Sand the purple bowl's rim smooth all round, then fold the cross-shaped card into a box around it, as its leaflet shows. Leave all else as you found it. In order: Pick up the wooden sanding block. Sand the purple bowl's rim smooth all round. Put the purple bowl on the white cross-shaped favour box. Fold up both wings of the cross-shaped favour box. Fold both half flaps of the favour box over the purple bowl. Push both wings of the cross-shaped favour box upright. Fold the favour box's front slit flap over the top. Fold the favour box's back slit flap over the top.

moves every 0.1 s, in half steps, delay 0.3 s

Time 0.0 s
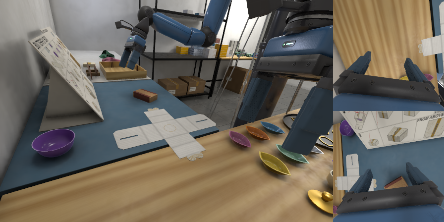C528 R460541424468587463445515582094e553504473 L541530300481596480495519598094e604502365

hold
B503498497
B510492488
B517485478
B522481472
B524480471
B520483476
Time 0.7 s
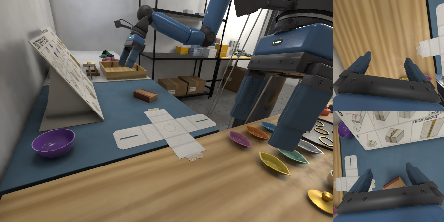C528 R457540428467587464447515584094e551504474 L535530302480596481497519598094e600502366

B512490485
hold
hold
hold
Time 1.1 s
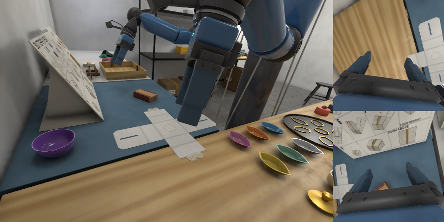C528 R442542444465587466454516588094e542504482 L510530312480596482505519598094e582502370

hold
hold
hold
hold
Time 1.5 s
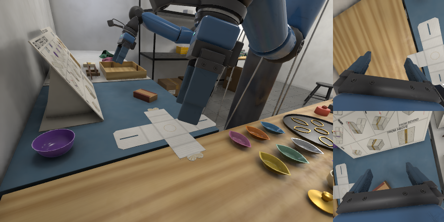C528 R445540444464587466454515588094e541504482 L513530312479596483505519598094e580502371

hold
hold
hold
R500502500 L500502500
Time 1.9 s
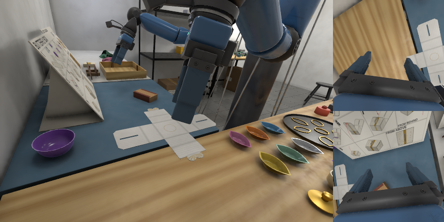C528 R443541445465587466455516588094e541504482 L510530312479596482506519598094e580502371

R497514500e500512500 L496512502e500512500
R499530502e500528500 L497528503e500528500
R499540502e500540500 L500540500e500540500
R500548500e500542500 L501548498e502542501
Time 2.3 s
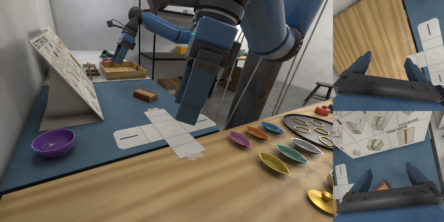C528 R444541444464587466454515588094e541504482 L511530312479596483505519598094e580502371

R501546498e502542501 L501548498e502542501
R503544500e502542501 L502546501e502542501
R500542500e500542500 L500540500e500542500
R499542502e500542500 L500540500e500542500
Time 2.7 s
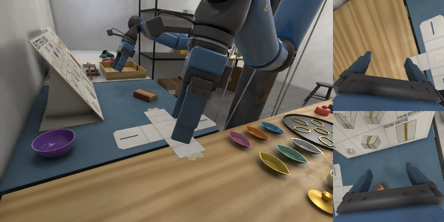C528 R444551444464587466455515588094e541512482 L511540312479596483505519598094e580510371

R500538500e500542500 L500538500e500542500
R500540500e500542500 L500540500e500542500
R500542500e500542500 L500542500e500542500
R500538500e500542500 L500540500e500542500
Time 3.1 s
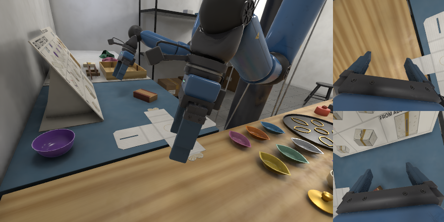C528 R444560444464587466455515588094e541521482 L511549312479596483505519598094e581519371

R502530501e500542500 L500530500e497540497
R502516501e498528499 L500514500e497526497
hold
hold
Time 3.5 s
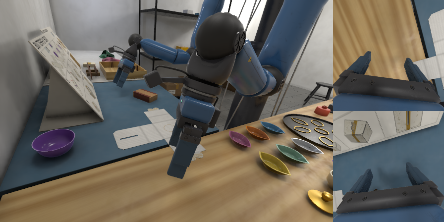C528 R444569444464587466455515588094e541530482 L511558312479596483505519598094e581528371

hold
hold
L499500507500500500491
L492500546503506503500
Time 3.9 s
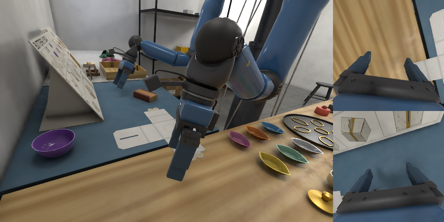C528 R444570444464587466455515588094e541534482 L511559312479596483505519598094e580532370

L484500587506512508500
L481500606508514509500
L480498608509514508500
L480498608511514509500
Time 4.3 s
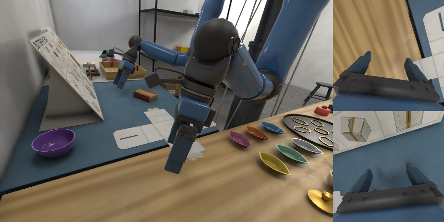C528 R444570444464587466455515588094e541534482 L510559319477596485508518598087e581532372

L479500606509514511500
L480500608509514511500
L481500606509514508500
L480498608509514508500
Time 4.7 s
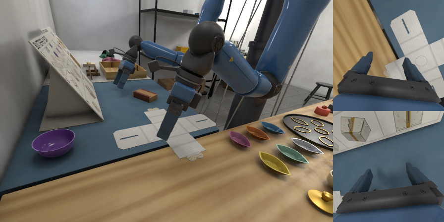C528 R444570444464587466455515588094e541534482 L505559342469595493517513598085e587534380

L480498608511514509500
L480498608511514509500
L480500608511514509500
L480498608509514511500
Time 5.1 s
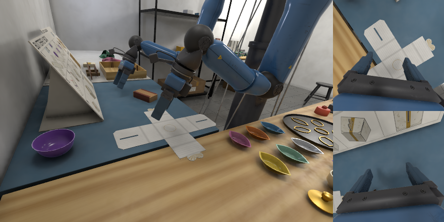C528 R444570444464587466455515588094e541534482 L501559366463593502527508596085e593535385

L483498607508514509500
L482498609509514508500
L480498608511514509500
L480498608509514511500
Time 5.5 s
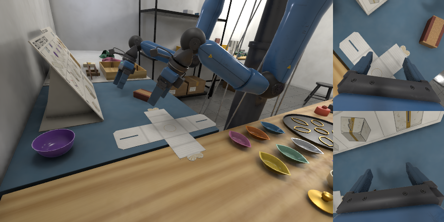C528 R444570444464587466455515588094e541534482 L497558389457590512536505593085e596535386

L480498608509514511500
L480498608511514509500
L484498600509514508500
L490498563
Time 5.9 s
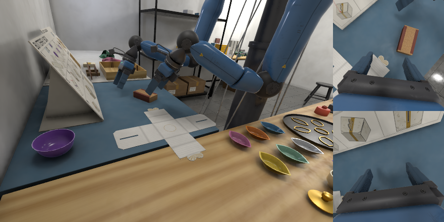C528 R444570444464587466455515588094e541534482 L493558413453586522545502589085e595535387

L494498522503502503500
L499498502
hold
hold
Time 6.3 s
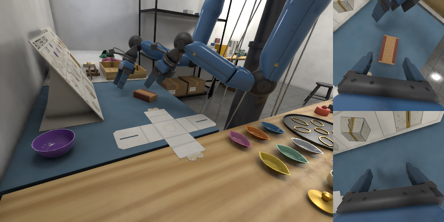C528 R444570444464587466455515588094e541534482 L490558430451582529552500586085e591535390

hold
L499500502
L497500500
hold
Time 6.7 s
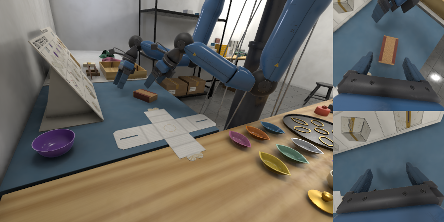C528 R444570444464587466455515588094e541534482 L490558430451582530552500586085e591535389

hold
hold
L487528512500504500500
L473556522500506500500
L470558522500506500500
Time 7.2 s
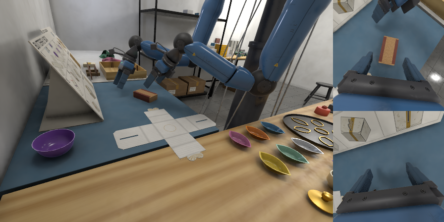C528 R444570444464587466455515588094e541534482 L489558430451582530552500586085e591535390

L471550517
L474546517
L478538516
L489522509
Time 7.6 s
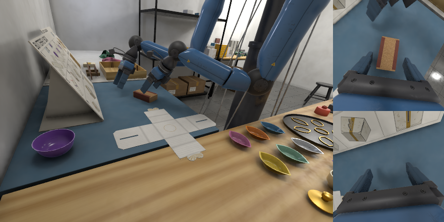C528 R444570444464587466455515588094e541534482 L485567433452582531555500584085e587534391

L497506503
hold
L500500500500500500460
L500500500500500500460
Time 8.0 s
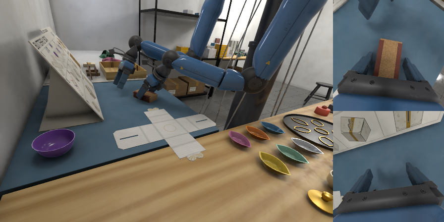C528 R444570444464587466455515588094e541534482 L480575436452582532555500584085e584534392

L500500500500500500460
hold
hold
L500498500500500500460
L500498500500500500460
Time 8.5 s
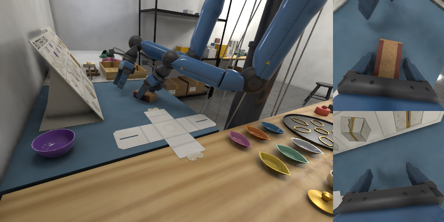C528 R444570444464587466455515588094e541534482 L480575436452582532555500584080e584534392

L500498500500500500490
L500500500500500500490
L500500500500500500490
hold
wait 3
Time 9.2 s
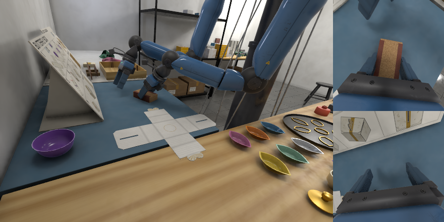C528 R444570444464587466455515588094e541534482 L480575436452582532555500584061e584534392

hold
L501452496
L499412483500498500500
L494422449500492500500
L490454414500486500500
L489478394500482500500
L488490386498482499500
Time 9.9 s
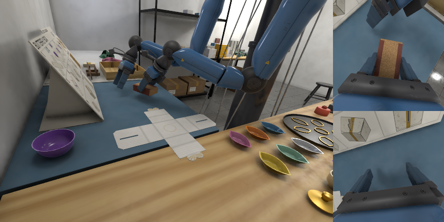C528 R444570444464587466455515588094e541534482 L480564433452582531554500584061e583534392

L488496386498482499500
L490496387499482502500
L490496387499480502500
L490496387498480499500
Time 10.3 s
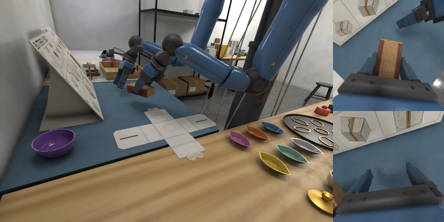C528 R444570444464587466455515588094e541534482 L477559410449582525543499590061e584534389

L487496387498482499500
L481496388499482502500
L470496391499480502500
L458496399498480499500
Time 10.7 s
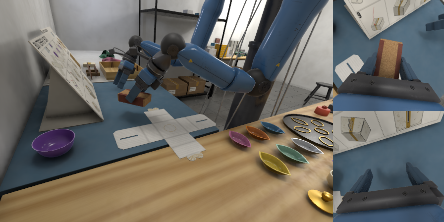C528 R444570444464587466455515588094e541534482 L475558385446582517530500595061e583534385

L438496413498480499500
L419496426499480502500
L407494439499482502500
L409494452499484502500
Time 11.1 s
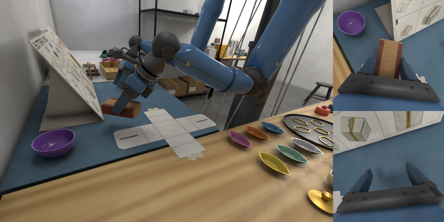C528 R444570444464587466455515588094e541534482 L468558362444582509516500599061e576532380

L442494473
hold
hold
hold
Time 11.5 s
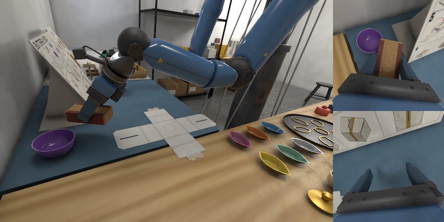C528 R444570444464587466455515588094e541534482 L449557350443582502504500600061e559525374

R500498500
hold
L499502502
L499502502
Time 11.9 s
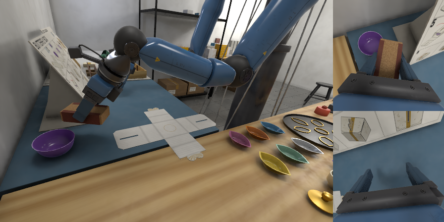C528 R444570444464587466455515588094e541534482 L448557350442582502503500600061e557524373

hold
hold
L477500466
L452504431501498498500
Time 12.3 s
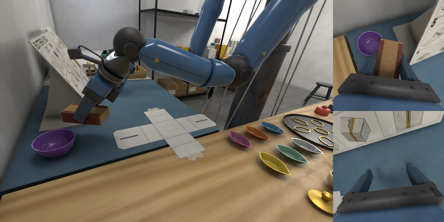C528 R444570444464587466455515588094e541534482 L448557350443582502503500600061e557523373

L444504416
L448506420503500500500
L458512436
L472520456
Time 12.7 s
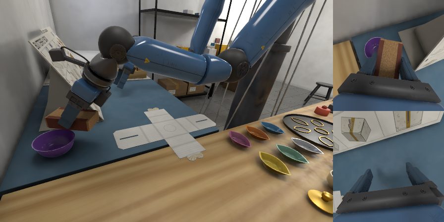C528 R444570444464587466455515588094e541534482 L441558340443582502503500600061e551519369

L487528478
L498530493
L494520500
L492508501
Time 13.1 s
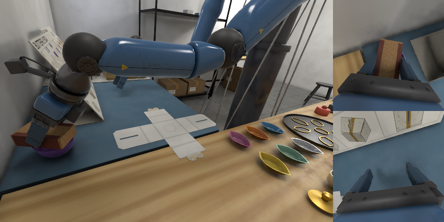C528 R444570444464587466455515588094e541534482 L433562328443582503503498600061e539507360

L506504502
L517504502
L504504501
L489504501
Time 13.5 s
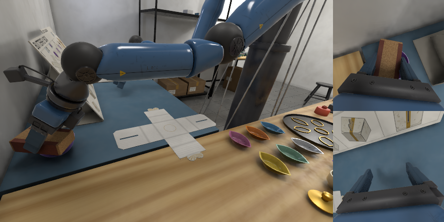C528 R444570444464587466455515588094e541533482 L432565328443582503503499600061e537505359

L497504500
L513504501
L504504501
L490504502
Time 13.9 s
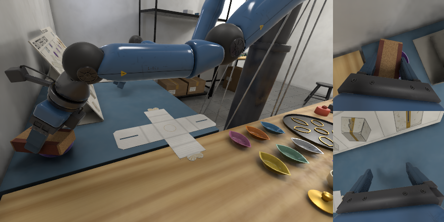C528 R444570444464587466455515588094e541534482 L432565328443582503503499600061e538505359

L497504500
L514504499
L506504500
L489504501
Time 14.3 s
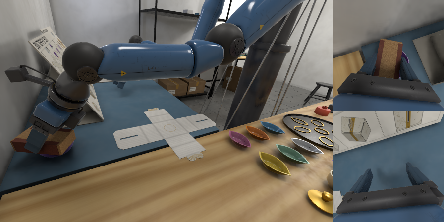C528 R444570444464587466455515588094e541534482 L432565328443582503503499600061e538505359

L497504500
L513504501
L504504501
L489504501
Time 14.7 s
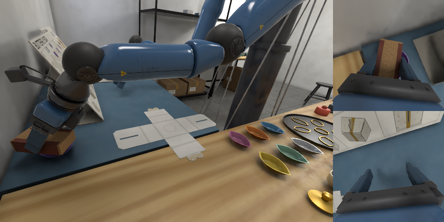C528 R444570444464587466455515588094e541534482 L432565328443582503503499600061e538505359

L497504500
L514504499
L506504500
L489504501
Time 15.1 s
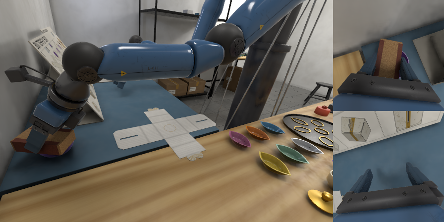C528 R444570444464587466455515588094e541534482 L432565328443582503503499600061e538505359

L497504500
L513504501
L503504500
L489504501
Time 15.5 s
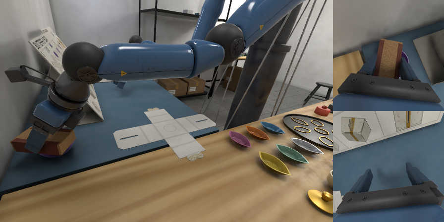C528 R444570444464587466455515588094e541534482 L432565328443582503503499600061e538505359

L497504500
L514504499
L506504500
L489504501
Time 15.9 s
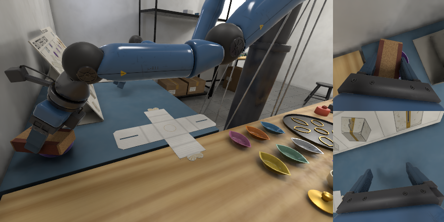C528 R444570444464587466455515588094e541534482 L432565328443582503503499600061e538505359

L497504500
L513504501
L503504500
L489504501
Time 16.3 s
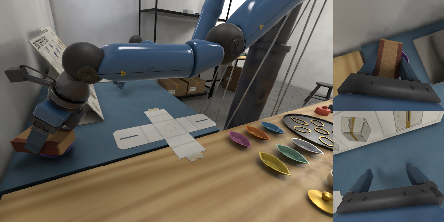C528 R444570444464587466455515588094e541534482 L432565328443582503503499600061e538505359

L497504500
L514504499
L506504500
L489504501
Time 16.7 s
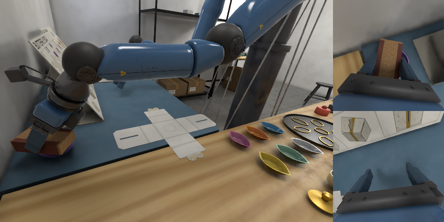C528 R444570444464587466455515588094e541534482 L432565328443582503503499600061e538505359

L497504500
L514504499
L504504498
L489504501
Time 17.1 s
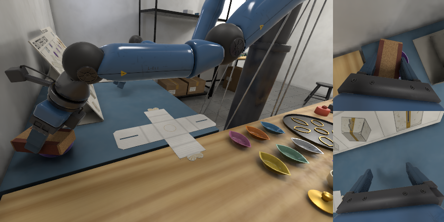C528 R444570444464587466455515588094e541534482 L432565328443582503503499600061e538505359

L494504500
L508504499
L511504499
hold
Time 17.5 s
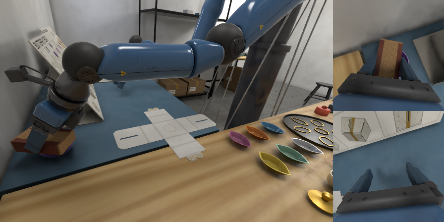C528 R444570444464587466455515588094e541534482 L432565328443582503503499600061e538505359

hold
hold
L502488513
L500474527498500499500
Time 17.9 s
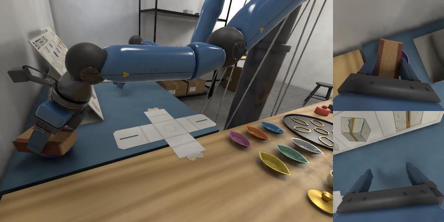C528 R444570444464587466455515588094e541534482 L433565328442582503503499600061e539507359

L497474543
L499492552497500500500
L500514540
L497528519
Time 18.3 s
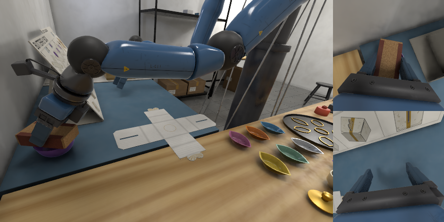C528 R444570444464587466455515588094e541534482 L433562332443582502503499600061e540509361

L492520506
L492506501
L506504500
L517504499
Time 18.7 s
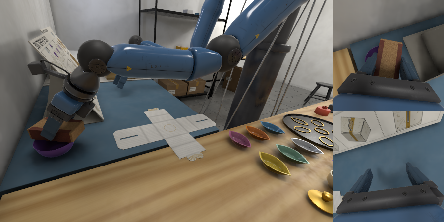C528 R444570444464587466455515588094e541534482 L433565339443582501503501600061e541511365

L506504500
L490504499
L498504499
L514504499
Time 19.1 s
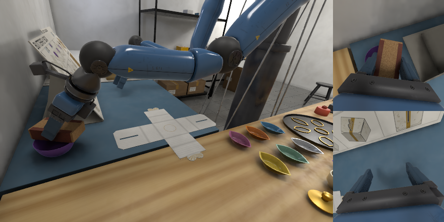C528 R444570444464587466455515588094e541534482 L434565339442582501503501600061e542512366

L504504498
L489504501
L497504500
L514504499
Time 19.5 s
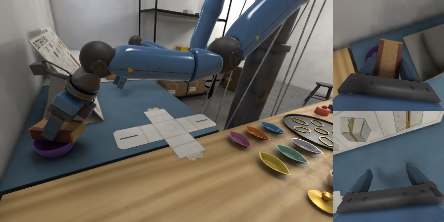C528 R444570444464587466455515588094e541534482 L434565339442582501503501600061e542512366

L504504498
L490504499
L498504499
L514504499
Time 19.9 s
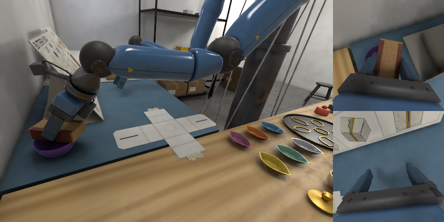C528 R444570444464587466455515588094e541534482 L434565339442582501503501600061e542512366

L503504500
L489504501
L497504500
L514504499
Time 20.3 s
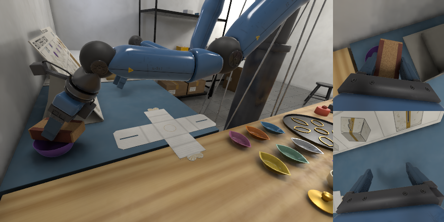C528 R444570444464587466455515588094e541534482 L434565339442582501503501600061e542512366

L504504498
L490504499
L497504500
L514504499
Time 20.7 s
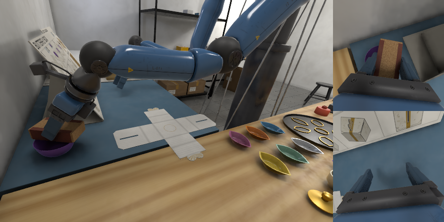C528 R444570444464587466455515588094e541534482 L434565339442582501503501600061e542512366

L504504498
L489504501
L497504500
L514504499
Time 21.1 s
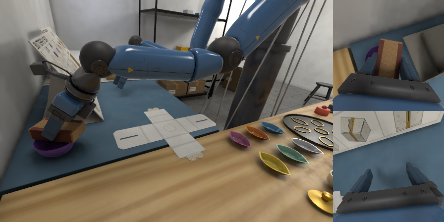C528 R444570444464587466455515588094e541534482 L434565339442582501503501600061e542512366

L504504498
L489504501
L497504500
L514504499
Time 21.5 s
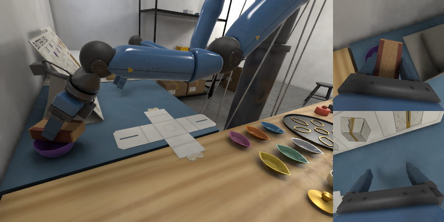C528 R444570444464587466455515588094e541534482 L434565339442582501503501600061e542512366

L504504498
L487504499
L497504500
L514504499
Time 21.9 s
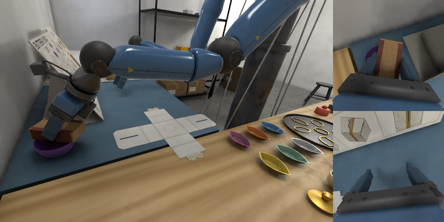C528 R444570444464587466455515588094e541534482 L434565339442582501503501600061e542512366

L504504498
L489504501
L497504500
L514504499
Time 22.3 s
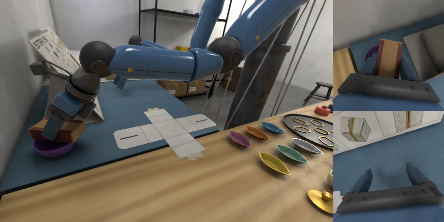C528 R444570444464587466455515588094e541534482 L434565339442582501503501600061e542512366

L504504498
L487504499
L494504500
L510504501
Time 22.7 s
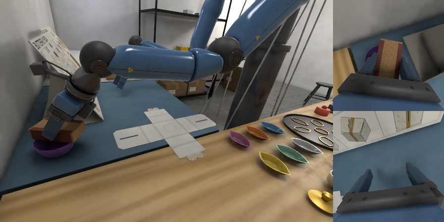C528 R444570444464587466455515588094e541534482 L434565339442582501503501600061e542512366

L511504499
L507504498
hold
hold
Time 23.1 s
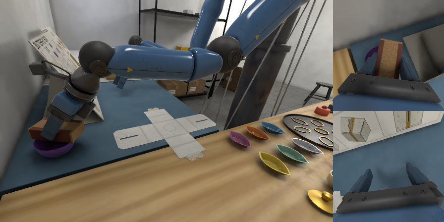C528 R444570444464587466455515588094e541534482 L433565339442582501503501600061e542512366

L504478501
L510450506
L526430525
L547428544
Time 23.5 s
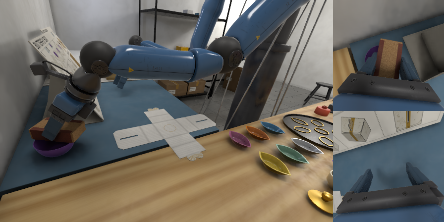C528 R444570444464587466455515588094e541534482 L434565339443582502503500600061e542512366

L559432554
L562434557
L562436557
L557442553503500500500
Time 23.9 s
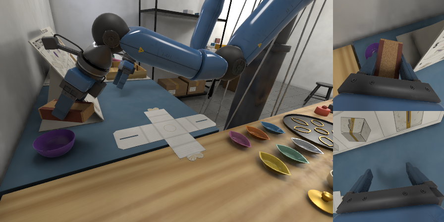C528 R444570444464587466455515588094e541534482 L441550345443582501503501600061e548517369

L535464533
L512488513
L500498503
hold
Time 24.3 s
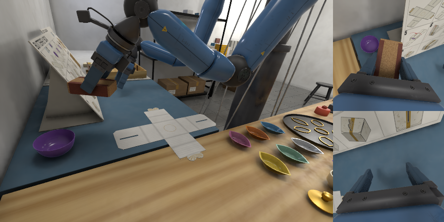C528 R444570444464587466455515588094e541534482 L454537357443582501502500600061e557524375

hold
hold
hold
L503496500
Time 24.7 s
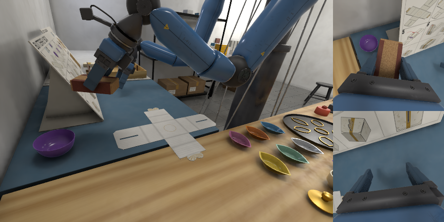C528 R444570444464587466455515588094e541534482 L454537358443582502503500600061e557524375

hold
hold
L500500500
hold
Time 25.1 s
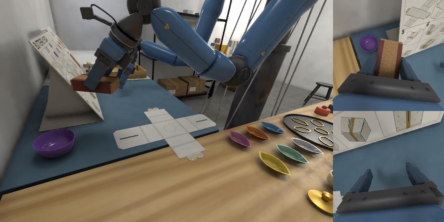C528 R444570444464587466455515588094e541534482 L455537358443582502503500600061e557524375

L507506522500504500500
L518520561500512500500
L528530589500518500500
L532532597500520500500
L532532597500520500500
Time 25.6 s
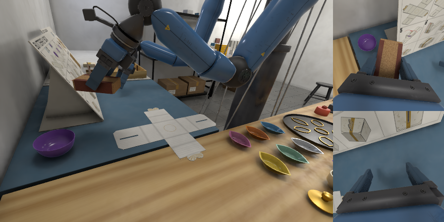C528 R444570444464587466455515588094e541534482 L456538361443582503505500600061e558525376

L530534596500520500500
L532534594500520500500
L532532594500520500500
L532532594500518500500
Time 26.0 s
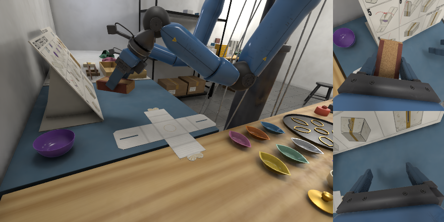C528 R444570444464587466455515588094e541534482 L462545382444582511520500598061e567529383

L532532597502520501500
L533532596503520500500
L532534594501520498500
L532534594500520500500
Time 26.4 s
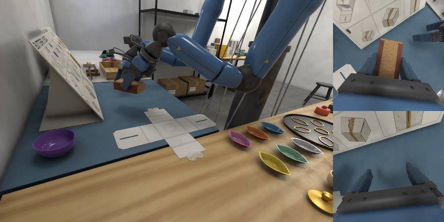C528 R444570444464587466455515588094e541534482 L469553403446582519534501594061e575532388

L532532594500520500500
L527538582500516500500
L521548561500512500500
L514554536502508501500
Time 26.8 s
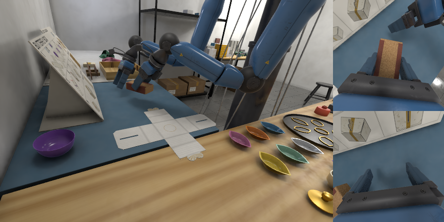C528 R444570444464587466455515588094e541534482 L476560424450582527548501588061e580533391

L507558514
L503546503501502498524
L500520500
hold
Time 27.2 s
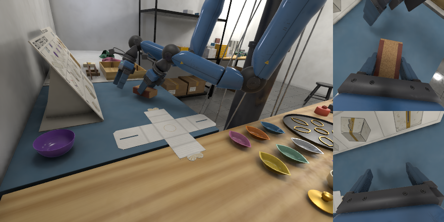C528 R444570444464587466455515588094e541534482 L480571436452582531554501584061e583534392

hold
hold
hold
hold
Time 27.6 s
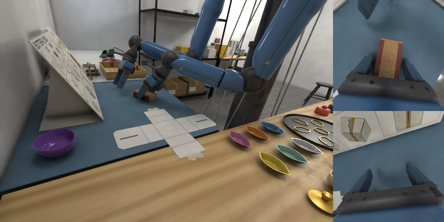C528 R444570444464587466455515588094e541534482 L480575436453582531555500584085e583534392

hold
L509458489
L515420474499498502460
L502428443496494502460
L482456418495492503460
L467476402493492505500
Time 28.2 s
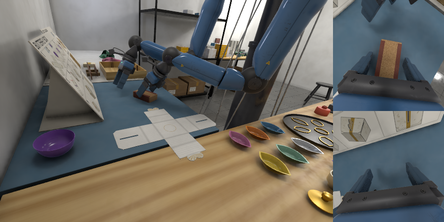C528 R444570444464587466455515588094e541534482 L481569434452582531555500584085e584534392

L461488396492490503500
L461492396490490502462
L461492399492490503500
L461492399492490503500
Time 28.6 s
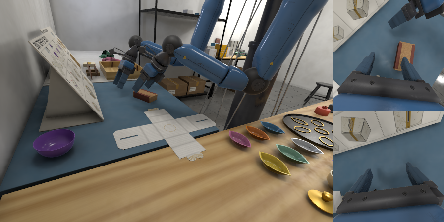C528 R444570444464587466455515588094e541534482 L477560416449582525550505586067e583534390

L461490396490490505500
L462490398490490505500
L462492398492490503500
L461492399492490503500
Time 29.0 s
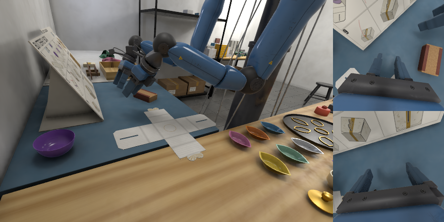C528 R444570444464587466455515588094e541534482 L468559394445582516544511589036e578533387

L461492399490490505500
L462490398490490505500
L462490398492490503500
L462490398492490503500
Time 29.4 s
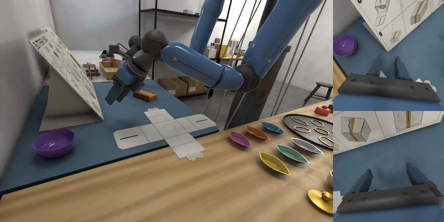C528 R444570444464587466455515588094e541534482 L459557371442581507537518591036e570530382

L466492406492490503500
L479494442495494503500
L493496481
hold
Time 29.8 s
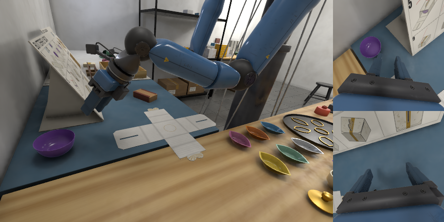C528 R444570444464587466455515588094e541534482 L451555349440580498530524592036e562526375

hold
hold
hold
L500502500
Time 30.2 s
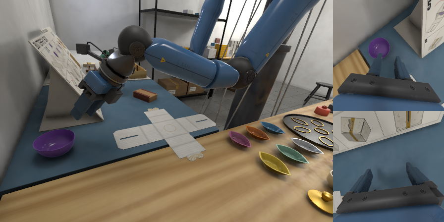C528 R444570444464587466455515588094e541534482 L449555344439579496528526592036e559525372

hold
hold
hold
L479528500
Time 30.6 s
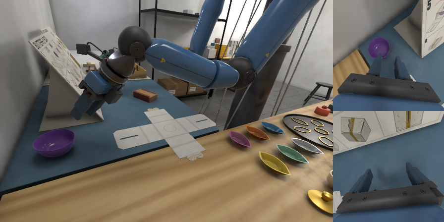C528 R444570444464587466455515588094e541534482 L449555344439579496528526592036e559525372

L456554499500498500500
L453556499
L462548498500500500500
L469542499
L472536499
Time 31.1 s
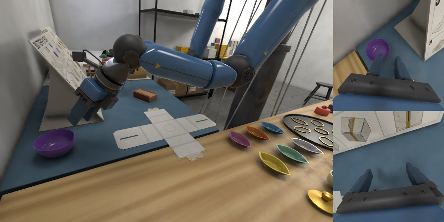C528 R444570444464587466455515588094e541534482 L445561344439579496527526593036e556523372

L484520500
L496506499
hold
L500500500500500500464
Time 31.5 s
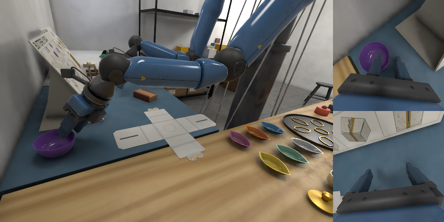C528 R444570444464587466455515588094e541534482 L437571343439579496527526593036e548518370

hold
hold
hold
hold
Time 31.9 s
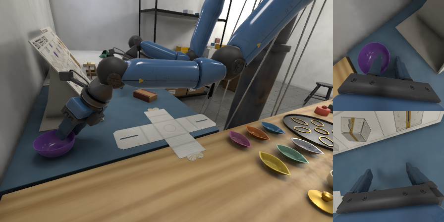C528 R444570444464587466455515588094e541534482 L436572343439579496527526593036e548517370

hold
hold
hold
hold
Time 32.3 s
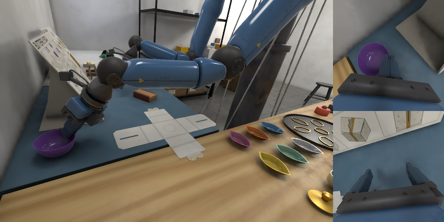C528 R444570444464587466455515588094e541534482 L436572343439579496527526593004e548517370

hold
R521496482499484502468 L500466500
R542492465497466503500 L504434501
R550490459497460503500 L525430511
R550488459496458505500 L547444522500502500500
R550488459495458503500 L570470535
R548488460497458503500 L585492543500502500500
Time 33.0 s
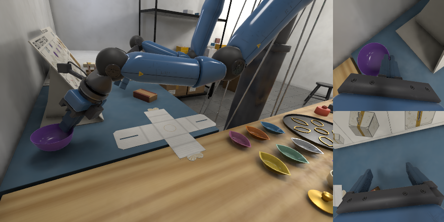C528 R448570440468587461444516581094e543534483 L436565343439579496527526593004e549518370

R548490460497456503500 L592504546500504500500
R550490461497456503500 L592504546
R550490461498456506500 L592506546501504498500
R550490461498454506500 L594506548501504498500
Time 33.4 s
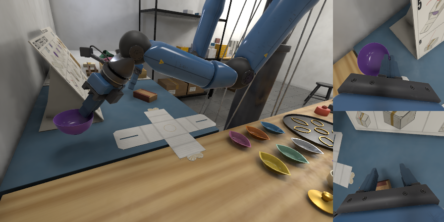C528 R459567431479585451421515559062e546534483 L451557350439579496528526592004e562526375

R549490463499452504500 L594506548500504500500
R549490463498452506500 L592506546500504500500
R550490461498452506500 L594506545
R551490463499452507500 L595506546500504500500
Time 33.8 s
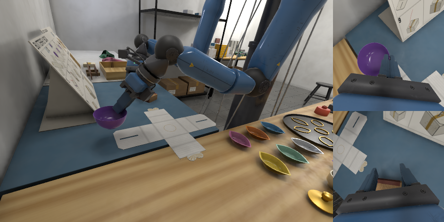C528 R470565423494583445405512529062e546534482 L471558360439579498531526592004e581533382

R550490464498452509500 L594506548
R549490466496450507500 L592506546501504498500
R549490466496450507500 L592506546
R545490467496454507500 L586504541500504500500
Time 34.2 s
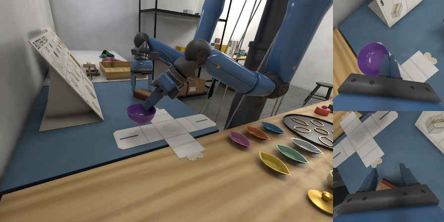C528 R481563414510583445401507492062e545534480 L492559370439579499533527591004e602535387

R528494480499472504500 L554502526
hold
R500500500500498500500 L500502500
hold
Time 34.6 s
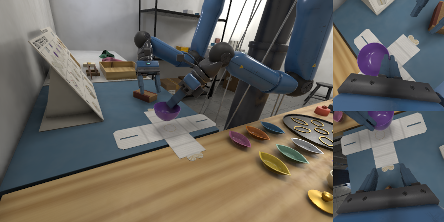C528 R491561407525583450410500457062e543533477 L512560380439579501535526590004e624532390

hold
hold
hold
hold
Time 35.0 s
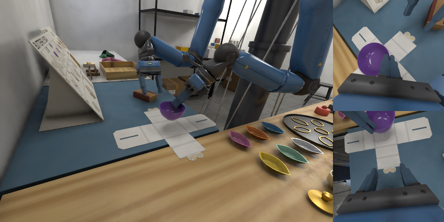C528 R493561406526583451412500452062e542533476 L514560381439579501536526590004e627531390

hold
L500500500
hold
hold
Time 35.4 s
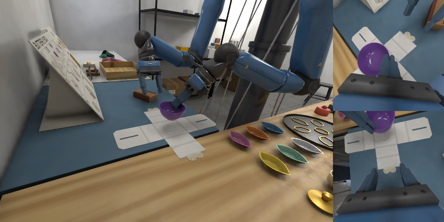C528 R493561406526583451412500452062e542533476 L514560381439579501536526590004e627531390

R500494500 L503494500
R500482500e500482500 L502480501e502482501
R500466500e500464500 L500464500e500464500
R500454500e500456500 L500454500e499456502
R502452501e500458500 L500454500e499458502
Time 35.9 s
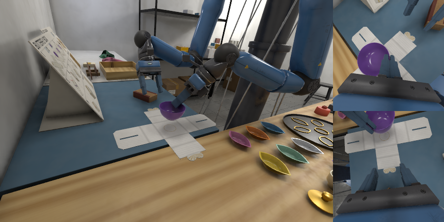C528 R493560406526583451412500453062e542533476 L514560381439579501536526590004e627531390

R502456501e500458500 L500456500e500458500
R500468500e502460501 L500468500e502460501
Re502478501 L500484500e503476500
R500496500 L500496500
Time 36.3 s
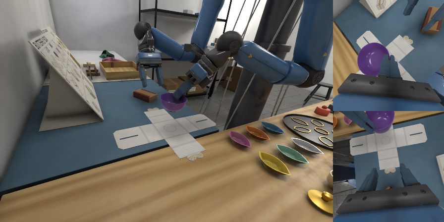C528 R493551406526583451412500453062e542525476 L514551381439579501536526590004e627523390

hold
hold
hold
R500516500 L500530500
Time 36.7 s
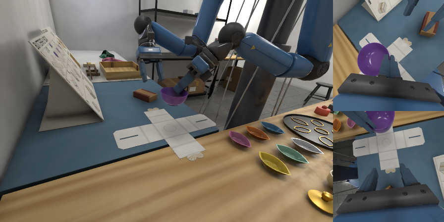C528 R493547406526583451412500452062e542519476 L514547381439579501536526590004e627517390

R502534501 L502564501502500501500
R503542500 L503576500
R501540498500502500500 L503572500
R502540501 L502560501
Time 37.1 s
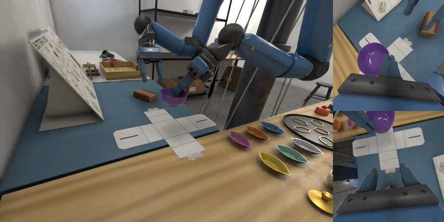C528 R493548406526583451412500453062e542520476 L514549381439579501536526590004e628517390

R502540501 L502546501
R502540501 L500536500
R500536500 L500530500500500500532
R500522500 L501518498
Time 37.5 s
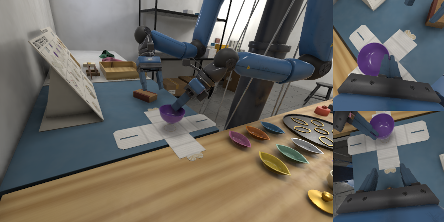C528 R493558406526583451412500453062e544520478 L514565381439579502535526590004e629516391

hold
hold
hold
hold
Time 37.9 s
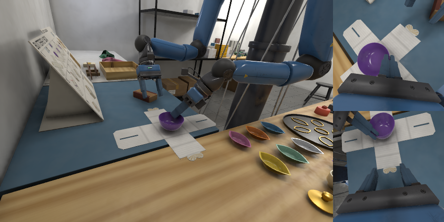C528 R493565406526583451412500453062e545520478 L514571381439579502536526590008e629517391

hold
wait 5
L514464496500502500500
L529436485501506498526
R500498500 L529454461503516497500
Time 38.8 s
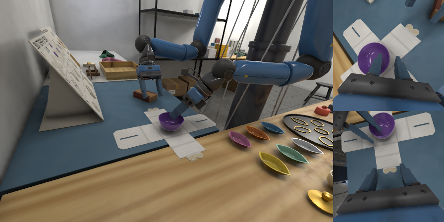C528 R493565406526583451412500453062e545520478 L514571381439579502535526590036e629517391

L523486440503528497500
L521500425503534497500
L521506415501538496500
L522508408501542496500
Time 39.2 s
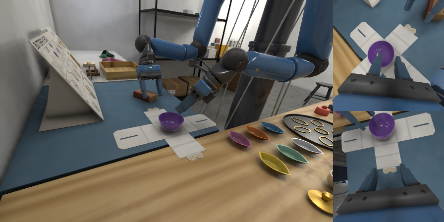C528 R493565406526583451412500453062e545520478 L520562375440580508544524587042e631516396

L525508402504544495500
L527508399505544494500
L529510398502544494500
L525508410502540494500
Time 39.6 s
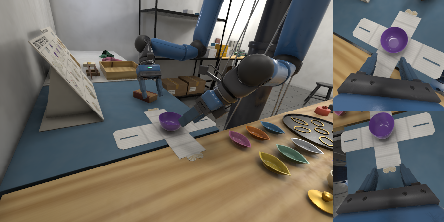C528 R493565406526583451412500453062e545520478 L524564357447581526568522570062e613520400

L515502449501522496500
L505500486
hold
L500498503498500499500
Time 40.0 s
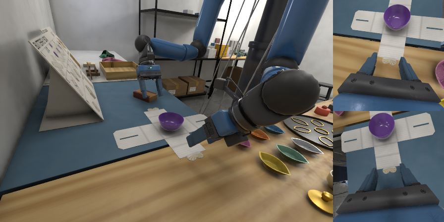C528 R493565406526583451412500453062e545520478 L530565336459581543586518548062e596521382

R501506498 L499506504500502494500
R505528488 L494528513507502483500
R510546482 L491544519512500474500
R508544485 L491544516509500478500
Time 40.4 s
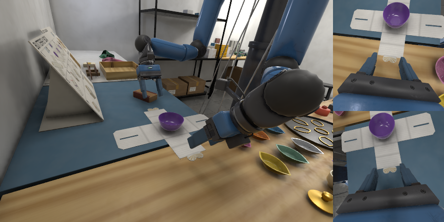C528 R493565406526583450412500453062e545520478 L531565337461581543587517547062e595521379

R502536494 L495536509503500487500
R501528498 L502528504
R503522500 L502522501
R502512501
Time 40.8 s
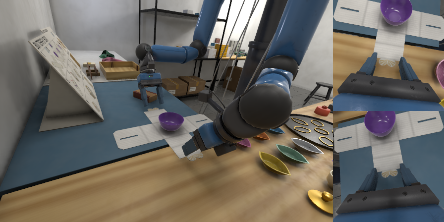C528 R494574403526583451412500453062e545520477 L529574340474583549589501546062e592521376

hold
L500504500
hold
hold
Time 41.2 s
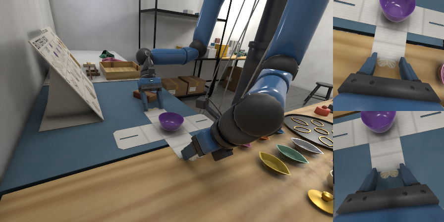C528 R495578403526583450412500453062e545520477 L529577340474584549588500547062e591521375

R498504499
R498506499
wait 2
R500506500500500500482 L500504500501500498482
hold
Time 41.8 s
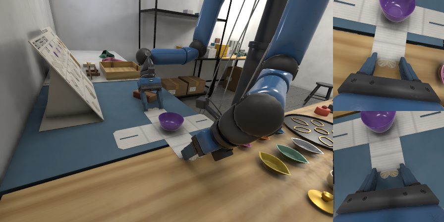C528 R495578403526583450412500453062e545520477 L529577340474584549588500547062e591521375

hold
hold
hold
hold
R500506497500500500492 L502504501500500500492
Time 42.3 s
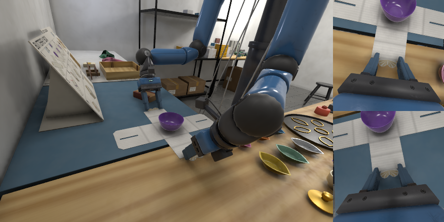C528 R495578404526583450412500453051e545520477 L529577340475583549589500547051e591520375

hold
hold
R501496498 L499494502
R497488497502498501500 L499488504501498498500
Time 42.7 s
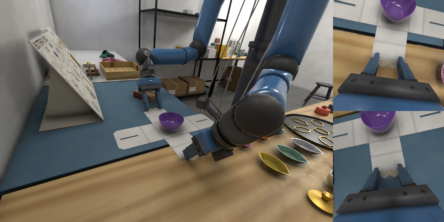C528 R495578403527583450412500453051e545520477 L529577340474583549588500547051e591521375

R476486497500490500500 L500488516500490500500
R456492499500480500500 L501494530502480501500
R448498499500476500500 L500498537502476501500
R445500496500474500500 L498500536500476500500
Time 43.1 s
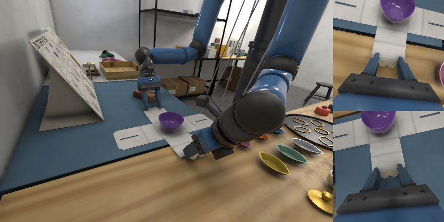C528 R494576403527583452413500451051e544520477 L529576340474584548588500548051e591521376

R446500495500474500500 L497500537500476500500
R453496493500476500500 L497498537500478500500
R474478493499486502500 L496480526500486500500
R499458492 L491460516502496501500
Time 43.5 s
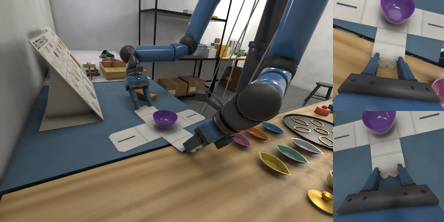C528 R482576403537583457423501436051e530516470 L529575348465584542577500564051e598522385

R518446486 L485448517
R527442476 L478444526
R537446464 L466446536
R547450453497500497500 L455452545503502503500
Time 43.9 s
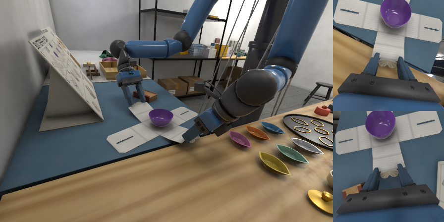C528 R478570401539583460429500429051e522511465 L527570353461584538571500571051e603522391

R556464445495500496500 L445466553505502504500
R559480442495500496500 L441482558505500504500
R556500445497500495500 L446500556506500505500
R545512455495500496500 L456512544
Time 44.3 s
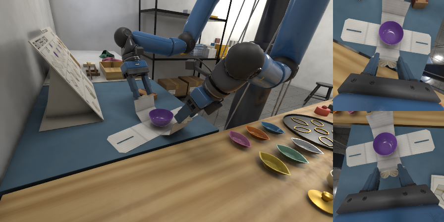C528 R486558393540582460429500429051e526513464 L519559361461583539571500571051e602522390

R509504489498500499500 L491504511
R475488526502500501520 L525490474498500499520
R455488545503500503500 L545490455497500497500
R451502550505500504500 L549500450495500496500
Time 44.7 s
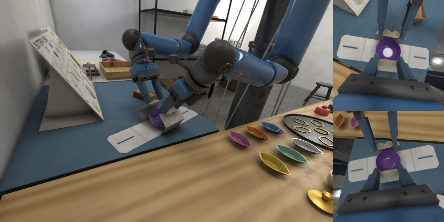C528 R497559383543580458430500429051e531513461 L509559372459581542571500571051e601522388

R456512544 L544512456
R465514536502500504500 L536518462497502497500
R473496527496492510500 L524508473
R483474520490482518533 L512492484
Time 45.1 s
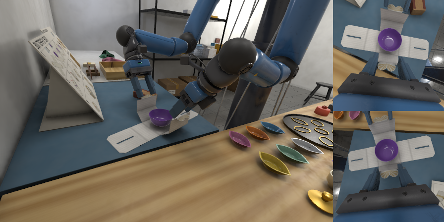C528 R487557392541582460430500429047e528513463 L518558362460583540570500571062e602522389

R494470513479468533500 L508486488500500500500
R502478510470454546500 L508486488
R506482505468446552500 L503490484503500503500
R506484502467446553500 L499498477506500502500
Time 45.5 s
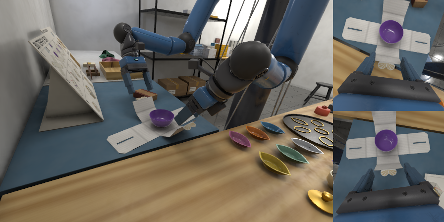C528 R482555397536584459437489423092e527513465 L522558357461583539571500570071e602522389

R507490501465446552500 L495506472507500504500
R507492501466446550500 L492508469508498507500
R508496499466448550500 L492510469508498507500
R508498499465448552500 L491510471509500505500
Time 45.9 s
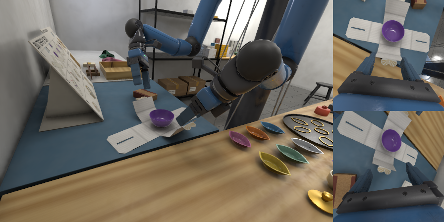C528 R483551399521583449483452414094e535517471 L523557353460581542571499570071e600522387

R510500501467446553500 L491512471510500506500
R511500499467446553500 L491514471509500508500
R511502499465446552500 L491514471509500508500
R510502501469450547500 L490512472509500505500
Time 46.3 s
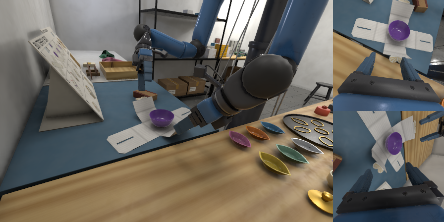C528 R485551399513575435538435434094e543520477 L521559346456576547571498571071e596522382

R507500501481470531500 L493508483506500502500
hold
hold
hold
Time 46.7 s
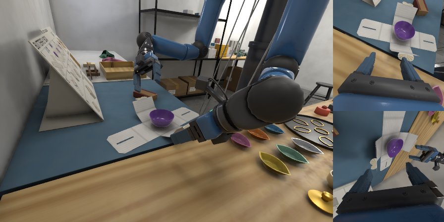C528 R487551399515563424579445471094e548521481 L519562340452570552571496570071e592521376

R503520500 L504524495500498503500
R508540494500498497500 L501548496502498507500
R531548471497496495500 L476552521502500510500
R553540448495496496500 L448540550502500507500
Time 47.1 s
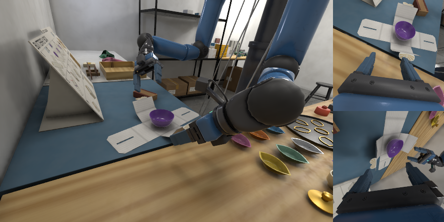C528 R487551399515562423580447473094e549521481 L519563340452570552571496570071e592521375

R555504447500500500500 L446500556500500500500
R544466456503504503500 L456460547497500495500
R539460462505506507500 L464454538495500488500
R535476464508508509500 L471472533493500481500
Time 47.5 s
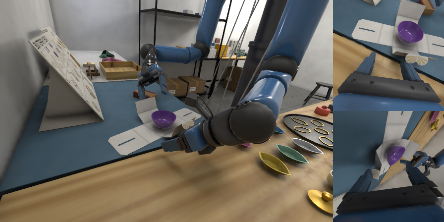C528 R495561391518560423579444475094e550521481 L512572346448566554571498571071e591521376

R528498466514512512500 L476494527490502470500
R521518470517516515500 L482510521486504458500
R514528475523522523500 L487518512478506452500
R507534480530528529500 L492518509473508449500
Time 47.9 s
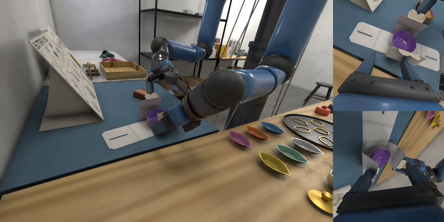C528 R503554383510566425581451468094e554521482 L504565354457575550571493570071e590521378

R499536483536534535500 L495510506470510458500
R489534488539540540500 L496504502472510468500
R489522491530532532460 L498502499479506479500
R495508496515516516460 L500500500489502491500
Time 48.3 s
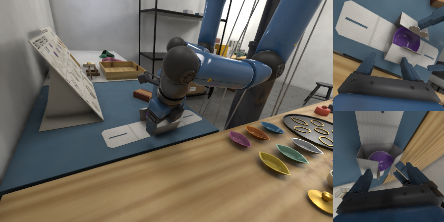C528 R506561377484579440580475445094e555521482 L502568357490592537569480569071e579519375

R499502502505504504460
hold
hold
R500500500500500500460
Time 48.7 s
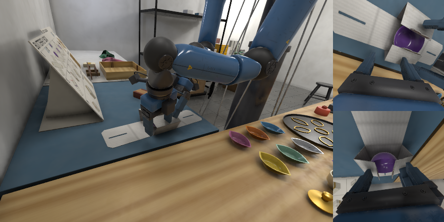C528 R504565376459582460570501429094e554521475 L501569357503597525569479569071e572517375

R500500500500500500460
R498500499500500500460
R500500500500500500460
R500500500500500500463
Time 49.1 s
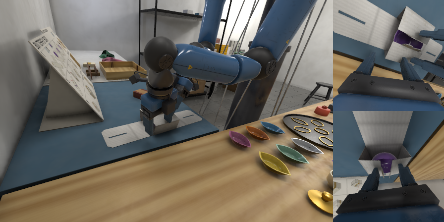C528 R504565376459582460570500429054e554521475 L501569357503597525569480569071e573517375

hold
hold
hold
hold
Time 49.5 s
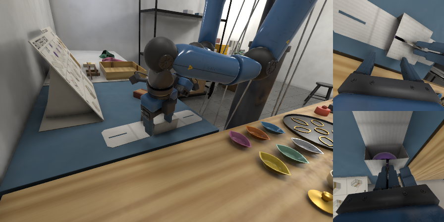C528 R504565376459582460570500429003e554521475 L502569357503597525569480569071e573517375

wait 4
L498500499
hold
hold
hold
R499500502 L477500499498502490500
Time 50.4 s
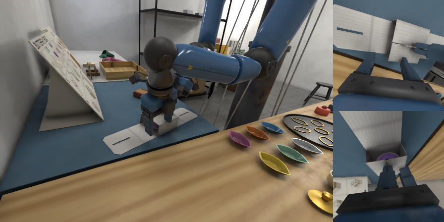C528 R504565376459582460570500429002e554521475 L501569357503597525569479569071e572517375

R497502503 L457500497496504480500
R496504505 L446500495494506476500
R495504503 L450498496496506478500
R497502503 L470496498496504486500
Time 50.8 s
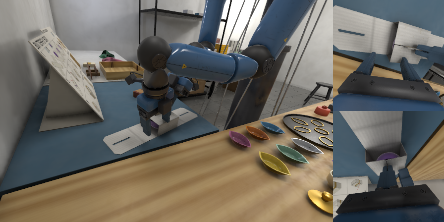C528 R504565376459582460570500429002e554521475 L498569357508597525569476569071e569516374

hold
hold
R503500500
hold
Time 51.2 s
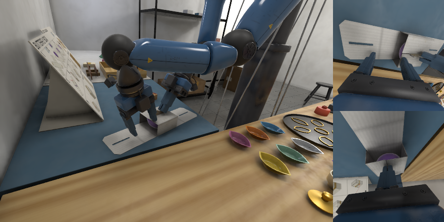C528 R503565377460582460570500429002e554521475 L490569356523595521567469567071e552507370

hold
hold
R497502500
hold
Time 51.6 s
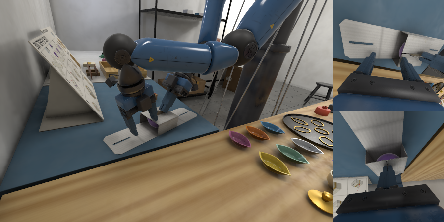C528 R504565377459582460570500429002e554521475 L490569356522595521568469567071e553507370

R500500500
hold
hold
hold
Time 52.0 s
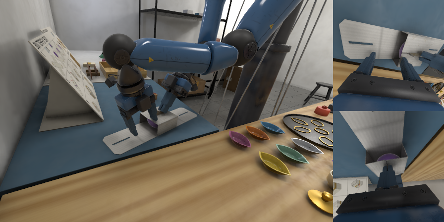C528 R503566377460582460570500429002e554521475 L490569356522595521568469567071e553507370

R499500502 L480502514
L462502525502500501500
L470506519
R499500502 L491510508
L503514503
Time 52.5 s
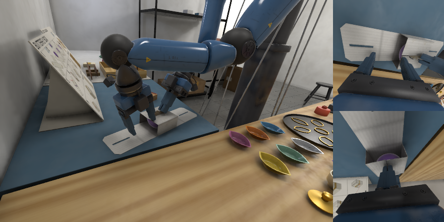C528 R503566377459582460570500429002e554521475 L487569358522595521568469567071e551506370

R500500500500500500510 L506514502
R500498500 L506512502
hold
hold
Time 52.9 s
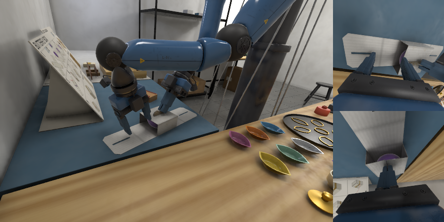C528 R503566377460582460571500429002e554521475 L485571360522595522568469567071e548504371

hold
hold
R502496501500502500540
R505476504500508494540
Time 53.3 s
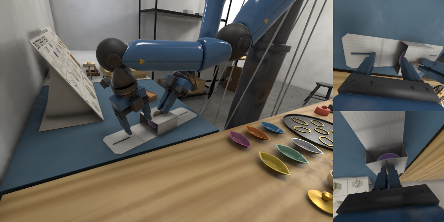C528 R503566377460582460570500429012e554521475 L485571360522595522567469567071e548504371

R509456511499518486540
R514458515500534473529
R518474519500550460500
R523488525500558455500
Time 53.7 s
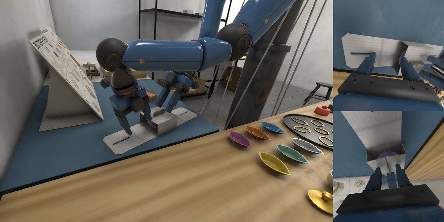C528 R504562378460583462567498426048e554521475 L485571360522595523567469567071e548504371

R526500534501560453500
R529508539501560453500
R533516545501560453500
R537522549500560455500
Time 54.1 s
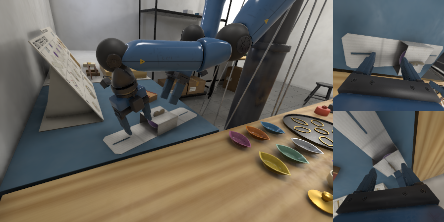C528 R508557383474593474532483407070e553520471 L485571360522595523567468567071e548504371

R537524549500560455500
R537524549500560455500
R536522547500558455500
R537522546500558455500
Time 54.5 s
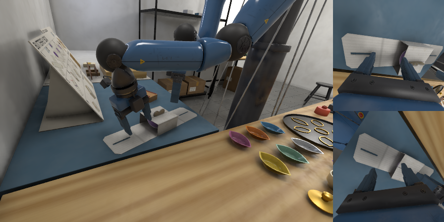C528 R516561393498598480481480404070e552520473 L485571360522595523567468567071e548504371

R534520543500554457500
R520512526500534473500
R506504508501512490500
hold
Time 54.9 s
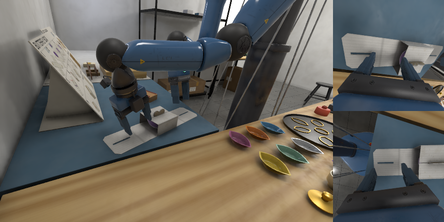C528 R524566403522595476436495423070e555521482 L485571360522595523567468567071e548504371

hold
R524510524 L502508501
R549520551 L500508503
R558524561499500502500
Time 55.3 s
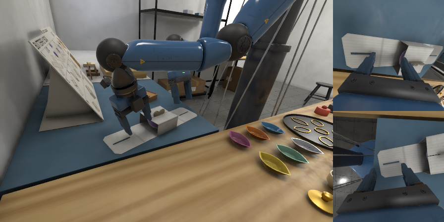C528 R526567406527593474429501430070e557522485 L485571360522595523567469567071e548504371

R555522559
R540520543
R524516524
R512508511
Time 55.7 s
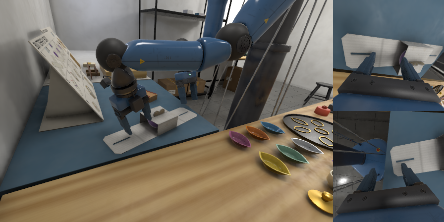C528 R536571416526593473429500430070e565521495 L485571360522595522568468567071e547504371

hold
hold
hold
R496520499
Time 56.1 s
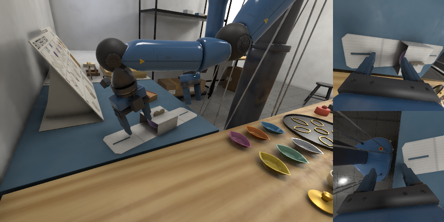C528 R541573421526593473429500430070e570519503 L485571360522595522568468567071e547504371

R494536498500498500500
R494526495
R491506492
R494492495
R494482495
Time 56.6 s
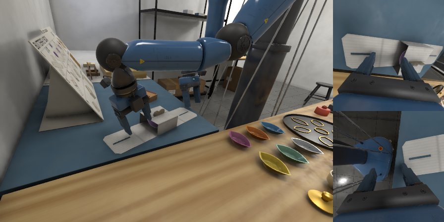C528 R540577421526593473429500429070e569520502 L485571360522595522568468567071e547504371

R494472492
R492466491
R489460488
R486454485
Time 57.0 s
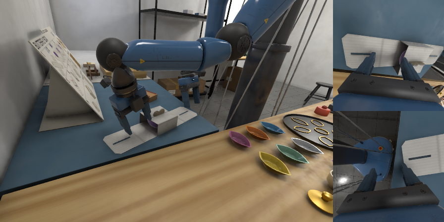C528 R539577420527593474429500429069e569520501 L485571360522595522568469567071e547504371

R479448479
R471446472
R464452463
R459460456
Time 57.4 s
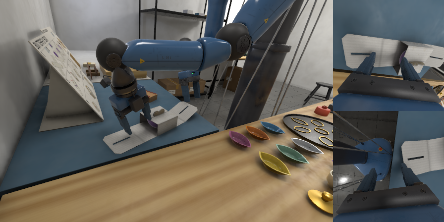C528 R538568419526593474429500429069e567520499 L485571360522595522568469567071e547504371

R454474443
R452486434
R456504435
R468524445
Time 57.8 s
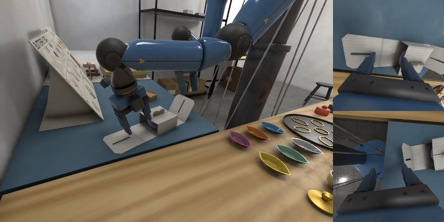C528 R531558411526593473429500429070e561522490 L485571360522595522568469567071e547504371

R493550475
R516568503
R522574517
R515564516 L502508501
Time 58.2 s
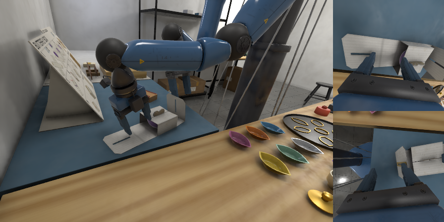C528 R522559398527593474429500429070e552521477 L485571360522595523568468567071e547504371

R505528507
R495488496
R488470487
R483470483
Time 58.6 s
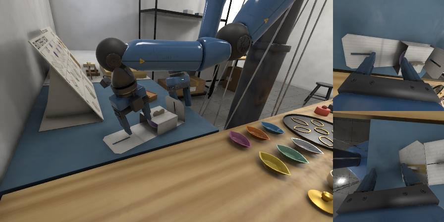C528 R525573400526593474429500429070e555521481 L485571361522595522568469567071e547504371

R480474480
R479480479
R479486479
R482492481
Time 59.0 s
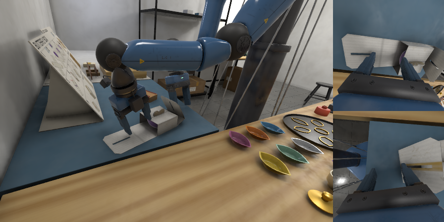C528 R523569398526593474429500429069e553521479 L485571361522595522568469567071e547504371

R483498483
R485500484
R486500485
R488502487
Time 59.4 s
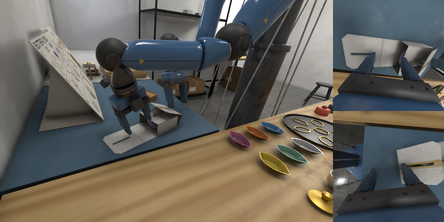C528 R519566394526593474429500429070e550520474 L485571361522595522568469567071e547504371

R488504487
R489506488
R494504492
hold
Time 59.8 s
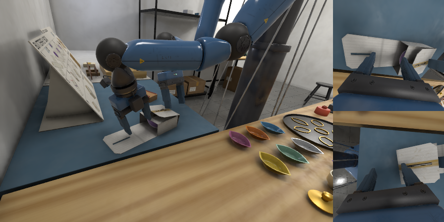C528 R516565391526593473429499429070e547519471 L485571361522595522568469567071e547504371

hold
L497498495499500502460
R500506500 L488486487499500502460
R500506500 L468474464499498507460
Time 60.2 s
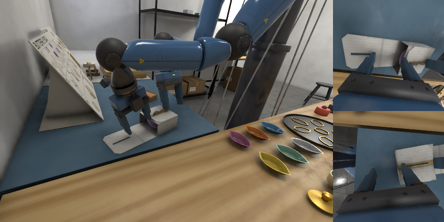C528 R515566389526593473429499429069e546519469 L485571361522595522568469567071e547504371

R500504500 L449472442501498517460
R502498501 L444494427504496532460
R505492504 L447520421506494548467
R509492508 L452534421505492555500
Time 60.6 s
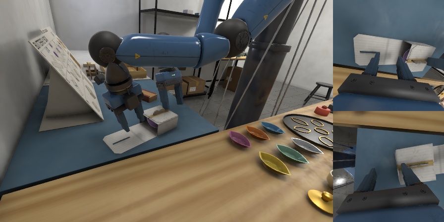C528 R514566389526593473429499429070e546519469 L480567355518596522568471567041e545502369

R514498512 L460534427505492555500
R511508509 L477520456502496534500
R505514504 L492506485499498513500
R499510502
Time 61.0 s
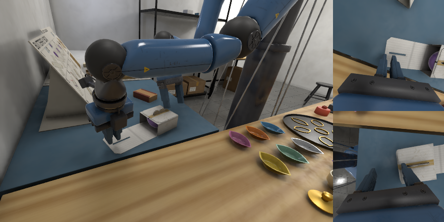C528 R516565390526593473429500429070e546519470 L469572338484595526571493570006e547500361

R499508502
hold
hold
hold
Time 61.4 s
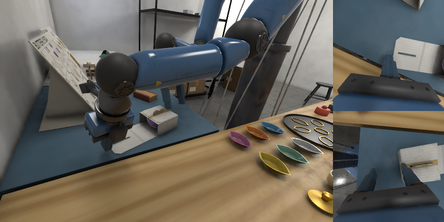C528 R517566391526593473429499429069e547520471 L467573335473593526571500571000e550501358

hold
L497502500
hold
hold
hold
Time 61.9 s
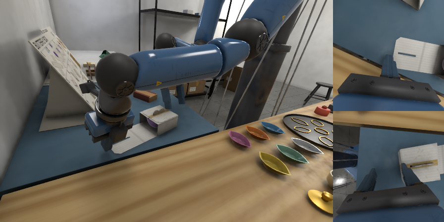C528 R517566391526593473430499429070e548520471 L467573335473593526571500571000e550502358

L500518503500502500500
L503534505
L505526507
L506506505
L506494505
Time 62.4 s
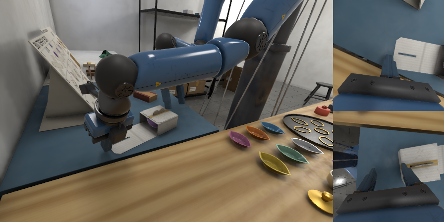C528 R516566391526593473430499429070e548520471 L467575335474593526571500570000e549501358

L502484504501500498500
L503476505
L505470507
L508462509503500503500
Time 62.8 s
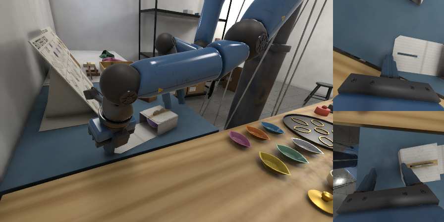C528 R516566391526593473430499429069e548520471 L468577336473593526571501570000e550502359

L514454512505500504500
L523450520509500505500
L527450527510502506500
L535454533512502508500
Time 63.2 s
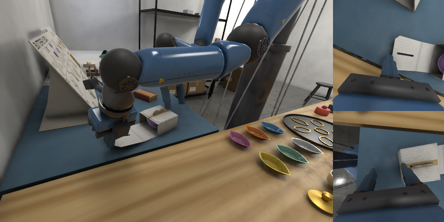C528 R516566391526593473429499429069e548520471 L468570337473592527571501570000e553504360

L542460540512500508500
L550472549509500508500
L556486557509500508500
L552506556512500508500
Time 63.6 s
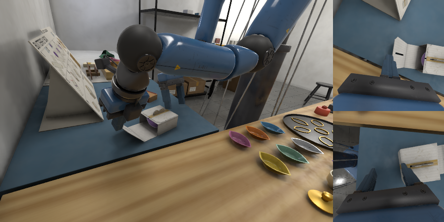C528 R516566391526593473429499429069e548520471 L474559342468589533572500570000e561510364

L540526546512500508500
L514550518508500507500
L490570494506500505500
L480576483
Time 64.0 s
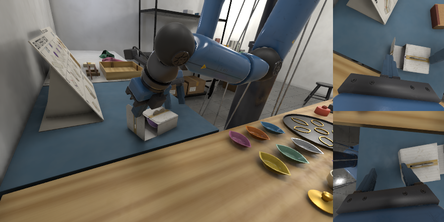C528 R516566391526593473429499429070e548520471 L485556354462584538571500570000e575517372

L483566483
L494528492
L505488504
L514470512
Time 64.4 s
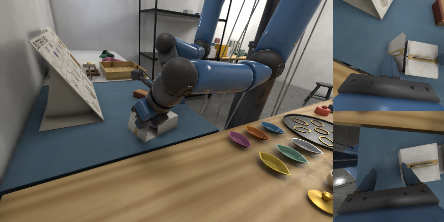C528 R516566391526593473429499429069e548520471 L485569354459581543572500570000e576518372

L517468515
L518474519
L520482520
L521488521
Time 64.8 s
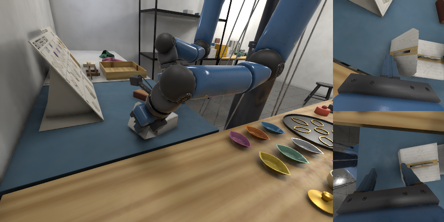C528 R516566391526593473429499429070e548520471 L486570355459581542571500570000e577518373

L520492520
L517498517
L514500515
L514502515
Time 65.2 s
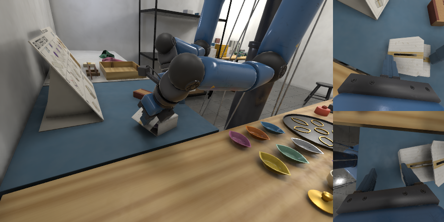C528 R516566391526593473429499429070e548520471 L490565359459581542571500570000e582519376

L512504513
L512506513
L512508513
L511508509
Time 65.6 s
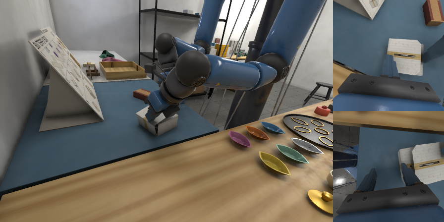C528 R516566391526593473429499429070e548520471 L493564362458581542571500570000e586520379

L509506508
hold
hold
R500506500
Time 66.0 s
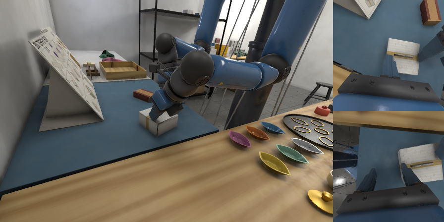C528 R516566391526593473429499429069e548520471 L496564364458581542571501570000e589521380

hold
R500502500 L502502501
R497482500501502498500 L503480503
R490458502498506496511 L510458501501496498540
R466448508491514492500 L531450498502486501540
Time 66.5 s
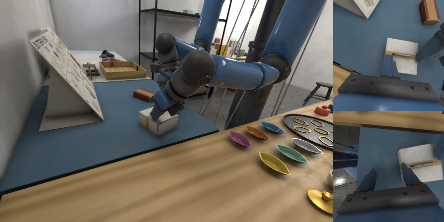C528 R516566391526593473429499429070e548520471 L496564365458581542571500570000e589521381

R441452515485524490500 L558456498500476503540
R428458519482532487500 L575464499502468501540
R422462522479534487500 L581468499503466503540
R421466521479534487500 L581472496503466503540
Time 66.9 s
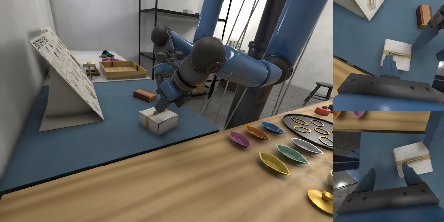C528 R511558392527590467424499435081e546520471 L501556365456580539566500575000e593521383

R425468519482530487500 L575474497502468501540
R453480512488518492500 L545484497502480501540
L514496499500494500540
L501500498500500500540
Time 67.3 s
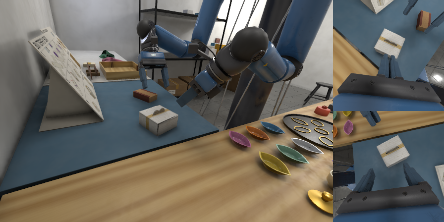C528 R494549396525581447410499456081e542519474 L519549365446579528545500589015e610521395

L498500499500500500529
hold
L500500500
hold
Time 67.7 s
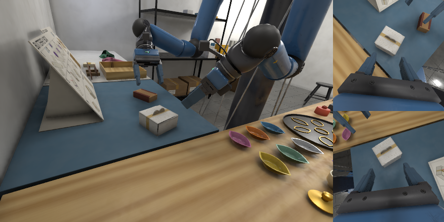C528 R490548397524579443408500461081e541519475 L523548364444579525540500592072e615519400

hold
hold
hold
hold
L503500500
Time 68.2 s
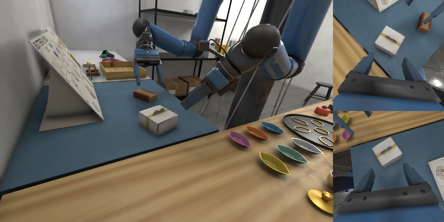C528 R490548397524579443408500461081e541519475 L523548364444579525540500592080e615519400

hold
hold
R501498498
hold
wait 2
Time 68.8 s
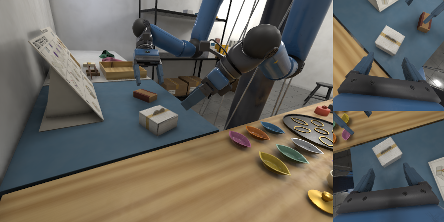C528 R490548397524579443408500461081e541519475 L523548364444579525540500592080e615519400

hold
hold
hold
hold
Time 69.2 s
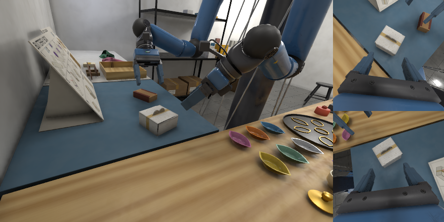C528 R490548397524579443408500461081e541519474 L523548364444579525540500592080e615519400

hold
hold
hold
hold
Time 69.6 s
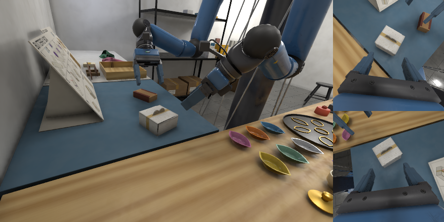C528 R490548397524579443408500461081e541519474 L523548364444579525540500592080e615519400

done
